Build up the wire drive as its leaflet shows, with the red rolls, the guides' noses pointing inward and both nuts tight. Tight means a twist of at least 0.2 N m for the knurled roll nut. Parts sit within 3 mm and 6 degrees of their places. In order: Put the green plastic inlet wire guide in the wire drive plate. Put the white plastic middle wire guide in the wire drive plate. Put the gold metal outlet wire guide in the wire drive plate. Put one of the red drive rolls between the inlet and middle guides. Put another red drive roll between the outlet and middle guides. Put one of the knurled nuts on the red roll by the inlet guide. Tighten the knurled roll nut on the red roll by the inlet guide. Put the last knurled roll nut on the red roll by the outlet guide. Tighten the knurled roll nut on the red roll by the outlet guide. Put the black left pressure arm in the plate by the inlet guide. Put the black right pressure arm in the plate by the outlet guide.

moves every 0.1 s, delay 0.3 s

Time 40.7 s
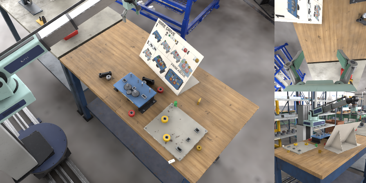C554 R491735564507600499422505438096e466685551

hold
B500495500
B500483500
B500466500
B500452500
B500446500
B500447500
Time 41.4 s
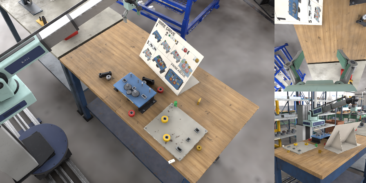C554 R495735559508600499422505438096e471685547

B500455500
B500469500
B500486500
hold
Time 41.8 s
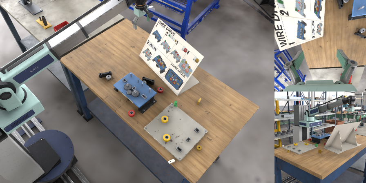C554 R511735543507600499422505438096e486685531

hold
hold
hold
hold
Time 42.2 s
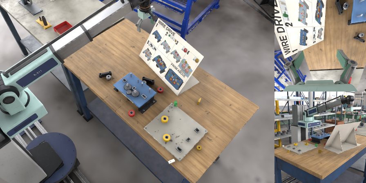C554 R513735541507600499422505437096e489685529

R503503495502501497500
R507507487505502493460
R516516470511505486460
R525524455516508479460
R531531442518510477460
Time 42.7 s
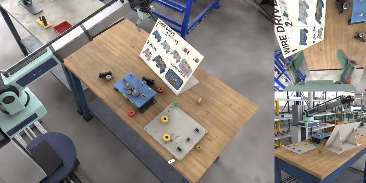C554 R514736541509600500422507438096e488686527

R535534435518512477462
R536536431514512481500
R536537429510513485500
R536537429505513490500
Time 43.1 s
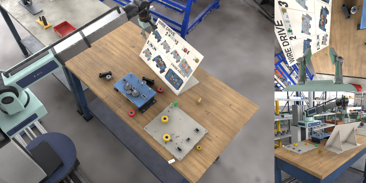C554 R521743527528595514421531447056e483697505

R536538428501514495500
R535538428496515500500
R535538428491516504500
R534539428485517509500
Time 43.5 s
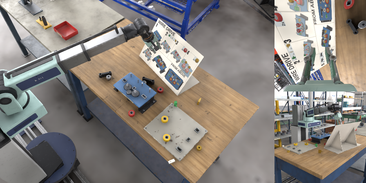C554 R532754506545588518421548462031e485710484

R534539427479518513500
R533539426473519518500
R532537427468520521500
R530534432465520522500
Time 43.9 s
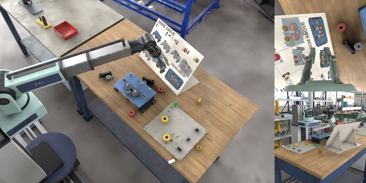C554 R543766483542591503413541472031e497719474

R526529440466519521500
R518522456473514516500
R511515472483508510500
R504509486491504505500
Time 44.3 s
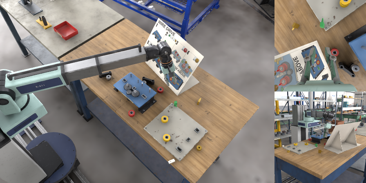C554 R553778461520592466403514482031e521729475

hold
hold
hold
hold
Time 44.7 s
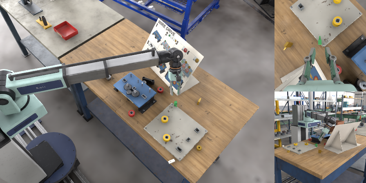C554 R557783452506585448401500490031e529735476

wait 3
R500500501
hold
hold
R500500499
R501501497
R502504494
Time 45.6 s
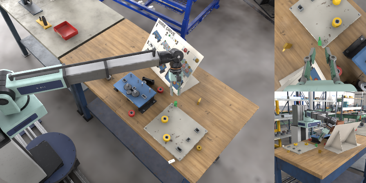C554 R557783452505585447400500490031e530735476

R502507492
R502510491
R502513490
R502519487
R502524484
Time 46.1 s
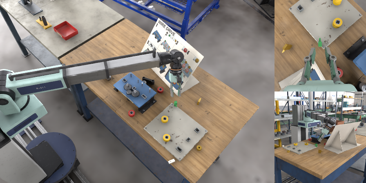C554 R557785450505585447400500490031e530737474

R501524485
R501520488
R500512493
R500507496
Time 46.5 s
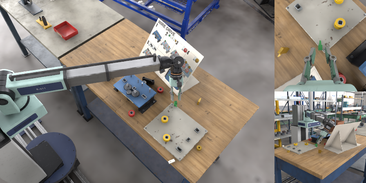C554 R558791445505585447400500490031e531743470

hold
hold
R500500500500501500477
hold
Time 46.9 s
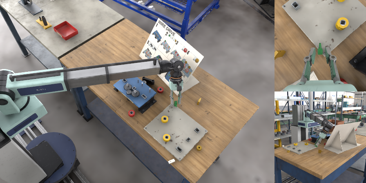C554 R558794444505585447400500490031e531745469

hold
hold
hold
hold
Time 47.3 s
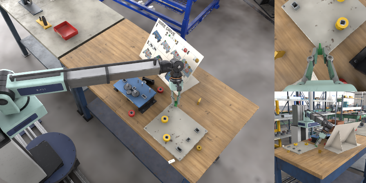C554 R558794444505585447400500491013e531745469

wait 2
R500494500
R499486500
R495470502504498498500
R488456506510495495500
R470448515522488488500
R451449525533480481500
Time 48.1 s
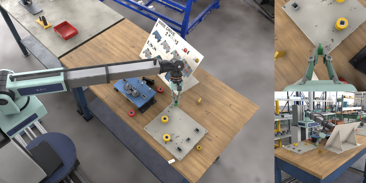C554 R558792444505585447400500491013e530742468

R433458533537475477500
R424467538535473475500
R419474540526473477500
R418477539516475480500
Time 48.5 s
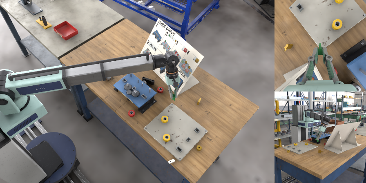C554 R549778448521593470403515480013e507725459

R416479538504478485500
R416480537493481491500
R416482536481484498500
R416487534470487504500
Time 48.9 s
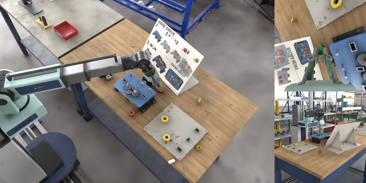C554 R524769460546588504419544462013e469721454

R419497532461490510500
R425509528457493514500
R444522520464496513500
R464531512475499510500
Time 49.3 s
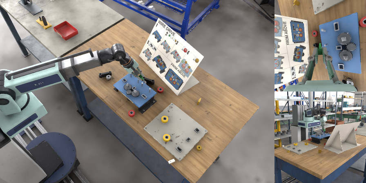C554 R498764471549587495429537441013e444718469

R482530506486500506500
R493524502
R498514501
hold
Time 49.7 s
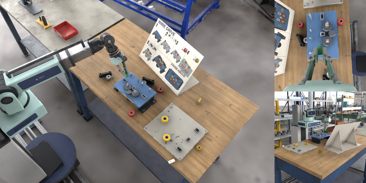C554 R481770478539585466429504430013e436726486

hold
hold
hold
R500501500
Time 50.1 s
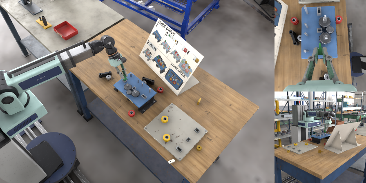C554 R480775478538585462429500429013e437729487

R500502500
R500503501
R500505501
R500506500
R500506500
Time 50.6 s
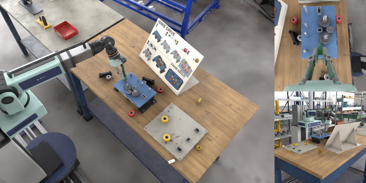C554 R480776478538585462429500429013e437729487

R500506500
R500506500
R500507500
R500507500
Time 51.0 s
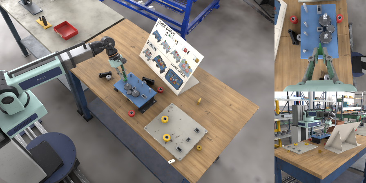C554 R480777478538585462429500429013e437731487

R500506500
hold
hold
hold
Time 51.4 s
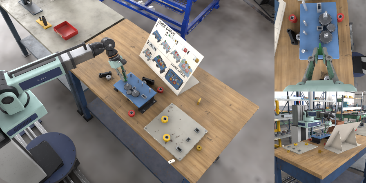C554 R480779478538585462429500429013e437732487

R500501500500501500511
R500500500
hold
R500497500
R500493500
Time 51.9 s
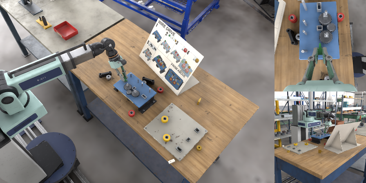C554 R480780478538585462429500430019e437733487

R500486499
R501472496502503499500
R503462490505509497500
R508466478511521493500
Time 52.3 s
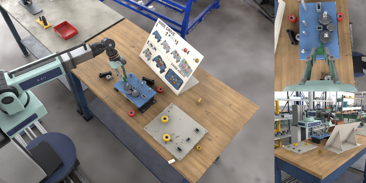C554 R480779478537585462428500430024e437731487

R512478465517533489506
R516493455523543485500
R517503449526548483500
R518509447527551482500
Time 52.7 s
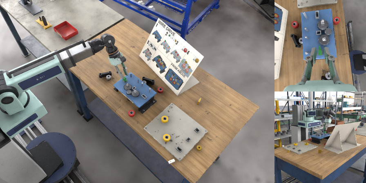C554 R481769475536586463421508440024e439722482

R518511446527552482500
R519512446528552482500
R519513446528552482500
R518513446529552482500
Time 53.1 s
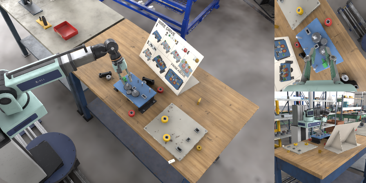C554 R486769459535589470406533491030e444722466

R518512447530553483500
R518512447532553483500
R519512447533552484500
R519512446534552484500
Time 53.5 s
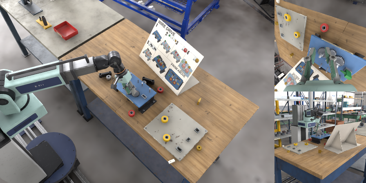C554 R492773442537590477426543552030e447725448

R519512446535551485500
R519512446537551485500
R519511446538550486500
R519511447540549487500
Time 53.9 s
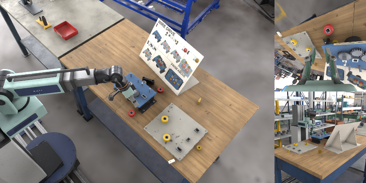C554 R498777426542590488475525594030e449729430

R519511446542548488500
R519511446544547489500
R519512446546546489500
R520511446548545490500
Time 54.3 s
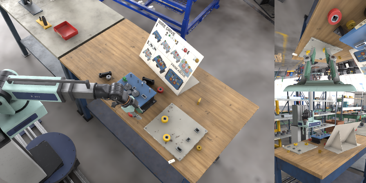C554 R504781409552586499528484595030e450734411

R520511446551543491500
R520511446553540492500
R519511446555538493500
R519510446557535493500
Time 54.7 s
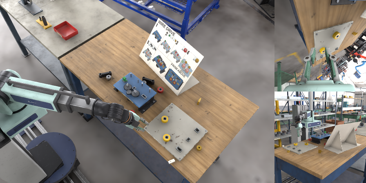C554 R510784393564576511562441552030e450742391

R519510446559533494500
R519510446561529495500
R520510445563526495500
R519510445565522496500
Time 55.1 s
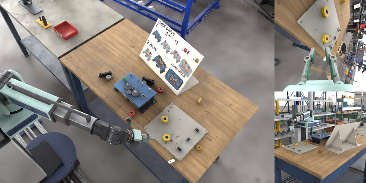C554 R517788376576560524564425483030e451753371

R519511447565518496500
R518516454558513496500
R516521464547509497500
R512522478530505498500
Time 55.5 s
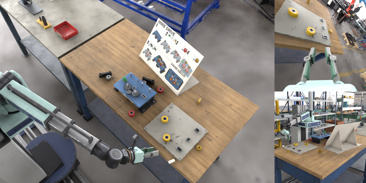C554 R523791360587536534548456424030e453768351

R508519489516502499500
R504512496
R502507499
hold
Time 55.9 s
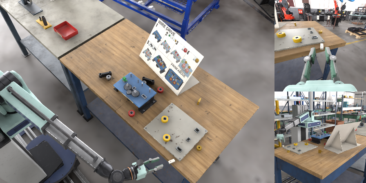C554 R528797349591516538539497408030e456782341

hold
hold
R504501502
R508501505500501500500
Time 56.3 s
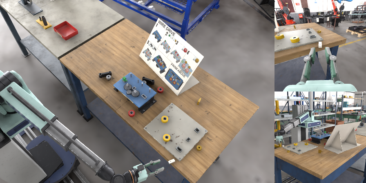C554 R528799348591514539539500408030e457784340

R516502508
R523503511
R528504512
R530504512
R526504510
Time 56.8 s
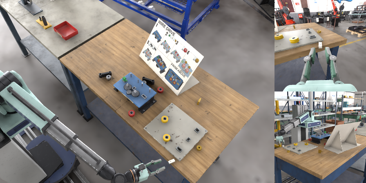C554 R531800350591514538538500408030e460785342

R520503508
hold
hold
hold
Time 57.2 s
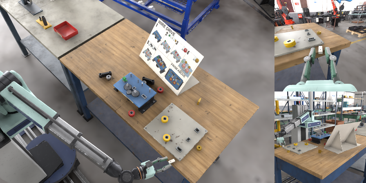C554 R540801353591514538538500408030e468786345

R501500500500500500477
hold
hold
hold
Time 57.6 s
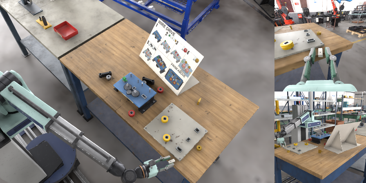C554 R542801354592514538538500408030e469786345

hold
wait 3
R499494501499500500500
R498487505496500501500
R492479519485500506500
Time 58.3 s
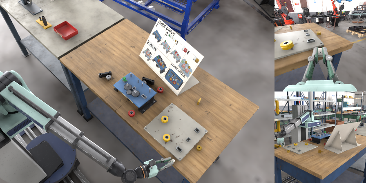C554 R542801354591514538538500408013e469786345

R485475535472500512500
R478474550460498517500
R474476558453496520500
R472477563450492521500
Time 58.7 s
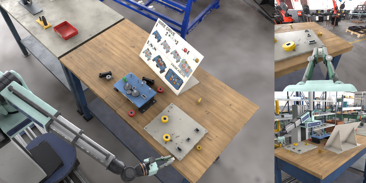C554 R540797359590523536539491408013e468777350

R470477566449488522500
R468476569450484524500
R466475572451480525500
R464474575454477526500
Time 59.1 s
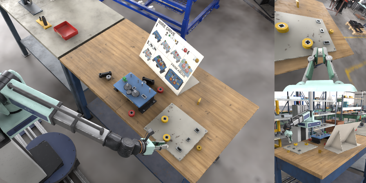C554 R532789378580557521551457425013e464754375

R463473576457474527500
R463473578462471527500
R463473578466468527500
R464473580472466527500
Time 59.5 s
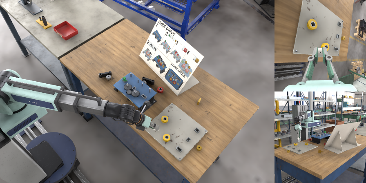C554 R521781402558581502577446466013e464736405

R464473581477464527500
R464473582482462526500
R464474582487461524500
R465480581491461522500
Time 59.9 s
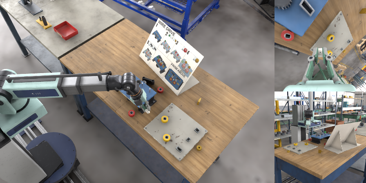C554 R510773426535593488593466512013e465723432

R466492578495462520500
R471507569498466517500
R479522550501475512500
R487530531502484507500
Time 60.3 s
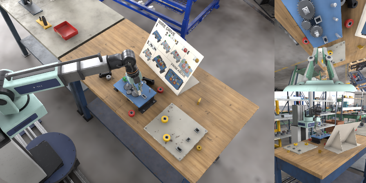C554 R499766451518597486585492552013e465715454

R494529515502492504500
R498522506
hold
hold
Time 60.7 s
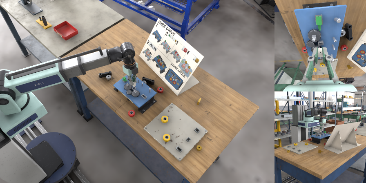C554 R494773464511599489572500569013e464720463

R500502500
hold
hold
hold
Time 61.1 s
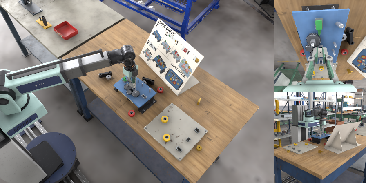C554 R493776464510599490571500570013e464723464

R500501500
R501503499
R501505499
R501506499
R500507500
R500507500
R499507500
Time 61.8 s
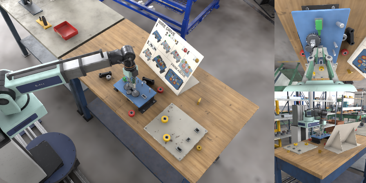C554 R494777464510599490571500570013e464724463

R500507500
hold
hold
hold
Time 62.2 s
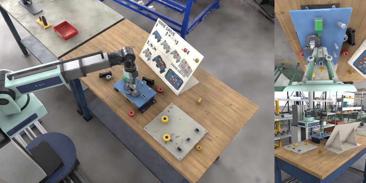C554 R494779464510599490571500570013e464725463

R500501500499500500511
R500500500
hold
R500499500
R500494500
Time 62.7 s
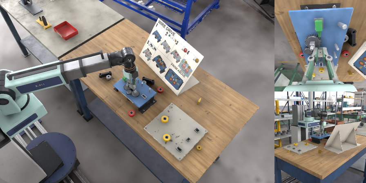C554 R494780464510599490571500570013e464726464

R500487500
R502474500501500499500
R507462499501502497500
R524459495504508490503
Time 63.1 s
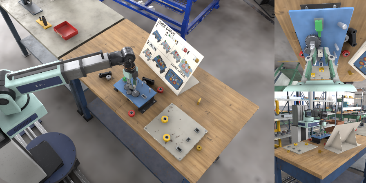C554 R494779464510599489571500570024e464725464

R542464491506515482500
R562481487511521476500
R574498485514525474500
R582511484517527476500
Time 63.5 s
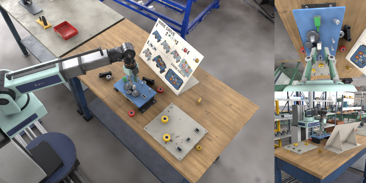C554 R497768464515598491574495567027e465715462

R585519483520528480500
R585522483522528484500
R585523482523528489500
R584524482524527495500
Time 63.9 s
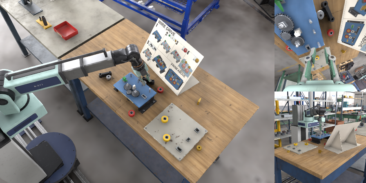C554 R519767459538593498584467543027e475719455

R584524482524527501500
R584525482525526507500
R583525482525526512500
R583525482524526517500
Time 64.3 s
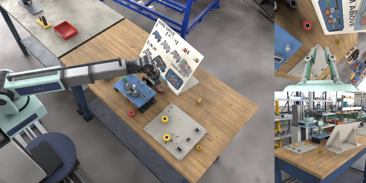C554 R545774454548587507587451507027e497727446

R581524483523525522500
R575523484520523526500
R566521486517520526500
R547517491512515520500
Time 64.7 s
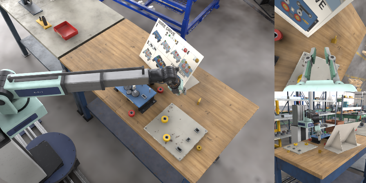C554 R571782448540590518589466471027e528732436

R528513496507509513500
R513508499
hold
hold
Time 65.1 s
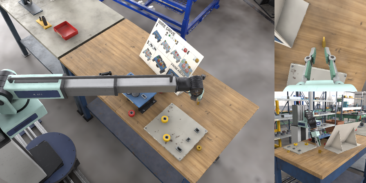C554 R591788445521594528586496449027e555735429

hold
hold
R501506501
R502512503
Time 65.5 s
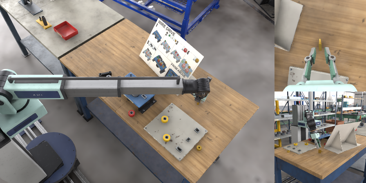C554 R593790445518594529585500447027e558736428

R503518505
R504519506
R503516505
R502512503
R501507502
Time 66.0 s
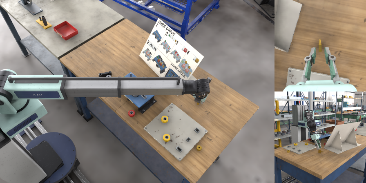C554 R594793445518594529585500447027e558740429

hold
hold
R500501500500500500473
R500500500
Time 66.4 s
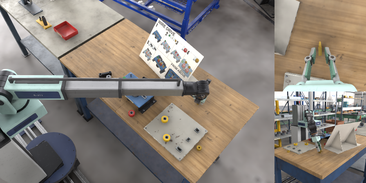C554 R594797447518594529585500447027e559743430

hold
hold
hold
hold
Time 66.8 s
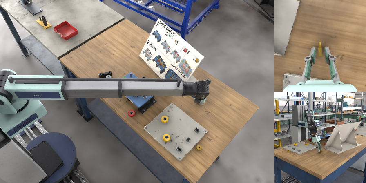C554 R594797447518594529585500447014e559743430

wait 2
R499495500500500499500
R495491500498499497500
R482486499493494488500
R465483499486488478500
R446480499478481471500
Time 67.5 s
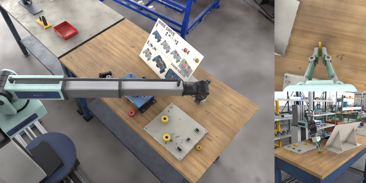C554 R594796447519594528585499447009e558742430

R432477499473476469500
R423476500471472474500
R419476499471469481500
R418477500474467492500
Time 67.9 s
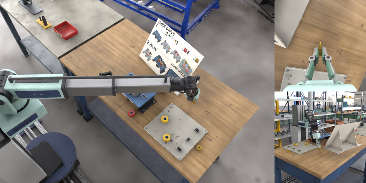C554 R581791446539591516588468465009e534739436

R417478500478466502500
R417478500483465513500
R416478500489463522500
R414478501496461532500
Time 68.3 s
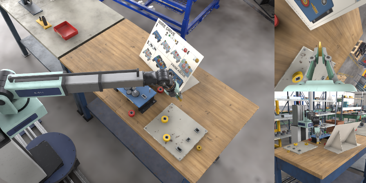C554 R555783446549587506587451507009e503734441

R415478501503459539500
R422483502510461542500
R434488502514466541500
R454497502512477531500
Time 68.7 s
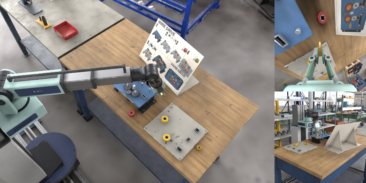C554 R529777446520597512586477546009e493724438

R474503501508487520500
R488505500504494510500
hold
hold
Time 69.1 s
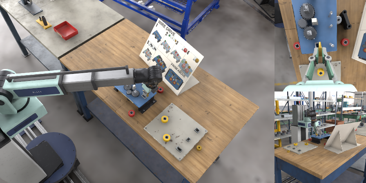C554 R512775447480595523573498569009e498723433

hold
hold
R501501500
R501503500
R501505500
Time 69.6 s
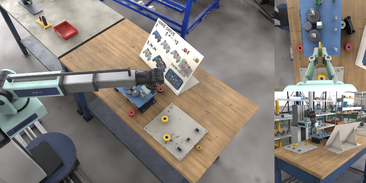C554 R511776447476594524571500570009e499725432

R500506500
R500506500
R500506500
R500506500
R500506500
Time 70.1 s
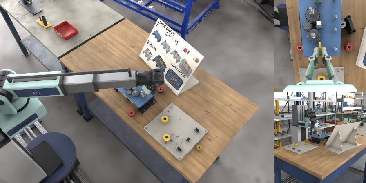C554 R511777447476594524571500570009e499726432

hold
R500503500
hold
hold
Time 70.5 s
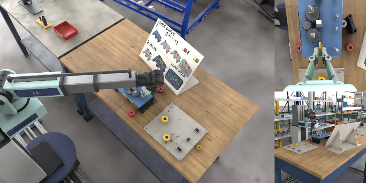C554 R511779447476594524571500570009e499728432

R500500500500500501511
hold
R500499500
R500498500
R500494500
R500487500500499499500
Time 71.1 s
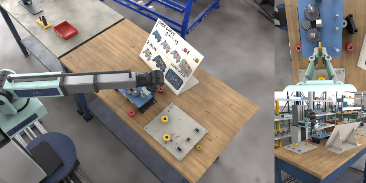C554 R511780447476594524571500570009e500728432

R501477502500495497500
R503470505500489494536
R507474510500476488500
R511484515499464482500
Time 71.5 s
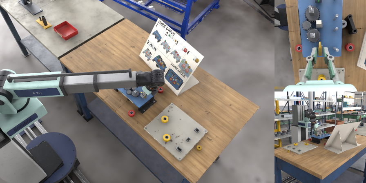C554 R511777447476594524571500570021e500725432

R514496518497454479500
R516503521495449478500
R516506521493446480500
R516508522491444482500
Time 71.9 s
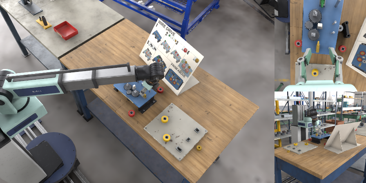C554 R513770450483597519550492586057e498718439

R516508521488444484500
R516508522486444487500
R516507522484444490500
R516507522482444493500
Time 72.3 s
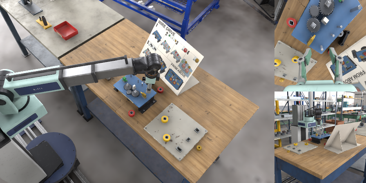C554 R518772456497600505493494600057e495719451

R516507522480444496500
R516507521478445499500
R515507522477446502500
R515508522475446505500
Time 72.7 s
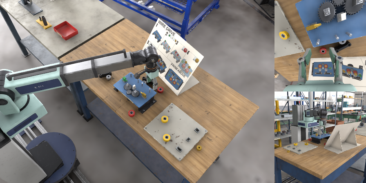C554 R523774463510599490438514578057e493721465

R515507521474447508500
R516508521473448511500
R515512521473451514500
R514519519474455515500
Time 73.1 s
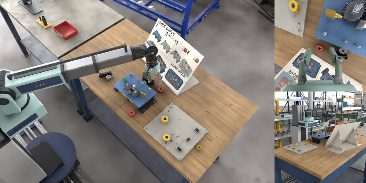C554 R528777470518595474407525525057e494725479

R511528515479465513500
R509533509485476510500
R505531504492486506500
R503523501
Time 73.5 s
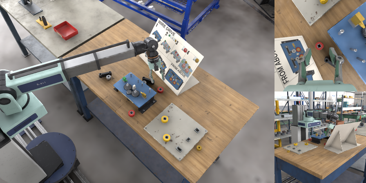C554 R533781476523588459405510470057e496733492

R501514500
hold
hold
hold
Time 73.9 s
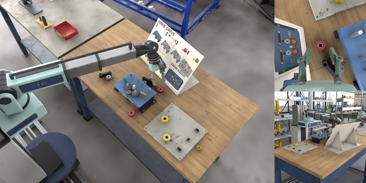C554 R534790477524585454411500454057e497741494

hold
R502508495
R504515491500501500500
R505522487
R506524487
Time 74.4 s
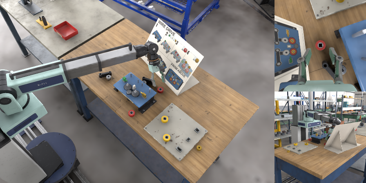C554 R534791477524585454411500454057e497742494

R505520489
R504515492
R503509495
hold
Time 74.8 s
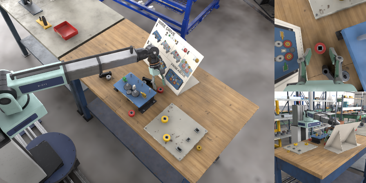C554 R536797474524585454411500454057e499748491

hold
hold
R500500500500500500474
hold
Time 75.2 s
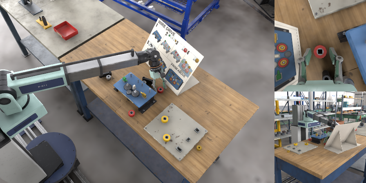C554 R537800472524585454411500454057e500750490

hold
hold
hold
hold
hold
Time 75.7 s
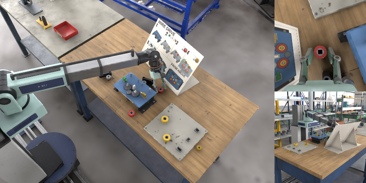C554 R537800472524585454411500454040e500750490

hold
R500494500
R500486500
R500470500
R498456500
R489444499505497498500
R476438498510494497500
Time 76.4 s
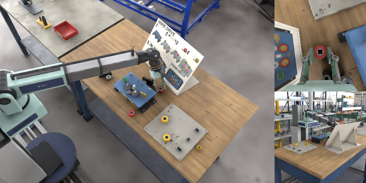C554 R537795472524585454411500454039e500747490

R454439495517488494500
R434444492519484492500
R418459490515483493500
R410474489507483495500
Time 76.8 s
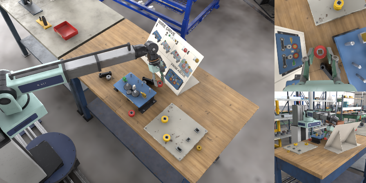C554 R531779472528588463414507450039e492730485

R409487488494486499500
R413495488484489503500
R430504489480493505500
R450513491482497505500
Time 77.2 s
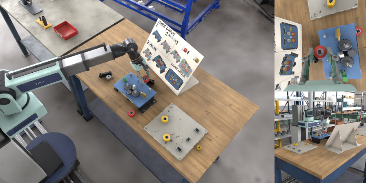C554 R505768468539589479425518437039e459721472

R472517495488499504500
R487517498
R495512500
hold
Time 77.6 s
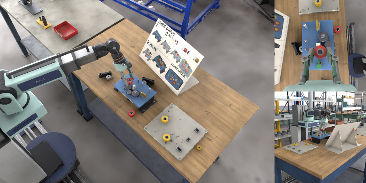C554 R486771465537586464428502430039e442725476

hold
hold
hold
R500500499
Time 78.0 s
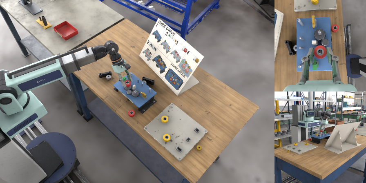C554 R485774465536585462428500430039e442728477

R500502499
R500504500
R500505500
R500505500
R500505500
R500506500
R500506500
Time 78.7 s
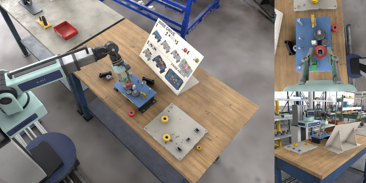C554 R485775465536585462428500430039e442729476

R500506500
R500506500
R500506500
R500506500
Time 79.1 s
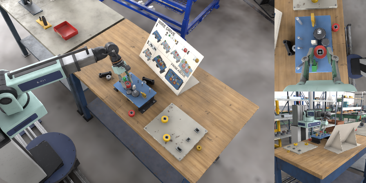C554 R485777465536585462428500430039e442730476

R500505500
hold
hold
hold
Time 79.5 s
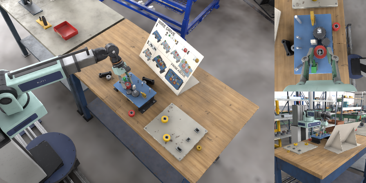C554 R485779465536585462428500430039e442732476

R500500500500500500511
hold
R500499500
R500498500
R500493500
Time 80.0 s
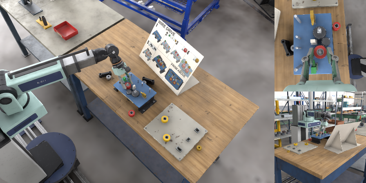C554 R485780465536585463428500430040e442732476

R500486498500499500500
R500478490502494500500
R500474478503488501500
R499485456505478501500
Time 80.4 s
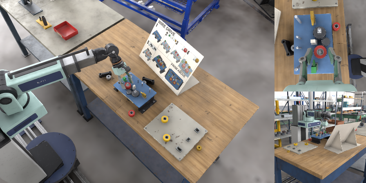C554 R485778465536585463428500430051e442731476

R499501437505469501500
R499519423502463500500
R499530420499462499500
R500538433497468498500
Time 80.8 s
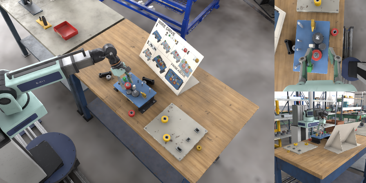C554 R485773455541587474443502418051e438726462

R501543451497477498500
R501538472497487499500
R501528486
R500515495
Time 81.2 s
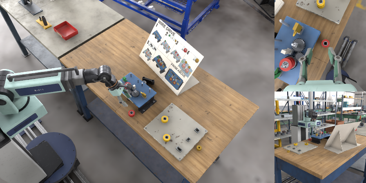C554 R485783433549587489475502403051e433735437

R500507499
R500503500
hold
hold
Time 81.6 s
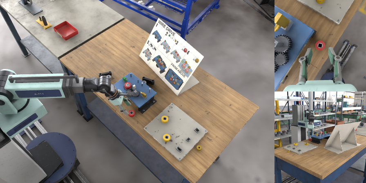C554 R486790429549586490481500402051e432741433

hold
R504508499500499500500
R508515498
R512522498
R514524498500499500500
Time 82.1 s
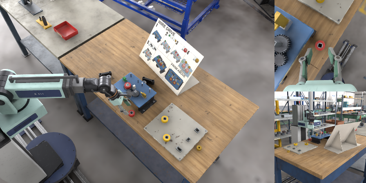C554 R486791429549586490481500402051e433741433

R512520498
R509516498
hold
hold
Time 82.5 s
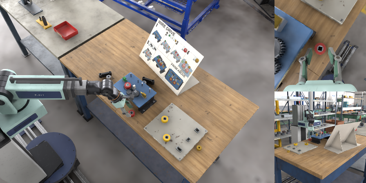C554 R490798429549586491482500402051e437747433

hold
hold
R500500500500500500480
hold
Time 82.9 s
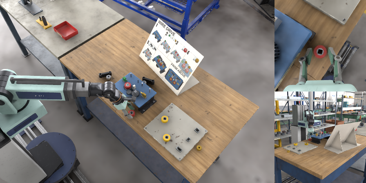C554 R491800428549586491482500402051e438748432

hold
hold
hold
hold
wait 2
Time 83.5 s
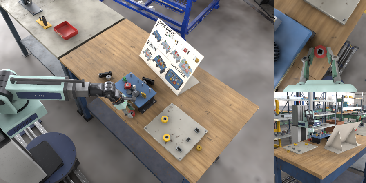C554 R491800428549586491482500402039e438748432

R500499500
R500497499
R500496497
R500496494
R500497492
R500497491
R500493494
R500487497
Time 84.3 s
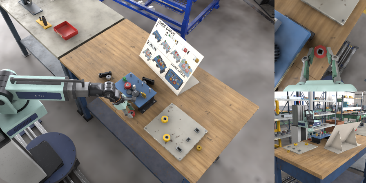C554 R491799427549586491482500402039e438748431

R500474499
R500461500
R501450505500502500500
R503445513500505500500
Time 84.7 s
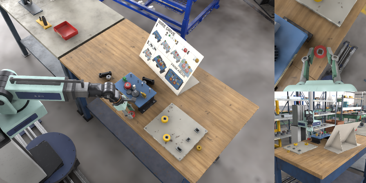C554 R491796425549586491482500402039e438745430

R507444532500511500500
R511446550500518500500
R514457564500523500500
R515471567500524500500
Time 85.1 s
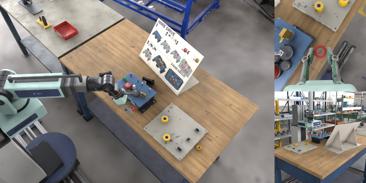C554 R492780429549587489478500403039e439732434

R513491554500520499500
R509507537500513499500
R504515520500507499500
R501516509
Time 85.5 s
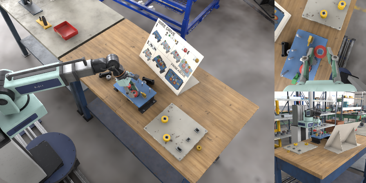C554 R496769448544587477455500411039e446723455

hold
hold
hold
hold
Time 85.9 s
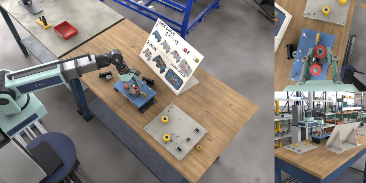C554 R497774453544586475450500414039e448727461

R500500500
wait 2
R500501500
R500503500
R500504500
R500505500
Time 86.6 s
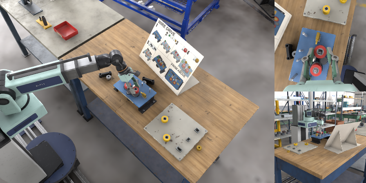C554 R497774453544586475450500413039e448727461

R500506500
R500506500
R500506500
R500506500
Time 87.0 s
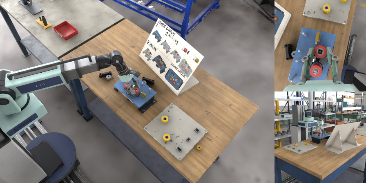C554 R497776453544586475450500413039e448729461

R500506500
R500507500
R500506500
R500506500
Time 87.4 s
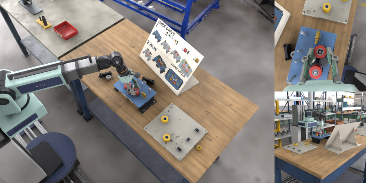C554 R497778453544586475450500414039e448730461

hold
hold
R500501500
hold
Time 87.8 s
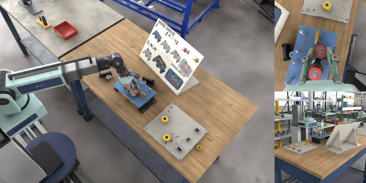C554 R497780453544586475450500414039e448732461

hold
R500501500500500500510
R500500500500501501507
hold
R500497500500500500500
R500492500
R501486499
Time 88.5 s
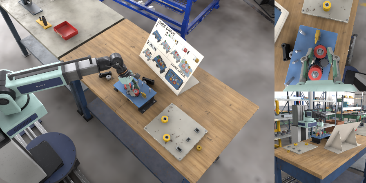C554 R497780453543586475449500414049e448732461

R508477493502501498500
R518472484505502496496
R535479469509503493500
R550492456513504491500
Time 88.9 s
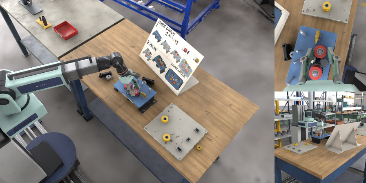C554 R497777453544586475450500414046e448729460

R562505446515505490500
R567512441516506492500
R569515438516507495500
R569516437515508498500
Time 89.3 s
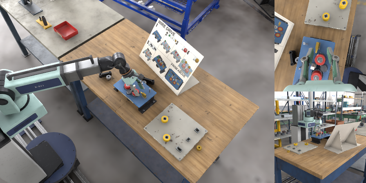C554 R508771444549585482447512416042e457726447

R569517437514508501500
R568517437513509504500
R568517437512509508500
R568517437510510512500
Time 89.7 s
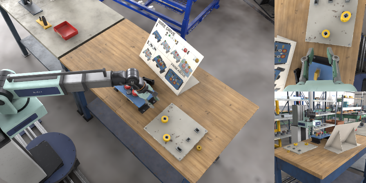C554 R529776425552585492442528424042e477730427

R568517437509510515500
R568517437507510518500
R567517437506511522500
R566517438504511525500
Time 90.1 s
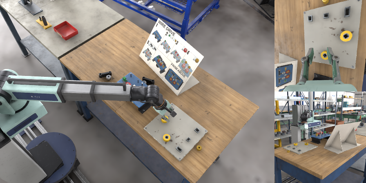C554 R550781405544590499432532434042e504731407

R562516441502511527500
R556515447501510526500
R541513461500507520500
R525511476500505512500
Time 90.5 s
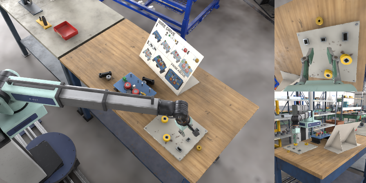C554 R571787386522598501419519444042e539732388

R511507489499502506500
hold
hold
hold
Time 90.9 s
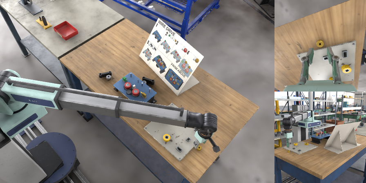C554 R584791374501600501413501450042e559735379

hold
R500508501
R500515501
R500521501
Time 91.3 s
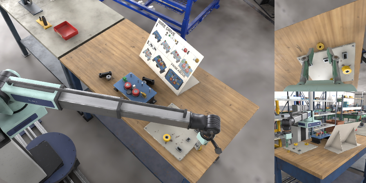C554 R584791374500600500413500451042e560735379

R500522500
R500519500
R500514500
R500508500
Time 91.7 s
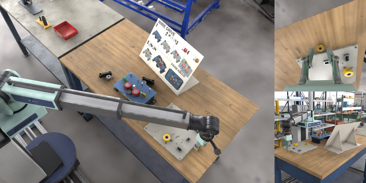C554 R584797374500600500413500451042e560740379

hold
hold
R500501500500500500474
hold
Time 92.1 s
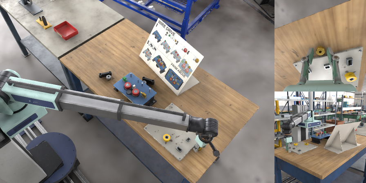C554 R584800374500600500413500451042e560743379

hold
hold
hold
hold
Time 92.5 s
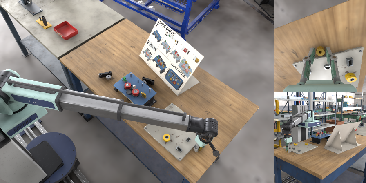C554 R584800374500600500413500451027e560743379

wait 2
R499494501
R497487503500499498500
R487479513500496492500
R475474524499492485500
R460473539498487478500
R449474549496484474500
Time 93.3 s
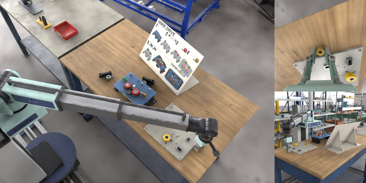C554 R584798374501600500413501450026e558740380

R441475556495482474500
R438475558493482476500
R437475559492482480500
R438476559492482483500
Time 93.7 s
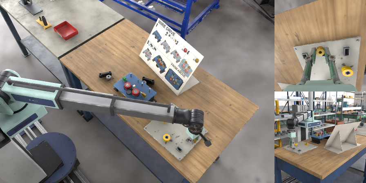C554 R572791386523597499423517439026e530735393

R437477559492482487500
R437477559491482491500
R436477559491482495500
R436477559491483499500
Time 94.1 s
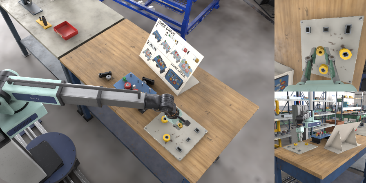C554 R553783404544590498441527424026e500732410

R436477559491483503500
R436478559491483507500
R435478559492482512500
R435478559493482516500
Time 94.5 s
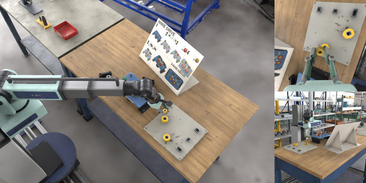C554 R533776423549587498458522412026e478727426

R434478559494482520500
R434479558495481523500
R435483558496481527500
R438490555498482529500
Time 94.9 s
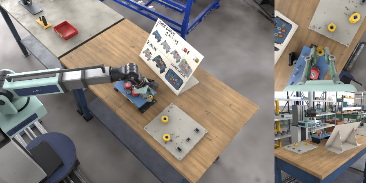C554 R513769441539592499474510404026e465719442

R450504544499486525500
R465517531500490519500
R480522517500494512500
R491520508
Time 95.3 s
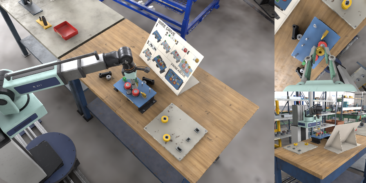C554 R493764459514599499492501400026e461712455

R497512503
hold
hold
hold
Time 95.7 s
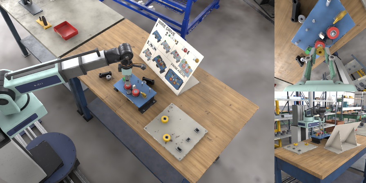C554 R486770464501600500499500400026e462717459

hold
R500501500
R500502500
R500504500
R500504500
R499505500501500500500
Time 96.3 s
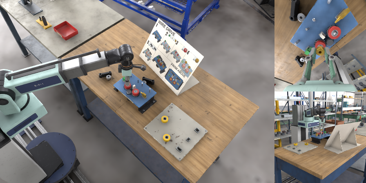C554 R486771465500600500499500400026e462718459

R500505500
R500506500
R500506500
hold
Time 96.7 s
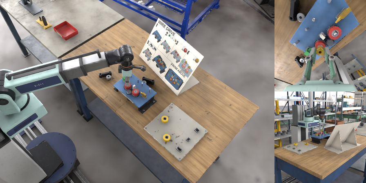C554 R486772465500600500499500400026e462719459

hold
R500501500
hold
hold
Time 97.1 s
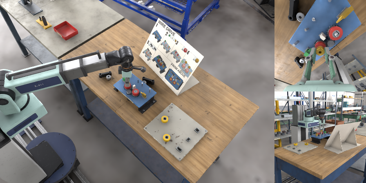C554 R486774465500600500499500400026e462720459

R500501500500523500504
R500501500500546500500
R500501500500566500500
R500501500500574500500
R500501500500577500500
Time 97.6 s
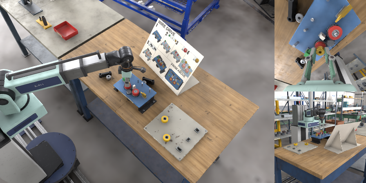C554 R486774465500600500482501402026e462720459

R500501500500578500500
R500501500500578500500
R500501500500578500500
R500501500500578500500
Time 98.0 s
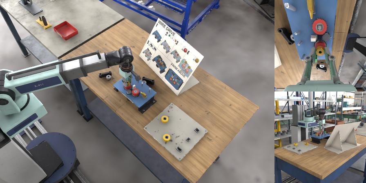C554 R486774465501600500417501444026e461721459

R500501500500578500500
R500501500500578500500
R500501500500578500500
R500501500500578500500
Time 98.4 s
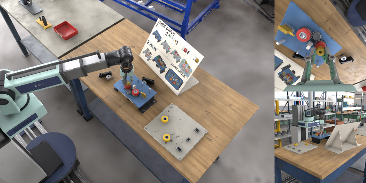C554 R486774465500600500403501524026e461721459

R500501500500578500500
R500501500500578500500
R500501500500578500500
R500501500500578500500
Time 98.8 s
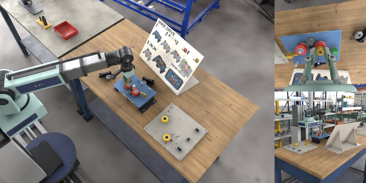C554 R486774465500600500453500588026e462721459

R500501500500578500500
R500501500500578500500
R500501500500578500500
R500501500500578500500
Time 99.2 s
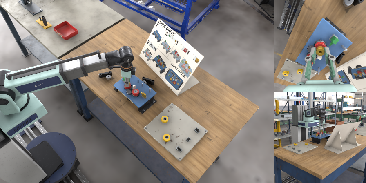C554 R486774465500600500533500594026e462721459

R500501500500578500500
R500501500500578500500
R500501500500578500500
R500501500500578500500
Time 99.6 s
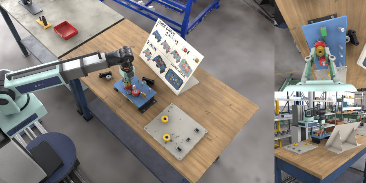C554 R486774465500600500592500539026e462721459

R500501500500578500500
R500501500500578500500
R500501500500574500510
R500501500500553500508
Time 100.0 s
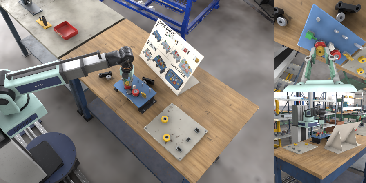C554 R486774465500600500591500458026e462721459

R500501500500525500500
R500500500500488500500
R500500500500457500500
R500500500500435500500
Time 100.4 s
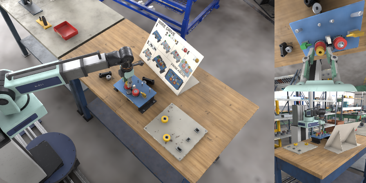C554 R486775465500600501548501412035e462721459

R500500500500424500500
R500500500500419500500
R500500500500417500500
R500500500500416500500
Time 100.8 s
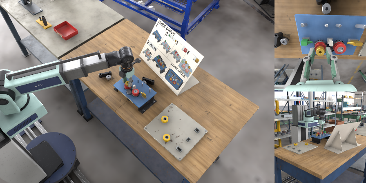C554 R486775465500600500587500450035e462721459

R500500500500416500500
R500500500500416500500
R500500500500416500500
R500500500500416500500
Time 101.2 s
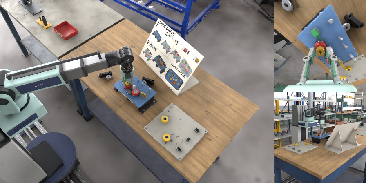C554 R486775465500600500589500546035e462721459

R500500500500416500500
R500500500500416500500
R500500500500416500500
R500500500500416500500
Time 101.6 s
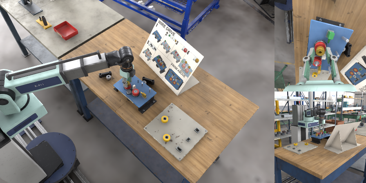C554 R486775465500600500530500595035e462721459

R500500500500416500500
R500500500500416500500
R500500500500417500500
R500500500500417500500
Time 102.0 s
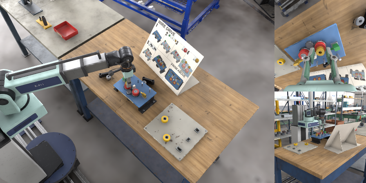C554 R486775465500600500435500576035e461721459

R500500500500416500500
R500500500500416500500
R500500500500416500500
R500500500500416500500
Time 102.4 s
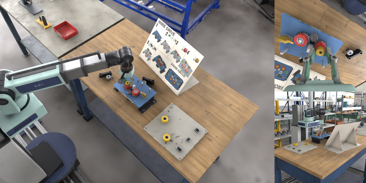C554 R486775465500600500400500509035e461721459

R500500500500420500500
R500500500500441500500
R500500500500465500500
hold
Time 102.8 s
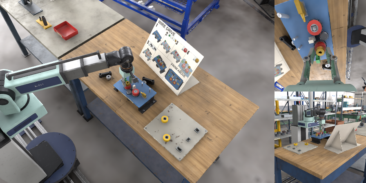C554 R486775465500600500431500428035e462721459

hold
hold
hold
R500500500500502500487
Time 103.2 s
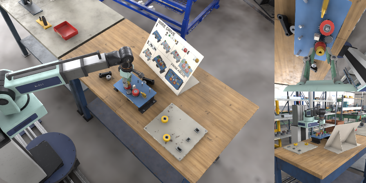C554 R486775465500600500455500411035e462721459

R500500500500508500500
R500500500500527500500
R500500500500548500500
R500500500500566500500
R500500500500576500500
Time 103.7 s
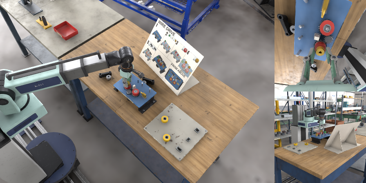C554 R486775465500600500452500412027e462721459

R500500500500581500494
R500500500500583500500
R500500500500584500500
R500500500500584500500
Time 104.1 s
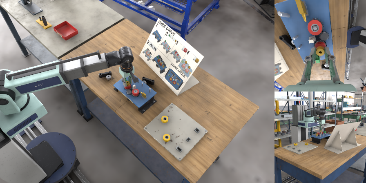C554 R486775465500600500408500461027e461721459

R500500500500584500500
R500500500500584500500
R500500500500584500500
R500500500500584500500
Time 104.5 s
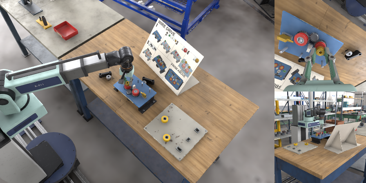C554 R486775465500600500412500548027e461721459

R500500500500584500500
R500500500500584500500
R500500500500584500500
R500500500500584500500
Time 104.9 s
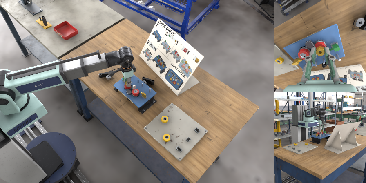C554 R486775465500600500482500598027e461721459

R500500500500584500500
R500500500500584500500
R500500500500584500500
R500500500500584500500
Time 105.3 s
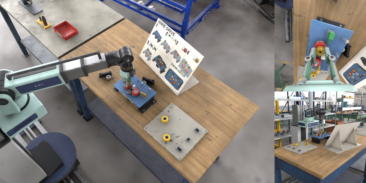C554 R486775465500600500566500575027e462721459

R500500500500584500500
R500500500500584500500
R500500500500584500500
R500500500500579500510
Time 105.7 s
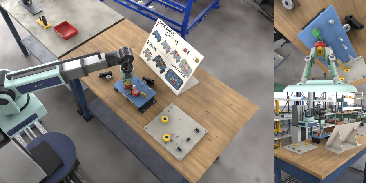C554 R486775465500600500600500495027e462721459

R500500500500557500508
R500500500500528500500
R500500500500489500500
R500500500500457500500
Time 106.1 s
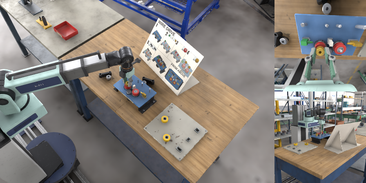C554 R486775465500600500561500421031e462721459

R500500500500435500500
R500500500500424500500
R500500500500419500500
R500500500500417500500
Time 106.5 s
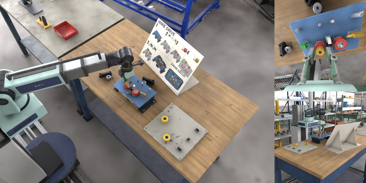C554 R486775465500600500568500427035e462721459

R500500500500416500500
R500500500500416500500
R500500500500416500500
R500500500500416500500
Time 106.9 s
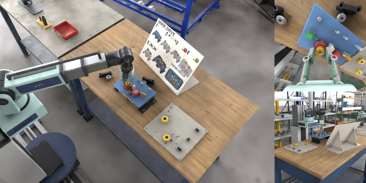C554 R486775465500600500600500503035e462721459

R500500500500416500500
R500500500500416500500
R500500500500417500500
R500500500500417500500
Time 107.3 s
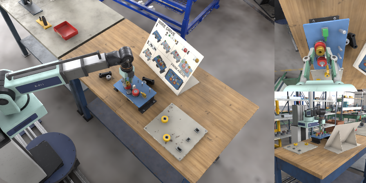C554 R486775465500600500560500580035e461721459

R500500500500416500500
R500500500500416500500
R500500500500416500500
R500500500500416500500
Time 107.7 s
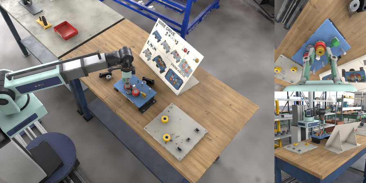C554 R486775465500600500475500597035e461721459

R500500500500416500500
R500500500500416500500
R500500500500416499500
R500500500500416499500
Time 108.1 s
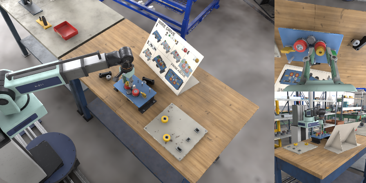C554 R486775465500600500409500541035e462721459

R500500500500416500500
R500500500500421500500
R500500500500441500500
hold
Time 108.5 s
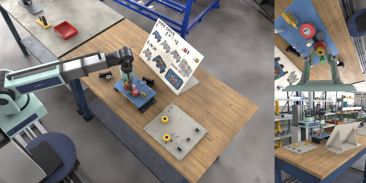C554 R486775465500600501411500454035e462721459

R500500500500485500500
hold
hold
hold
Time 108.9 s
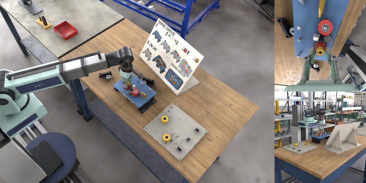C554 R486775465500600500453500412035e462721459

R500500500500502500487
R500500500500507500500
R500500500500527500500
R500500500500548500500
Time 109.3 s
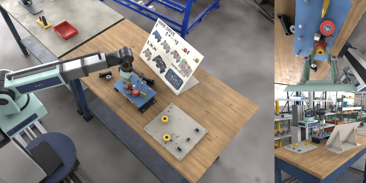C554 R486775465500600500455500411035e462721459

R500500500500566500500
R500500500500576500500
R500500500500581500494
R500500500500583500500
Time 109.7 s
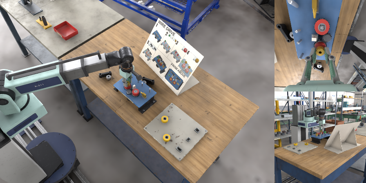C554 R486775465500600500424500435026e462721459

R500500500500584500500
R500500500500584500500
R500500500500584500500
R500500500500584500500
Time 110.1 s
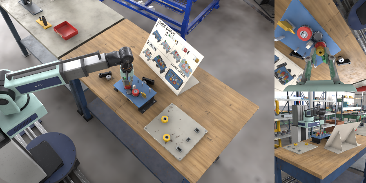C554 R486775465500600500401500516026e461721459

R500500500500584500500
R500500500500584500500
R500500500500584500500
R500500500500584500500
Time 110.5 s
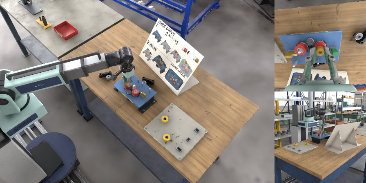C554 R486775465501600500451500587026e461721459

R500500500500584500500
R500500500500584500500
R500500500500584500500
R500500500500584500500
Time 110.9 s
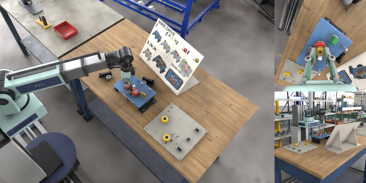C554 R486775465500600500537500593026e461721459

R500500500500584500500
R500500500500584500500
R500500500500584500500
R500500500500584500500
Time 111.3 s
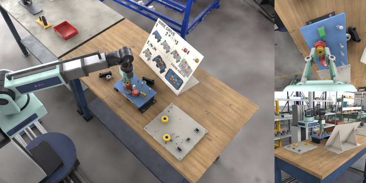C554 R486775465500600500596500529026e462721459

R500500500500584500500
R500500500500579500510
R500500500500557500509
R500500500500528500500
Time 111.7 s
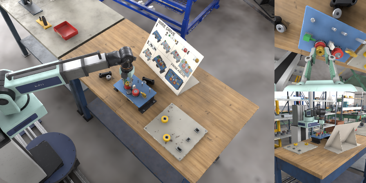C554 R486775465500600500582500443026e462721459

R500500500500489500500
R500500500500457500500
R500500500500435500500
R500500500500424500500
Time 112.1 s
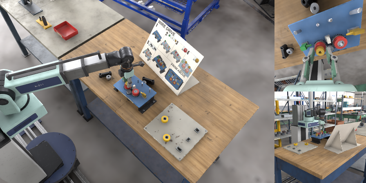C554 R486775465499600500551500414035e462721459

R500500500500419500500
R500500500500417500500
R500500500500416500500
R500500500500416500500
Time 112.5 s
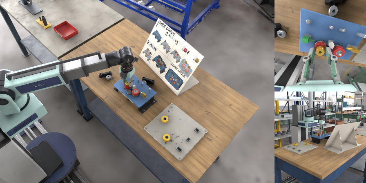C554 R486775465500600500598500481035e462721459

R500500500500416500500
R500500500500416500500
R500500500500416500500
R500500500500416500500
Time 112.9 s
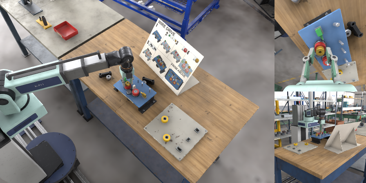C554 R486775465500600500583500556035e462721459

R500500500500417500500
R500500500500417500500
R500500500500416500500
R500500500500416500500
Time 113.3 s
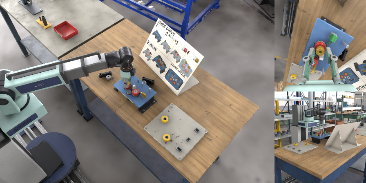C554 R486775465501600500508500600035e461721459

R500500500499416500500
R500500500499416500500
R500500500500416500500
R500500500500416500500
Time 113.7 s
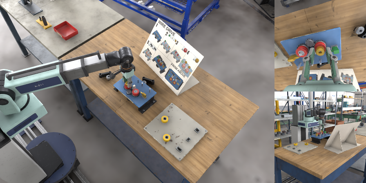C554 R486775465501600500427500569035e461721459

R500500500500416500500
R500500500500416500500
R500500500500416500500
R500500500500421500500
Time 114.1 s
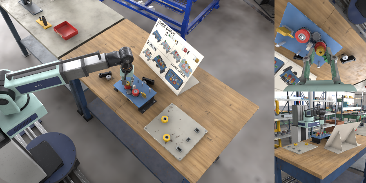C554 R486775465500600500401500486035e462721459

R500500500500441500500
hold
R500500500500485500500
hold
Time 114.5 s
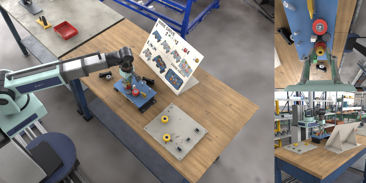C554 R486775465500600500444500417035e462721459

hold
hold
R500500500500502500486
R500500500500507500500
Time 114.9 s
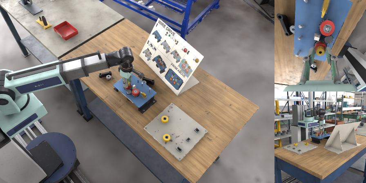C554 R486775465500600500455500411035e462721459

R500500500500527500500
R500500500500548500500
R500500500500566500500
R500500500500576500500
R500500500500581500494
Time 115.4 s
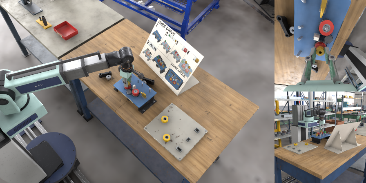C554 R486775465500600500443500418027e462721459

R500500500500583500500
R500500500500584500500
R500500500500584500500
R500500500500584500500
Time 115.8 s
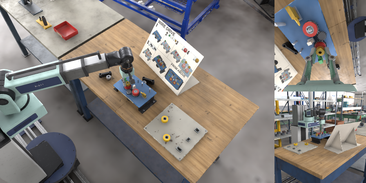C554 R486775465500600500402500483027e462721459

R500500500500584500500
R500500500500584500500
R500500500500584500500
R500500500500584500500
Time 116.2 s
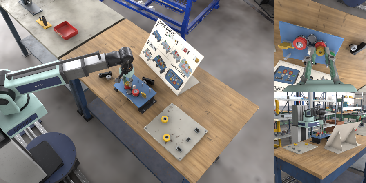C554 R486775465500600500425500566027e461721459

R500500500500584500500
R500500500500584500500
R500500500500584500500
R500500500500584500500
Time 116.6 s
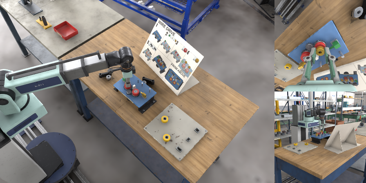C554 R486775465500600500505500600027e461721459

R500500500500584500500
R500500500500584500500
R500500500500584500500
R500500500500584500500
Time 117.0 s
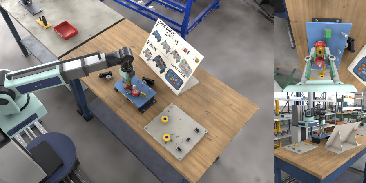C554 R486775465500600500581500559027e462721459

R500500500500584500500
R500500500500584500500
R500500500500579500510
R500500500500557500508
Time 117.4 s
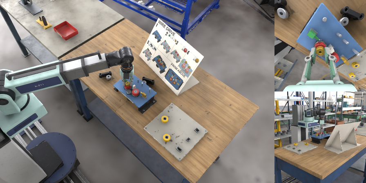C554 R486775465500600500596500473027e462721459

R500500500500528500500
R500500500500489500500
R500500500500457500500
R500500500500435500500
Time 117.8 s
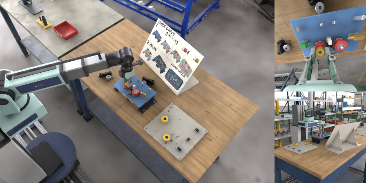C554 R486775465500600500551500414030e462721459

R500500500500424500500
R500500500500419500500
R500500500500417500500
R500500500500416500500
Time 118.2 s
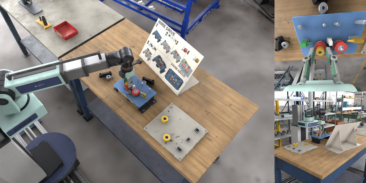C554 R486775465500600500581500441035e462721459

R500500500500416500500
R500500500500416500500
R500500500500416500500
R500500500500416500500
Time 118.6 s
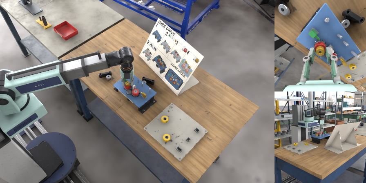C554 R486775465500600500597500525035e462721459

R500500500500416500500
R500500500500417500500
R500500500500417500500
R500500500500416500500
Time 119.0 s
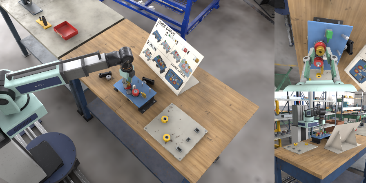C554 R486775465500600500541500591035e461721459

R500500500500416500500
R500500500500416500500
R500500500500416500500
R500500500500416500500
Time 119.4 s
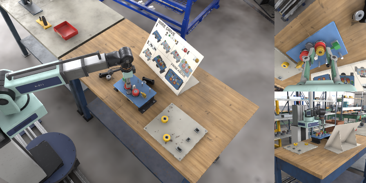C554 R486775465500600500454500589035e461721459

R500500500500416500500
R500500500500416500500
R500500500500416500500
R500500500500416499500
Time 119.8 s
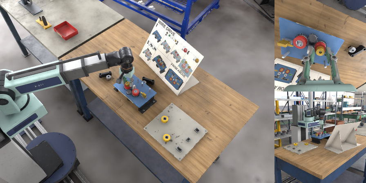C554 R486775465500600501402500520035e462721459

R500500500500421499500
R500500500500441500500
hold
R500500500500485500500
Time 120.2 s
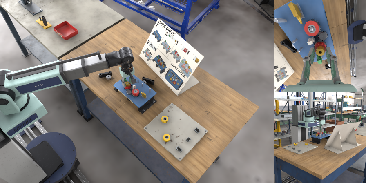C554 R486775465500600501423500436035e462721459

hold
hold
hold
R500500500500502500466
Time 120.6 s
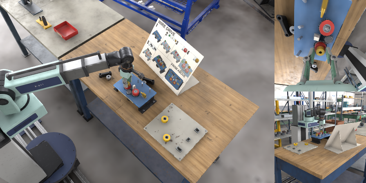C554 R486775465500600500455500411035e462721459

R500500500500507500500
R500500500500524500500
R500500500500543500500
R500500500500559500500
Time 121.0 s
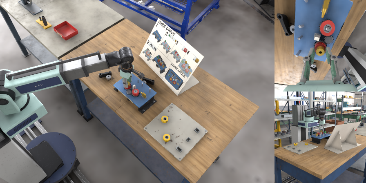C554 R486775465500600500455500411028e462721459

R500500500500568500500
R500500500500572500500
R500500500500573500500
R500500500500574500500
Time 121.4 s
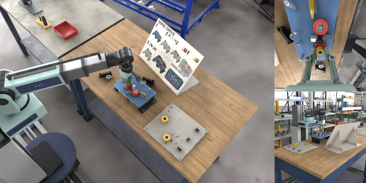C554 R486775465500600500416500446026e462721459

R500500500500574500500
R500500500500574500500
R500500500500574500500
R500500500500575500500
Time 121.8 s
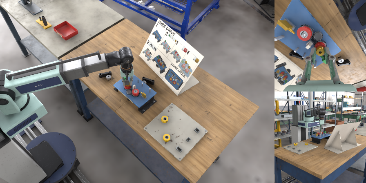C554 R486775465500600500401500512026e461722459

R500500500500575500500
R500500500500575500500
R500500500500574500500
R500500500500574500500
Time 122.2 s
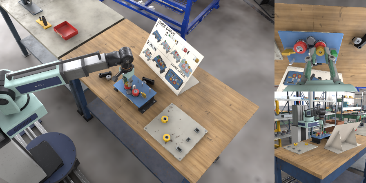C554 R486775465500600500439500579026e461722459

R500500500500574500500
R500500500500575500500
R500500500500575500500
R500500500500575500500
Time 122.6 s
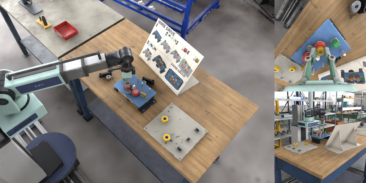C554 R486775465500600500514500599026e462722459

R500500500500573500500
R500500500500563500500
R500500500500553500500
R500500500500544500500
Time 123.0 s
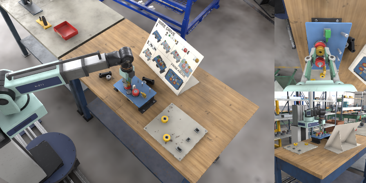C554 R486775465500600500581500559026e462722459

R500500500500540500500
R500500500500538500500
R500500500500537500500
R500500500500537500500
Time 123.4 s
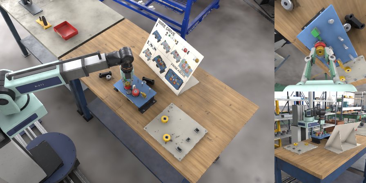C554 R486775465500600500600500505026e462722459

R500500500500536500500
R500500500500530500500
R500500500500523500500
R500500500500517500500
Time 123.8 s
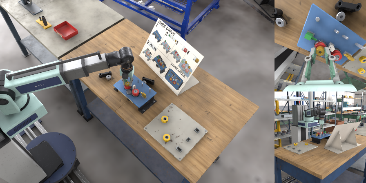C554 R486775465500600500594500466027e462722459

R500500500500515500500
R500500500500498500500
hold
hold
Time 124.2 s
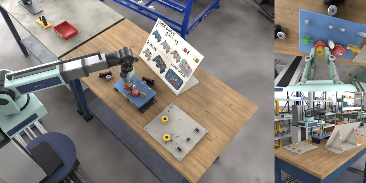C554 R486775465500600500583500444026e462722459

hold
hold
R500500500500511500500
R500500500500522500500
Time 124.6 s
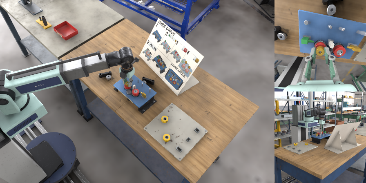C554 R486775465500600500584500446026e462722459

R500500500500533500500
R500500500500537500500
R500500500500534500500
R500500500500527500500
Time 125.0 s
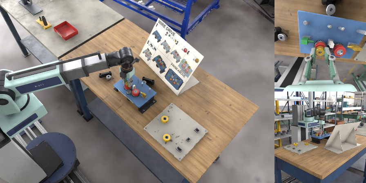C554 R486775465500600500578500437027e462722459

R500500500500518500500
hold
hold
hold
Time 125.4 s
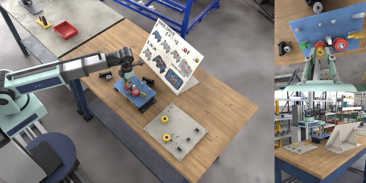C554 R486775465500600500552500414026e462722459

hold
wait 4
R500500499
hold
hold
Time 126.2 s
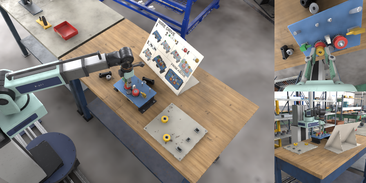C554 R486775465500600500547500412026e462722459

R500499499500500500511
hold
R500498499
R500498500
R500493501
R500488500500500499500
R501483495504499494500
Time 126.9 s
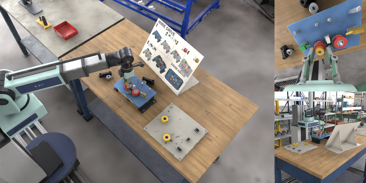C554 R486775464500600500547500412037e462721458

R501483487508498487463
R502492475516496476500
R502504465522495466500
R502514459528494458500
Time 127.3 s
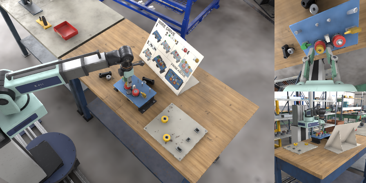C554 R486772464502600502547500412037e459718456

R502517456530495454500
R502516457528496454500
R502515459526497457500
R501517462523498461500
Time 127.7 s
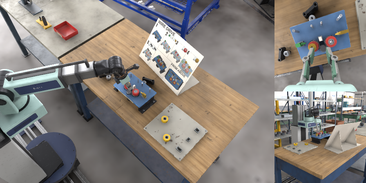C554 R487773454534590526553504416031e440727434

R501524464521499464500
R501531465520500467500
R501537470516501472500
R501540477512501480500
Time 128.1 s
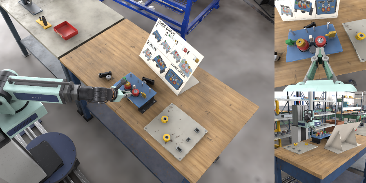C554 R487778443566556551559503420000e424747415

R500537486507501488500
R500529494
R500518498
hold
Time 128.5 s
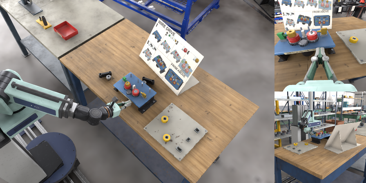C554 R488790434577526558560500420000e420769406

R500504500
hold
R500501500
hold
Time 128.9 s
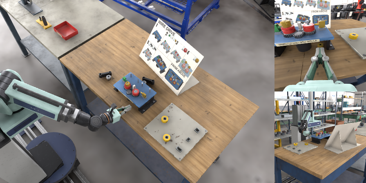C554 R488795433578522558560500420000e420774405

hold
R506502503
R513503508
R525504518
R534504525
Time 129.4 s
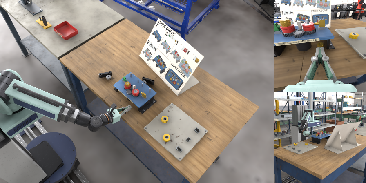C554 R488796433578523558560500420000e421774406

R534503526
R528502520
R517500512
hold
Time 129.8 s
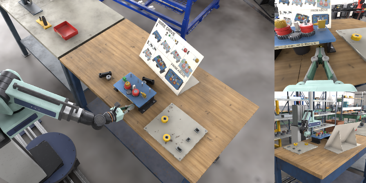C554 R495797438578523558560500420000e429775410

hold
hold
hold
hold
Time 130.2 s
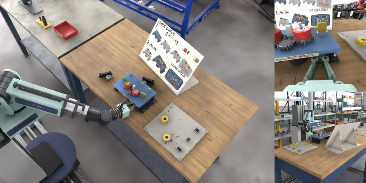C554 R501797442578523558560500420000e433776413

R500501501
R500502501
hold
R500502500
hold
R500502500
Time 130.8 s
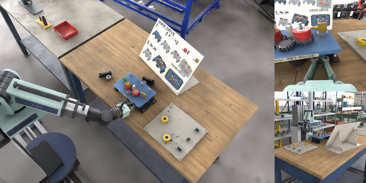C554 R501798442578523558560500420000e433776413

hold
R500502500
R500500500
hold
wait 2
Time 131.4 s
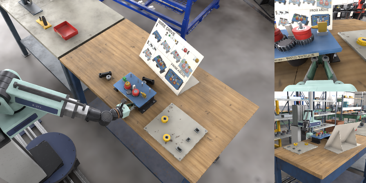C554 R501798442578522558560500420000e433776413

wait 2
R498501498
R495501496
R489501492
R483501488
R479501485
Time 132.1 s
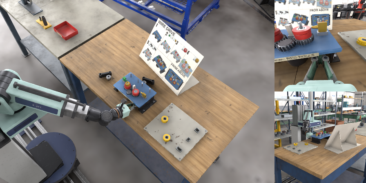C554 R500798442578522558560500420000e433776413

R477501483
R476501483
R477501483
R481501487
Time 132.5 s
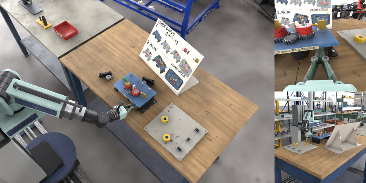C554 R495798438578522558560500420000e427776409

R486501490
R492499494
R496498497
R499495499
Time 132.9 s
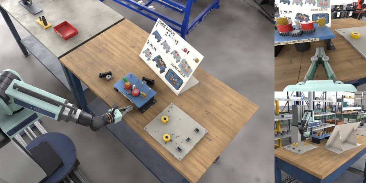C554 R489798434578522558560500420000e421776406

R500492500500500500540
R500490500500500500540
R500491500500500500540
R500494500500500500540
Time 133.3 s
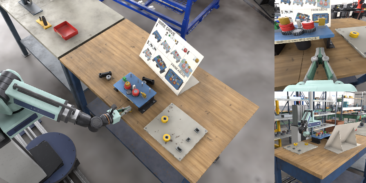C554 R488797433578523558560500420000e421775405

R500497500500500500533
hold
hold
hold
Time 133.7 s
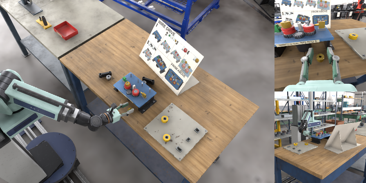C554 R488794433578523558560500420054e420773405

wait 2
R500495500497499499500
R500490500493498498500
R500487500481495495500
R501489501468491492487
R501491501457486490500
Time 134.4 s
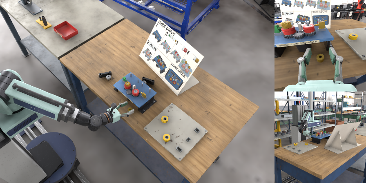C554 R488794433578523558560498420056e420771405

R502493501451482489500
R502494501449478489500
R502494501449475489500
R501494500450471490500
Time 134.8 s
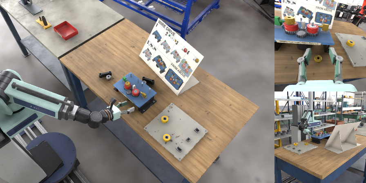C554 R488790433575536556566468432047e422762407

R501494500451469491500
R501494500453466492500
R501494500455464493500
R501493500457461495500
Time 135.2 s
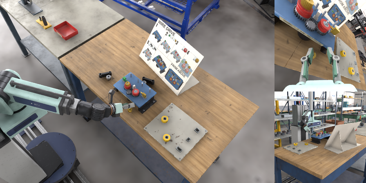C554 R488788434566557550573434479043e427751410

R501493500458460496500
R501493500460457498500
R501493501462456499500
R501494500465454501500
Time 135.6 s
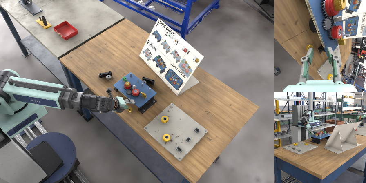C554 R489787434553575540563434540043e435742415

R501494501467452503500
R501493500470450504500
R501493501472449506500
R501492500474448508500
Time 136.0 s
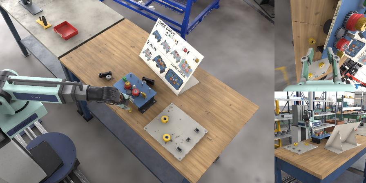C554 R489785434537588528531459586043e444734420

R501493501476447510500
R501499500479448512500
R501506500483451512500
R500517500488461511500
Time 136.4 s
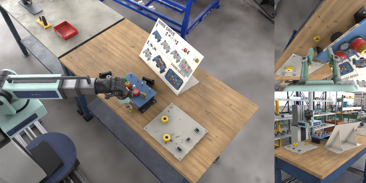C554 R489782434520597515481489597043e454728427

R500527501492473508500
R500527501496485505500
R500522500498493502500
R500512500
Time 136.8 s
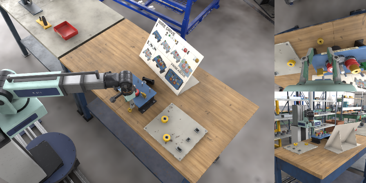C554 R489785434503600503437500577043e463730432

hold
R500502500
R500501500
hold
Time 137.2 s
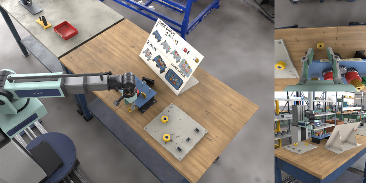C554 R489791434500600500430500571043e464735433

hold
R500507500
R500514500
R500520500
R500522500
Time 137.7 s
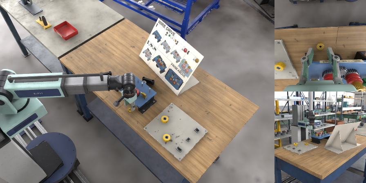C554 R489792434500600500430500571043e464735433

R500519500
R500514500
R500508500
hold
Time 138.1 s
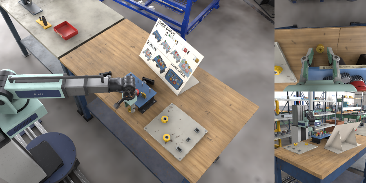C554 R489798434500600500430500571043e464741433

R500502500
hold
R500501500500500500473
hold
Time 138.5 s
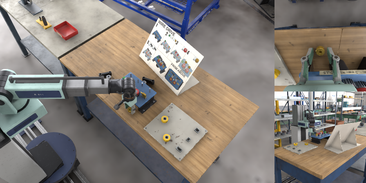C554 R489800434500600500430500571043e464742433

R500500500
hold
hold
hold
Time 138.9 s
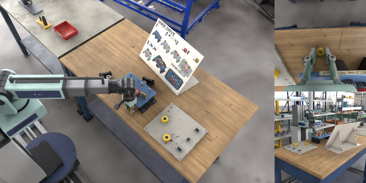C554 R489800434500600500430500571026e464743433

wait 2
R500495500
R500488500
R500473500
R500459500
R500447501
R501442502500498500500
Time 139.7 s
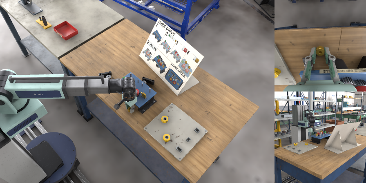C554 R489797434500600500430500571026e464740433

R504444509500490501500
R508448517500479501500
R513457529500464500500
R517466537500454500500
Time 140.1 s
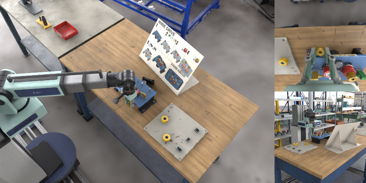C554 R490781435500600500428500569026e464726434

R519482541500449500500
R519495539500452500500
R514505529500464500500
R509508518500477500500
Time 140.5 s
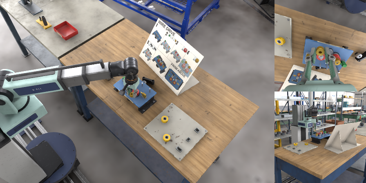C554 R494769445500600500406500534026e469716442

R504507508
hold
hold
hold
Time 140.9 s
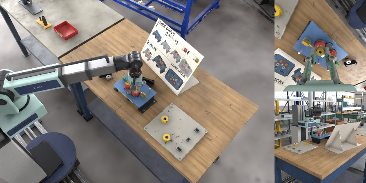C554 R498771452500600499400500502026e473717449

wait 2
R499502500501500500500
R499503501
R500505500
R500505500
R500505500
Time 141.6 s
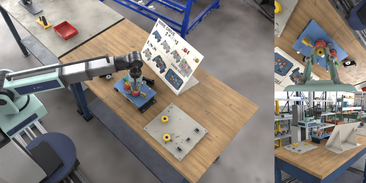C554 R498771452500600500400500501026e473718449

R500505500
R500505500
R500505500
hold
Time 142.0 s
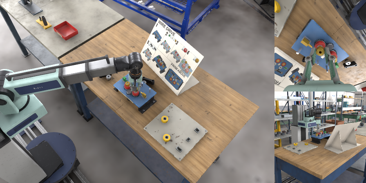C554 R498773452500600500400500501026e473719449

hold
hold
R500501500500524500504
R500500501500548500500
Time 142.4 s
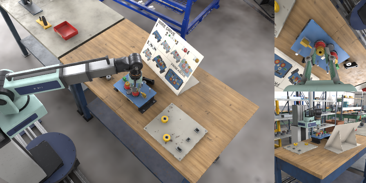C554 R498774452500600500400500501026e473720449

R500500501500569500500
R500501501500577500500
R500501501500580500500
R500501500500581500500
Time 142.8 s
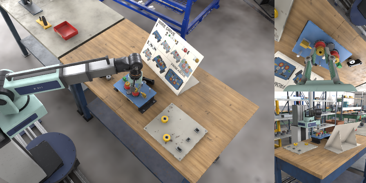C554 R498774452500600500404500528026e473720449

R500500500500581500500
R500500500500581500500
R500500500500581500500
R500500500500581500500
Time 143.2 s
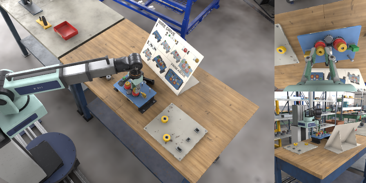C554 R498774452500600500468500595026e473720449

R500500500500581500500
R500500500500582500500
R500500500500582500500
R500500500500582500500
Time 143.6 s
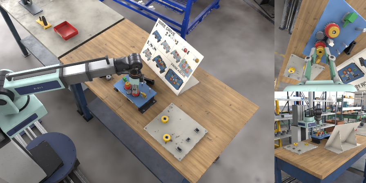C554 R498774452500600500541500591026e473720449

R500500500500581500500
R500500500500581500500
R500500500500581500500
R500501500500581500500
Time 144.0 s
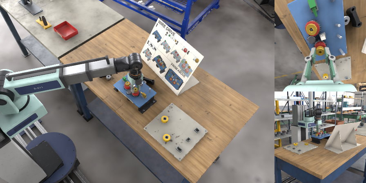C554 R498774453500600500596500527026e473720449

R500501500500582500500
R500501500500578500510
R500501500500556500508
R500500500500527500500
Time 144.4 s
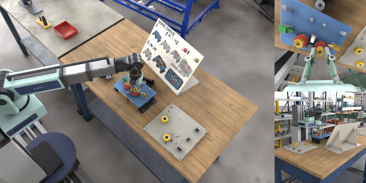C554 R498774453500600500583500444026e473720449

R500500500500488500500
R500500500500457500500
R500500500500435500500
R500500500500424500500
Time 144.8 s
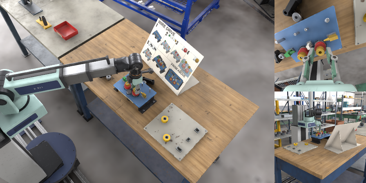C554 R498774453500600500541500409034e473721449

R500500500500419500500
R500500500500417500500
R500500500500417500500
R500500500500417500500
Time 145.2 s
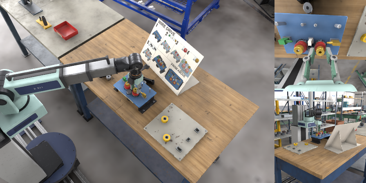C554 R498774452500600500588500452034e473721449

R500500500500416500500
R500500500500416500500
R500500500500416501500
R500500500500416501500
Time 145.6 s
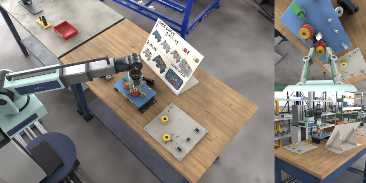C554 R498774453500600500593500538034e473721449

R500500500500416500500
R500500500500417500500
R500500500500417500500
R500500500500417500500
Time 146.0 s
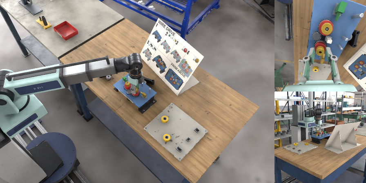C554 R498774453500600500528500596034e473721449

R500500500500416500500
R500500500500416500500
R500500500500416500500
R500500500500416500500
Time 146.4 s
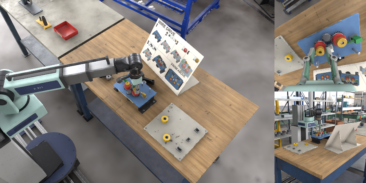C554 R498774453500600500443500582034e473721449

R500500500500416500500
R500500500500416500500
R500500500500417500500
R500500500500417500500
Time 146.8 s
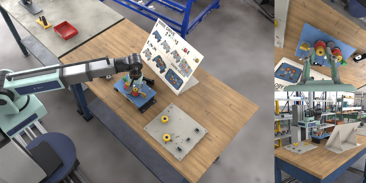C554 R498774452500600500400500507034e473721449

R500500500500417500500
R500500500500420500500
R500500500500441500500
R500500500500465500500
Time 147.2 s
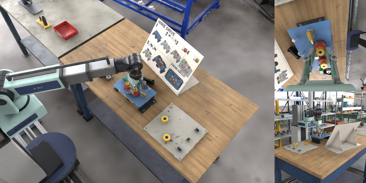C554 R498774452500600500432500427034e473721449

hold
hold
hold
hold
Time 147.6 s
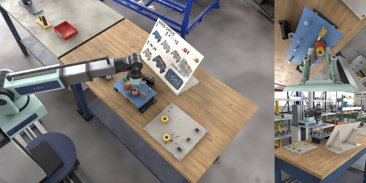C554 R498774452500600500486500401034e473721449

R500500500500502500487
R500500500500507500500
R500500500500526500500
R500500500500548500500
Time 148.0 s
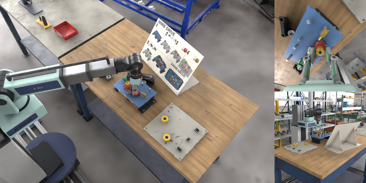C554 R498774452500600500489500401034e473721449

R500500500500567500500
R500500500500577500494
R500500500500581500500
R500500500500583500500
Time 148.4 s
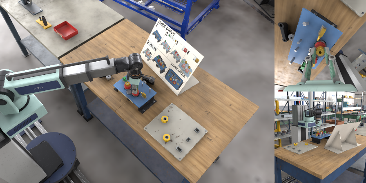C554 R498774452500600500460500408026e473721449

R500500500500583500500
R500500500500583500500
R500500500500583500500
R500500500500584500500
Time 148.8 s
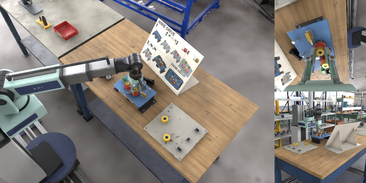C554 R498775452500600500402500481026e473721449

R500500500500584500500
R500500500500584500500
R500500500500584500500
R500500500500584500500
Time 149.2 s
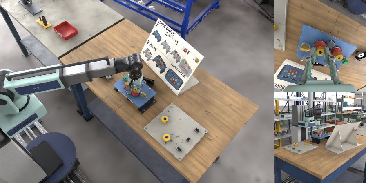C554 R498775452500600500417500556026e473721449

R500500500500584500500
R500500500500584500500
R500500500500584500500
R500500500500584500500
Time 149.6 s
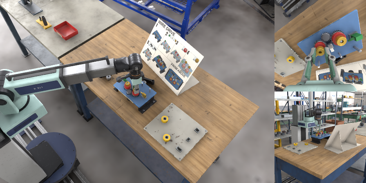C554 R498775452500600500492500600026e473721449

R500500500500583500500
R500500500500583500500
R500500500500584500500
R500500500500584500500
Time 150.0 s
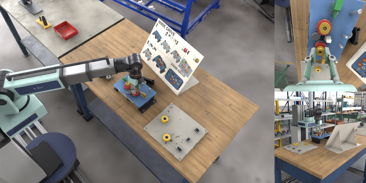C554 R498775452500600500573500569026e473721449

R500500500500584500500
R500500500500584500500
R500500500500584500500
R500500500500579500510
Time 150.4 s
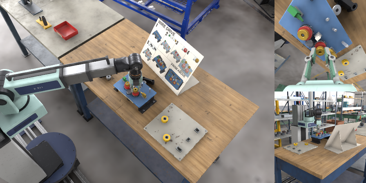C554 R498775452500600500599500487026e473721449

R500500500500557500508
R500500500500527500500
R500500500500489500500
R500500500500457500500
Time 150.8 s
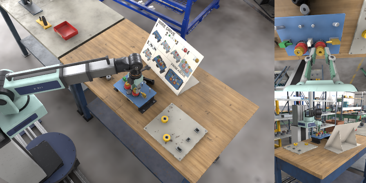C554 R498775452500600500553500415028e473721449

R500500500500435500500
R500500500500424500500
R500500500500419500500
R500500500500418500500
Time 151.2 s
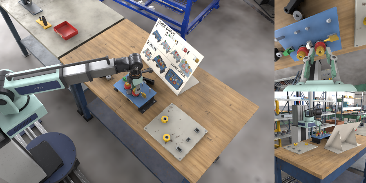C554 R498775452500600500561500421035e473721449

R500500500500417500500
R500500500500417500500
R500500500500416500500
R500500500500416500500
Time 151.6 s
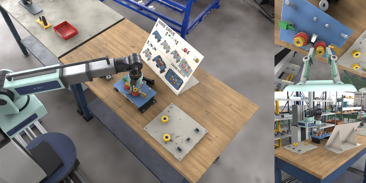C554 R498775452500600500600500494035e473721449

R500500500500416500500
R500500500500416500500
R500500500500416500500
R500500500500416500500
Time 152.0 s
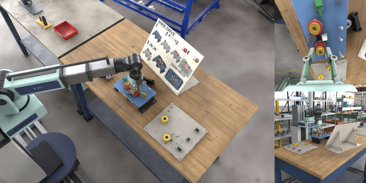C554 R498775452500600500567500574035e473721449

R500500500500417500500
R500500500499417500500
R500500500499417500500
R500500500500416500500
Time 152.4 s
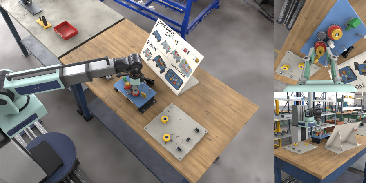C554 R498775452500600500484500599035e473721449

R500500500500416500500
R500500500500416500500
R500500500500416500500
R500500501500416500500
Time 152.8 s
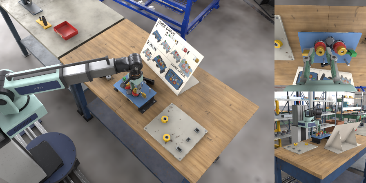C554 R498775452500600500413500550035e473721449

R500500500500416500500
R500500500500417500500
R500500500500417500500
R500500500500421500500
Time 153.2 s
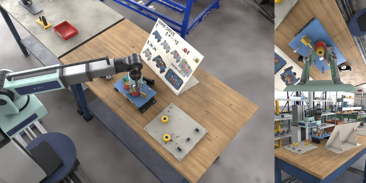C554 R498775453500600500407500463035e473721449

R500500500500441500500
R500500500500465500500
hold
hold
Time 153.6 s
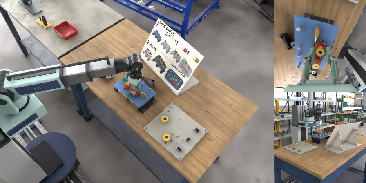C554 R498775453500600500476500403035e473721449

hold
hold
R500500500500502500487
R500500500500507500500
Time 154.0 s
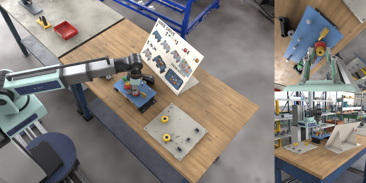C554 R498775453500600500489500401035e473721449

R500500500500526500500
R500500500500548500500
R500500500500567500500
R500500500500577500494
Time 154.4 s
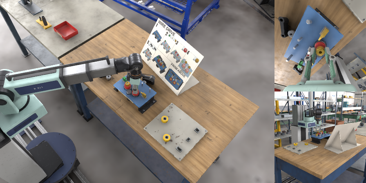C554 R498775452500600500485500401026e473721449

R500500500500581500500
R500500500500582500500
R500500500500583500500
R500500500500584500500
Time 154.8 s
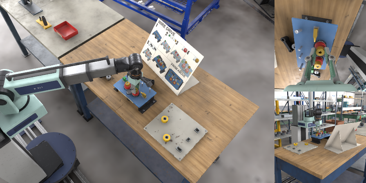C554 R498775452500600500426500432026e473721449

R500500501500584500500
R500500501500584500500
R500500500500584500500
R500500500500584500500
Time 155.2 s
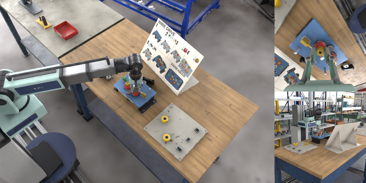C554 R498775452500600500401500514026e473721449

R500500500500584500500
R500500500500583500500
R500500500500583500500
R500500500500584500500
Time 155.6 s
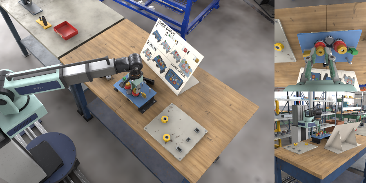C554 R498775452500600500450500586026e473721449

R500500500500584500500
R500500500500584500500
R500500500500584500500
R500500500500584500500
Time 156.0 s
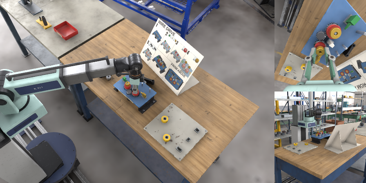C554 R498775452500600500535500593026e473721449

R500500500500584500500
R500500500500584500500
R500500500500584500500
R500500500500583500500
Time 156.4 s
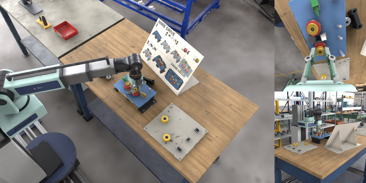C554 R498775452500600500595500531026e473721449

R500500500500583500500
R500500500500579500510
R500500500500557500508
R500500500500528500500
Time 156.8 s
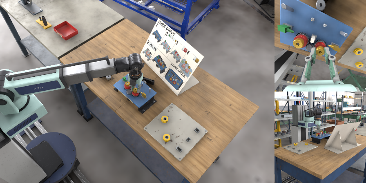C554 R498775452500600500584500445026e473721449

R500500500500489500500
R500500500500458500500
R500500500500435500500
R500500500500424500500
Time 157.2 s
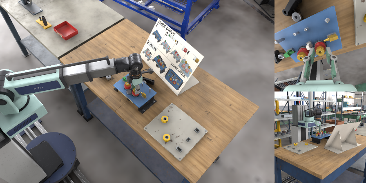C554 R498775452500600500541500409034e473721449

R500500500500419500500
R500500500500417500500
R500500500500417500500
R500500500500416500500
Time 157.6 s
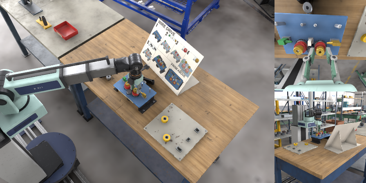C554 R498775452500600500588500452034e473721449

R500500500500416501500
R500500500500416501500
R500500500500416500500
R500500500500417500500
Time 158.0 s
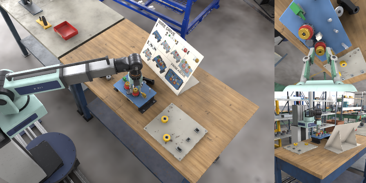C554 R498775452500600500593500538034e473721449

R500500500500417500500
R500500500500417500500
R500500500500416500500
R500500500500416500500
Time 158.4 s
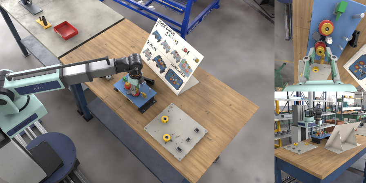C554 R498775452500600500528500596034e473721449

R500500500500416500500
R500500500500416500500
R500500500500416500500
R500500500500416500500
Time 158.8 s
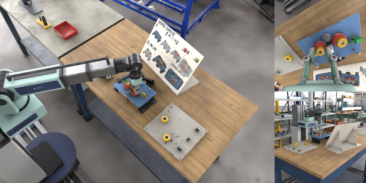C554 R498775452500600500443500582034e473721449

R500500500500417500500
R500500500500417500500
R500500500500417500500
R500500500500416500500
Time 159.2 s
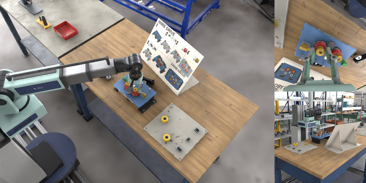C554 R498775452500600500400500507034e473721449

R500500500500416500500
R500500500500420500500
R500500500500441500500
R500500500500465500500
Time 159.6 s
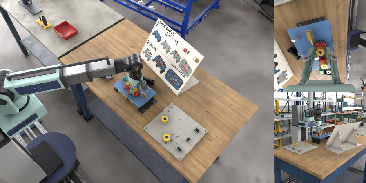C554 R498775452500600500432500427034e473721449

hold
hold
hold
hold
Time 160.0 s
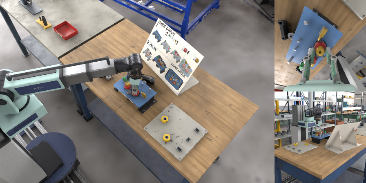C554 R498775452500600500486500401034e473721449

R500500500500502500487
R500500500500508500500
R500500500500527500500
R500500500500548500500
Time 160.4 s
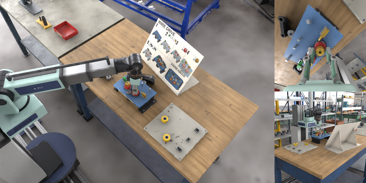C554 R498775452500600500489500401034e473721449

R500500500500566500500
R500500500500576500494
R500500500500581500500
R500500500500583500500
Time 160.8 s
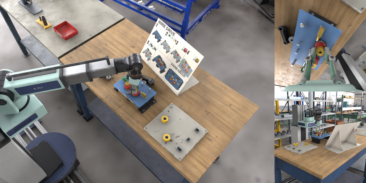C554 R498775452500600500451500413027e473721449

R500500500500584500500
R500500500500584500500
R500500501500584500500
R500500501500583500500
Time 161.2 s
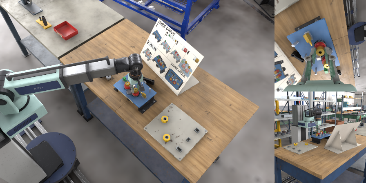C554 R498775452500600500402500481027e473721449

R500500501500583500500
R500500500500583500500
R500500500500584500500
R500500500500584500500
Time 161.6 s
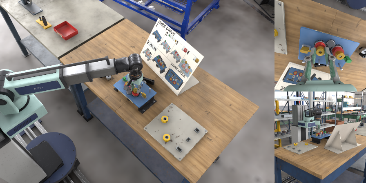C554 R498775452500600500424500565027e473721449

R500500500500584500500
R500500500500584500500
R500500500500584500500
R500500500500584500500
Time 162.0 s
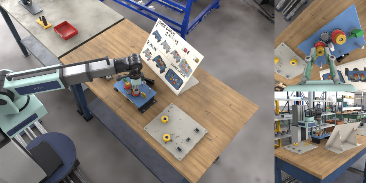C554 R498775452500600500503500600027e473721449

R500500500500584500500
R500500500500584500500
R500500500500584500500
R500500500500584500500
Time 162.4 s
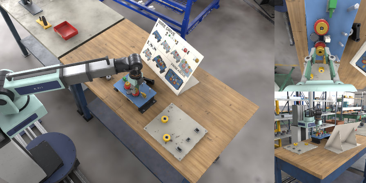C554 R498775452500600500580500560027e473721449

R500500500500583500500
R500500500500583500500
R500500500500584500500
R500500500500580500510
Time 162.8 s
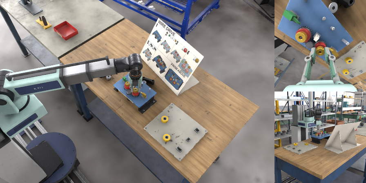C554 R498775452500600500597500475027e473721449

R500500500500557500508
R500500500500527500500
R500500500500489500500
R500500500500457500500
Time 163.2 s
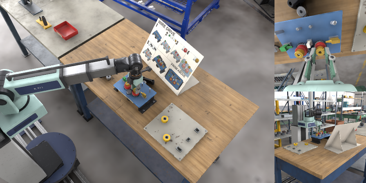C554 R498775452500600500547500412033e473721449

R500500500500435500500
R500500500500424500500
R500500500500419500500
R500500500500418500500
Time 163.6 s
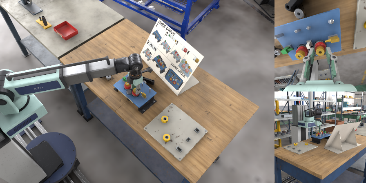C554 R498775452500600500569500427035e473721449

R500500500500417500500
R500500500500417500500
R500500500500416500500
R500500500500416500500
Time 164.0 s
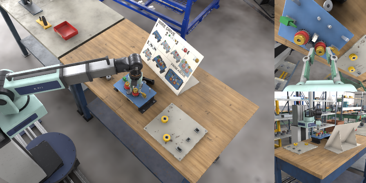C554 R498775452500600500600500505035e473721449

R500500500500416500500
R500500500500416500500
R500500500500416500500
R500500500500416500500
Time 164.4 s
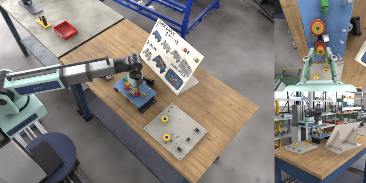C554 R498775452500600500558500581035e473721449

R500500500500417500500
R500500500499417500500
R500500500499417500500
R500500500500416500500
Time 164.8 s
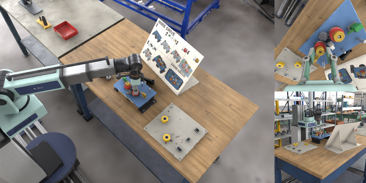C554 R498775452500600500473500596035e473721449

R500500500500416500500
R500500500500416500500
R500500500500416500500
R500500500500416500500
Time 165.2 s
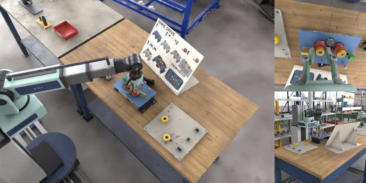C554 R498775452500600500408500539035e473721449

R500500500500416500500
R500500500500417500500
R500500500500417500500
R500500500500421500500
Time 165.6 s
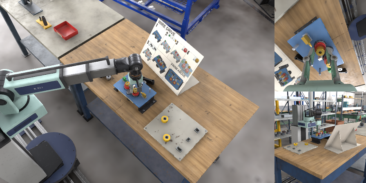C554 R498775452500600500412500453035e473721449

R500500500500441500500
R500500500500465500500
hold
hold
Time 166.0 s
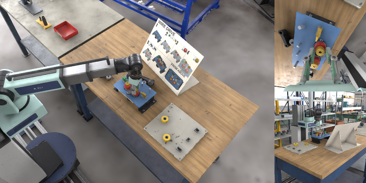C554 R498775452500600500476500403035e473721449

hold
hold
R500500500500502500465
R500500500500507500500
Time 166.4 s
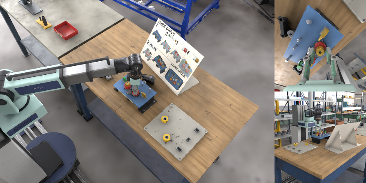C554 R498775452500600500489500401035e473721449

R500500500500525500500
R500500500500544500500
R500500500500561500500
R500500500500571500500
R500500500500575500500
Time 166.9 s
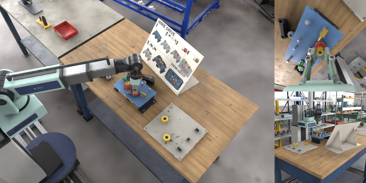C554 R498775452500600500476500403026e473721449

R500500500500577500500
R500500501500577500500
R500500501500578500500
R500500501500578500500
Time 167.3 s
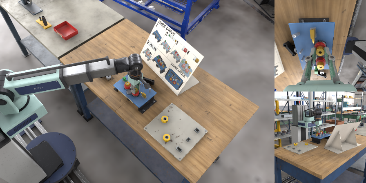C554 R498775452500600500417500444026e473721449

R500500500500578500500
R500500500500578500500
R500500500500578500500
R500500500500578500500
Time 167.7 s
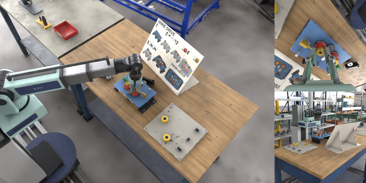C554 R498775452500600500403500524026e473721449

R500500501500578500500
R500500501500578500500
R500500500500578500500
R500500500500577500500
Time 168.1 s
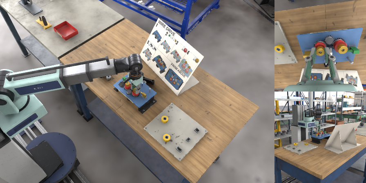C554 R498775452500600500452500588026e473721449

R500500500500577500500
R500500500500578500500
R500500500500576500500
R500500500500567500500
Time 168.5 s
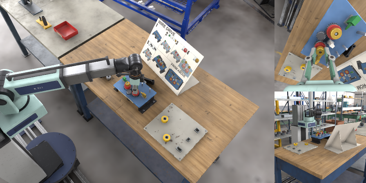C554 R498775452500600500533500595026e473721449

R500500500500555500500
R500500500500546500500
R500500500500541500500
R500500500500539500500
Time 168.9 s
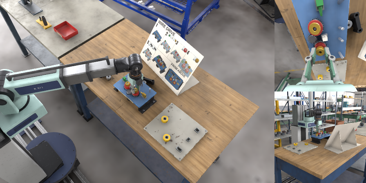C554 R498776453500600500590500545026e473722449

R500500500500539500500
R500500500500539500500
R500500500500538500500
R500500500500532500500
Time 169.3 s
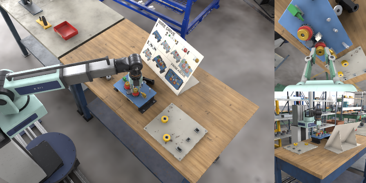C554 R498776453500600500600500501026e473722449

R500500500500491500500
hold
hold
hold
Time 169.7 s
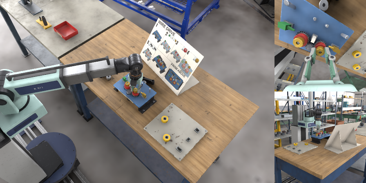C554 R498776453500600500594500465027e473722449

hold
R500500500500511500500
R500500500500523500500
R500500500500533500500
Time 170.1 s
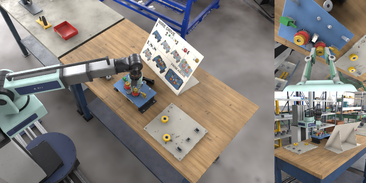C554 R498776453500600500599500484026e473722449

R500500500500537500500
R500500500500533500500
R500500500500527500500
R500500500500517500500
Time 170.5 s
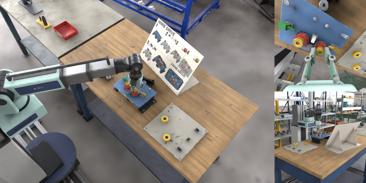C554 R498776453500600500593500463027e473722449

hold
R500500500500504500500
hold
hold
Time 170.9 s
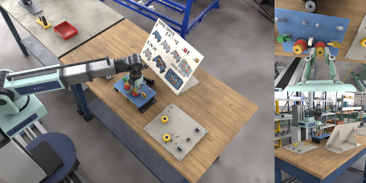C554 R498776453500600500579500439026e473722449

hold
R500499500500501500511
hold
R500498500
R500497500
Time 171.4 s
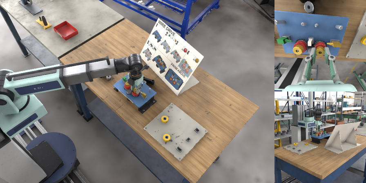C554 R498776453500600500578500437026e473722449

R500493500
R500487500
R499472501500498499500
R499460502500494498500
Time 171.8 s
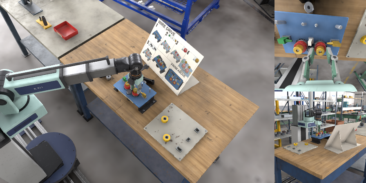C554 R498775453500600500578500437037e473721449

R497454507501482495500
R495458512502468492486
R492473517501455488500
R490489519500447486500
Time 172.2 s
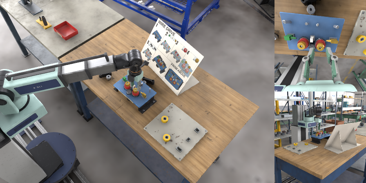C554 R498764453502600500581499442037e472712449

R489501520497443484500
R488507520495441484500
R487509521493441484500
R487509521491441484500
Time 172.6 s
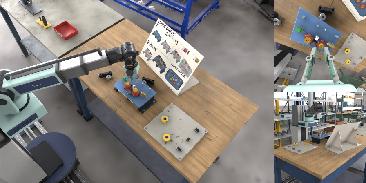C554 R495758459514599505598486489023e463708451

R486509521489442484500
R486509521487442484500
R485509520485442484500
R484509519483443484500
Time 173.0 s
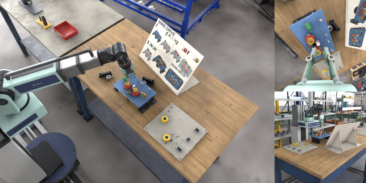C554 R491761465527596510582472550023e452712454

R483510519481443484500
R482510519480444485500
R482510519479445486500
R481509519478445486500
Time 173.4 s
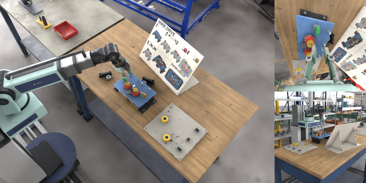C554 R486764471536592513532475591023e442716458

R481509519476445487500
R480510518475446487500
R479510518474446488500
R478510518474446488500
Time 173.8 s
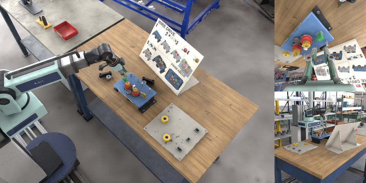C554 R480767477542590515472497596023e433720461

R478510518474446489500
R477510517473446490500
R477510517473447491500
R476510517473447492500
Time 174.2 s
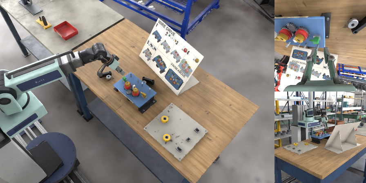C554 R474770483545588515426527562023e425724465

R475510517473447493500
R475510516472446494500
R474510516472446495500
R473510516473445495500
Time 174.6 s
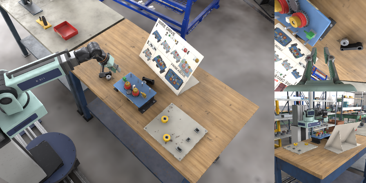C554 R466773488544588515411545503023e419726469

R472510516473445497500
R472510515474445498500
R472510515474445499500
R471511515475444500500
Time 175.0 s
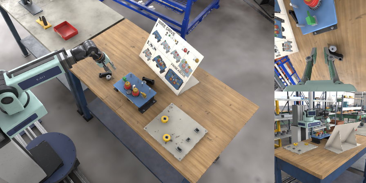C554 R458776493541590513430541441023e413728473

R470511515476444501500
R470513514477445503500
R474520512481452503500
R480526509486462503500
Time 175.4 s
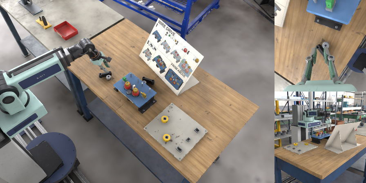C554 R449780498535593510478519404023e409729478

R488526506491475502500
R494521503
R498513501
R500507500
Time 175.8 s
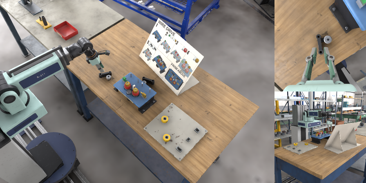C554 R442786501528596507522501402023e406733482

hold
hold
hold
R502506499500501501500
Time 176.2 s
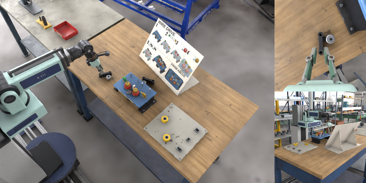C554 R442790501527596507527499404023e406736483

R504512499
R506518499
R506519500500501500500
R505517501
R503512501
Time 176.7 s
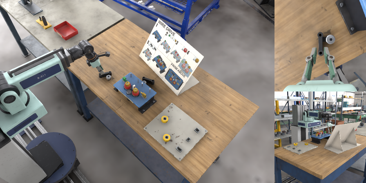C554 R443792501527596507526500403023e407738483

R502508501
hold
hold
R500500500
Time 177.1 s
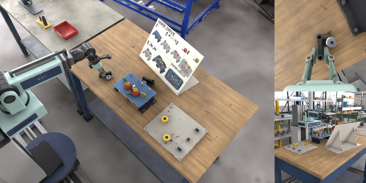C554 R444797501527596507525500403023e409742483

R500500500500500500484
hold
hold
hold
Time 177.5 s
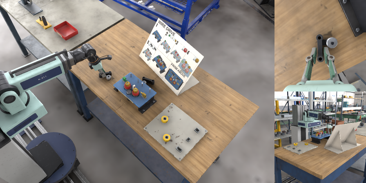C554 R444798501527596507525500403023e409742483

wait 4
R501494499501500500500
R504488498501502499500
R514476495504508498500
R526465491507515497500
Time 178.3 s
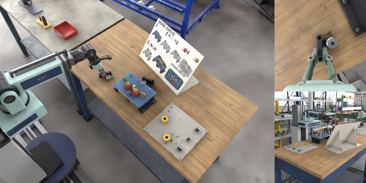C554 R444798501527596507525500403014e409742483

R540452486510522496500
R549444482511528497500
R555439480510531498500
R557438479507533500500
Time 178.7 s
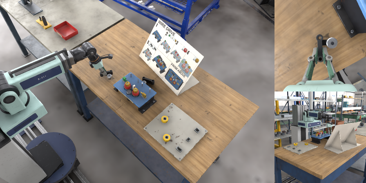C554 R449790500529595509516504401014e413735480

R558439478504534502500
R558442478501535504500
R557452477498535505500
R556463478495535506500
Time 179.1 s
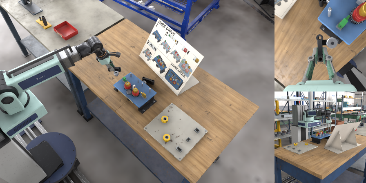C554 R466772494533594508484514402014e427720477

R552477479492533507500
R546490481490530507500
R533507487492522505500
R519522492494513503500
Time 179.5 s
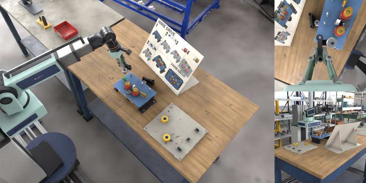C554 R483757487528596495448510415014e448708480

R508534496497506501500
R503538498
R500532499
R500522500
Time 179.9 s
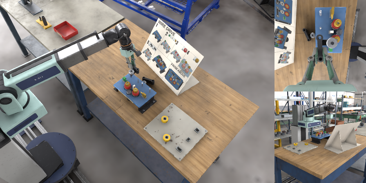C554 R493760483519596482430501429014e460711484

R499512500
hold
hold
R500500500
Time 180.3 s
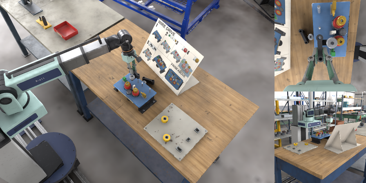C554 R494770482519596481429500430014e460719483

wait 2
R500500500
R500501500
R500503500
R500505500
R500506500
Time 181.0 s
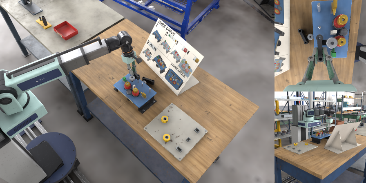C554 R494771482519596481429500430014e460719483

R500507500
R500507500
R500507500
R500506500
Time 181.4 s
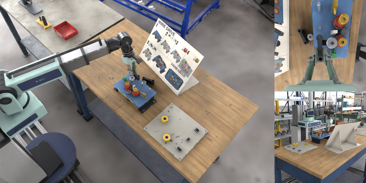C554 R494772482519596481429500430014e460721483

R500506500
R500506500
R500507500
R500507500
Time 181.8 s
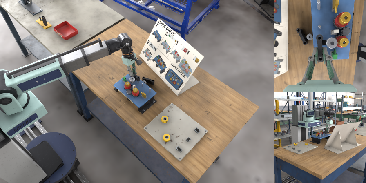C554 R494775482519596481429500430014e460723483

R500507500
R500507500
R500507500
R500507500
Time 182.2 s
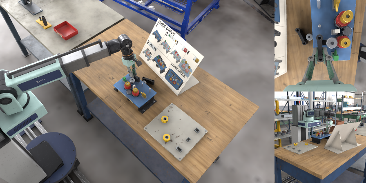C554 R494777482519596481429500430014e460725483

R500506500
R500505500
hold
hold
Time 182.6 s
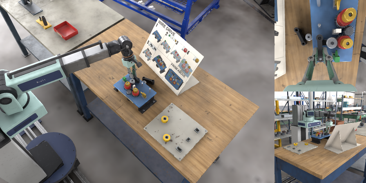C554 R494779482519596481429500430014e460727483

R500501500500500500510
R500501500500500500506
R500500500
R500498500
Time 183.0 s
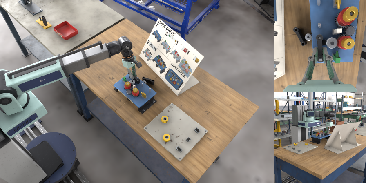C554 R494780482519596481429500430014e460727483

R500493500
R501488501500499500503
R509485504499495498500
R521487508497490495500
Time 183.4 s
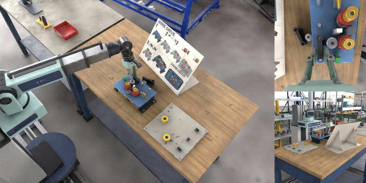C554 R494780482519596481429500430020e460727483

R540501515494481491500
R557517522492474488500
R566533526493473486500
R557546520493477489500
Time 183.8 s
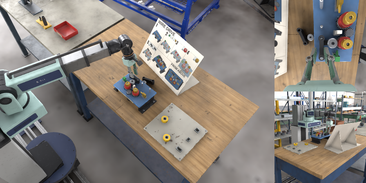C554 R496776483522596480433500426027e461725485

R533537511495485493500
R516525506
R508516503499496498500
hold
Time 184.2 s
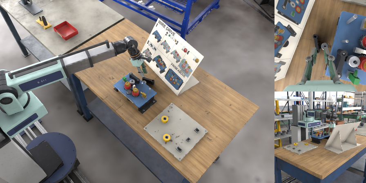C554 R514786490540590481456500410023e469736490

hold
hold
hold
hold
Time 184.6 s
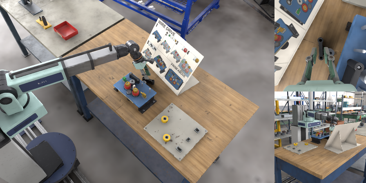C554 R516790491542589481459500409023e470739491

R502506498
R505512495
R507517494
R509518495
R507516496
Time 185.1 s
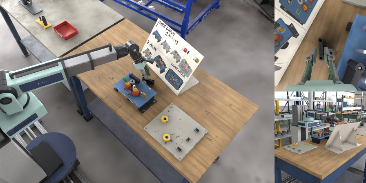C554 R516791490542589482459500409023e470741490

R505514497
hold
hold
R501501499
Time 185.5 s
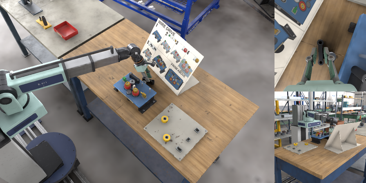C554 R519796489542589482460500409023e472745489

R501501500500500500485
hold
R500500500
hold
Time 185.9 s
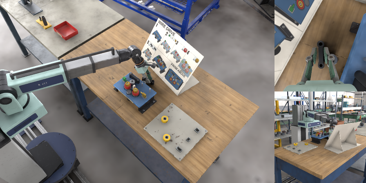C554 R519797489542589482459500409023e473746489

hold
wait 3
R500495500
R500487500
R500472500
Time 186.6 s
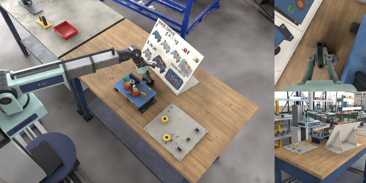C554 R520798489542589481459500409014e473746489

R500458500
R500447500
R500441500
R500439499
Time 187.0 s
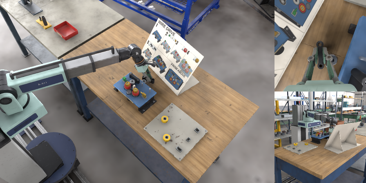C554 R520791489542589482459500409014e473740489

R499440496500501500500
R497448485500506500500
R494459471500512501500
R491474453500519501500
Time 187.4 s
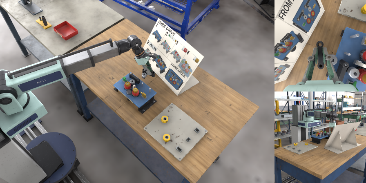C554 R520773488542589482459500409014e473724489

R489487441500523500500
R488504438499524500500
R489518444499522500500
R492524461499516500500
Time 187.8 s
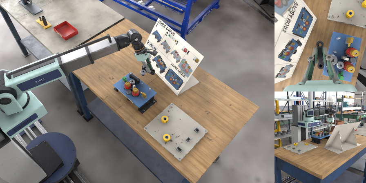C554 R517763477538589476445500416014e473716482

R496522478
R498514490
R499507497500502500500
hold
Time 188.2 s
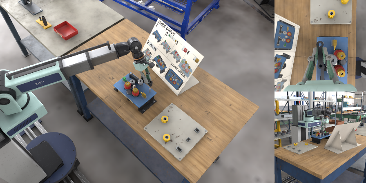C554 R515769462532589468430500429014e473721473

hold
hold
hold
R500500500
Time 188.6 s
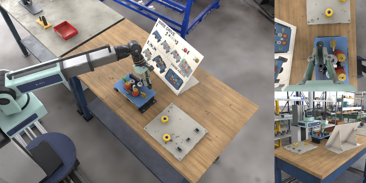C554 R515771461532589468429500430014e473722472

R500502500
R500504499
R500505500
R500506500
R500506500
R500507500
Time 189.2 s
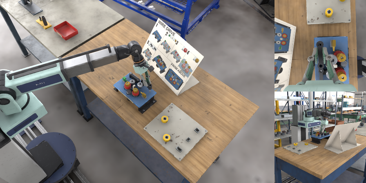C554 R515772461532589468429500430014e473723472

R500507500
R499507500
R499506500
R499506500
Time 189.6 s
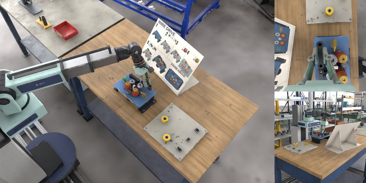C554 R515774461532589468429500430014e473725472

R500506500
R500507500
R500507500
R500507500
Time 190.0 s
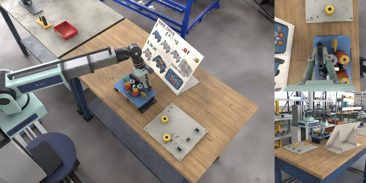C554 R515776461532589468429500430014e472727472

R500507500
R500507500
R500506500
R499504500
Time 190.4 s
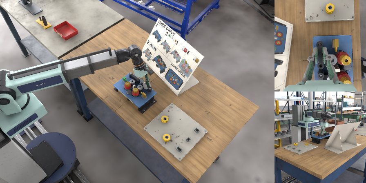C554 R515779461532589468429500430014e473729472

hold
hold
hold
R500501500500500500510
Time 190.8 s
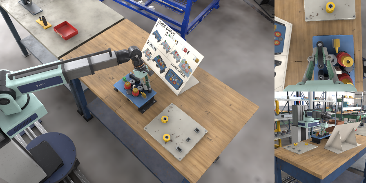C554 R515780461532589467429500430014e473731472

R500500500500500500506
hold
R499498500
R499492500
R498486500501500499540
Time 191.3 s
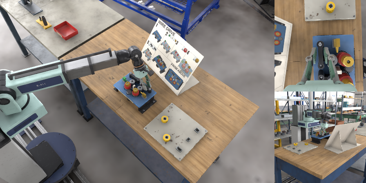C554 R515780461532589467429500430021e473731472

R490476498504499498540
R479467496509498496540
R463457494516496493540
R450448493522495491540
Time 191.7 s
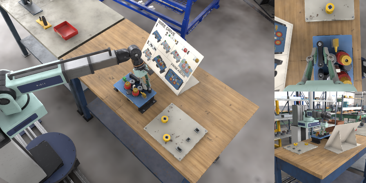C554 R514777461533589468429501430020e471728472

R441444491526494489539
R440444491526493489500
R451455493521494491500
R465467495515496493500
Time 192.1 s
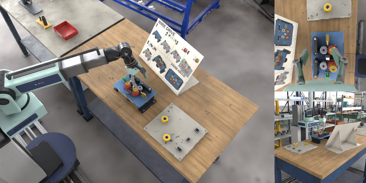C554 R501762459541590488433521429085e454715460

R481482498509498496500
R491491499
hold
hold
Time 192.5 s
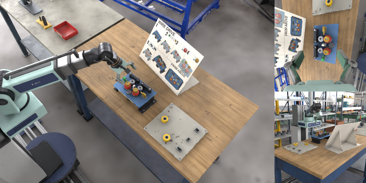C554 R487750457549587507439540431096e436707448

hold
hold
hold
hold
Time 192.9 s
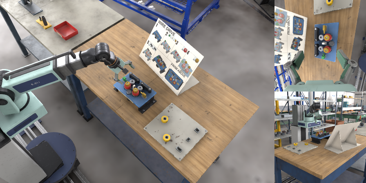C554 R487749457549587509440541432096e435707448

hold
hold
hold
hold
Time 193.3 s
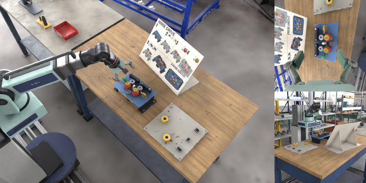C554 R487749457549587509440541432096e435707448

hold
hold
hold
hold
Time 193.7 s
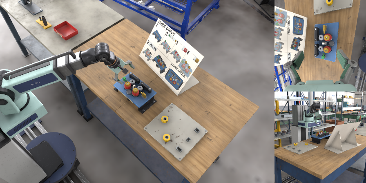C554 R487749457549587509440541432096e435707448

done
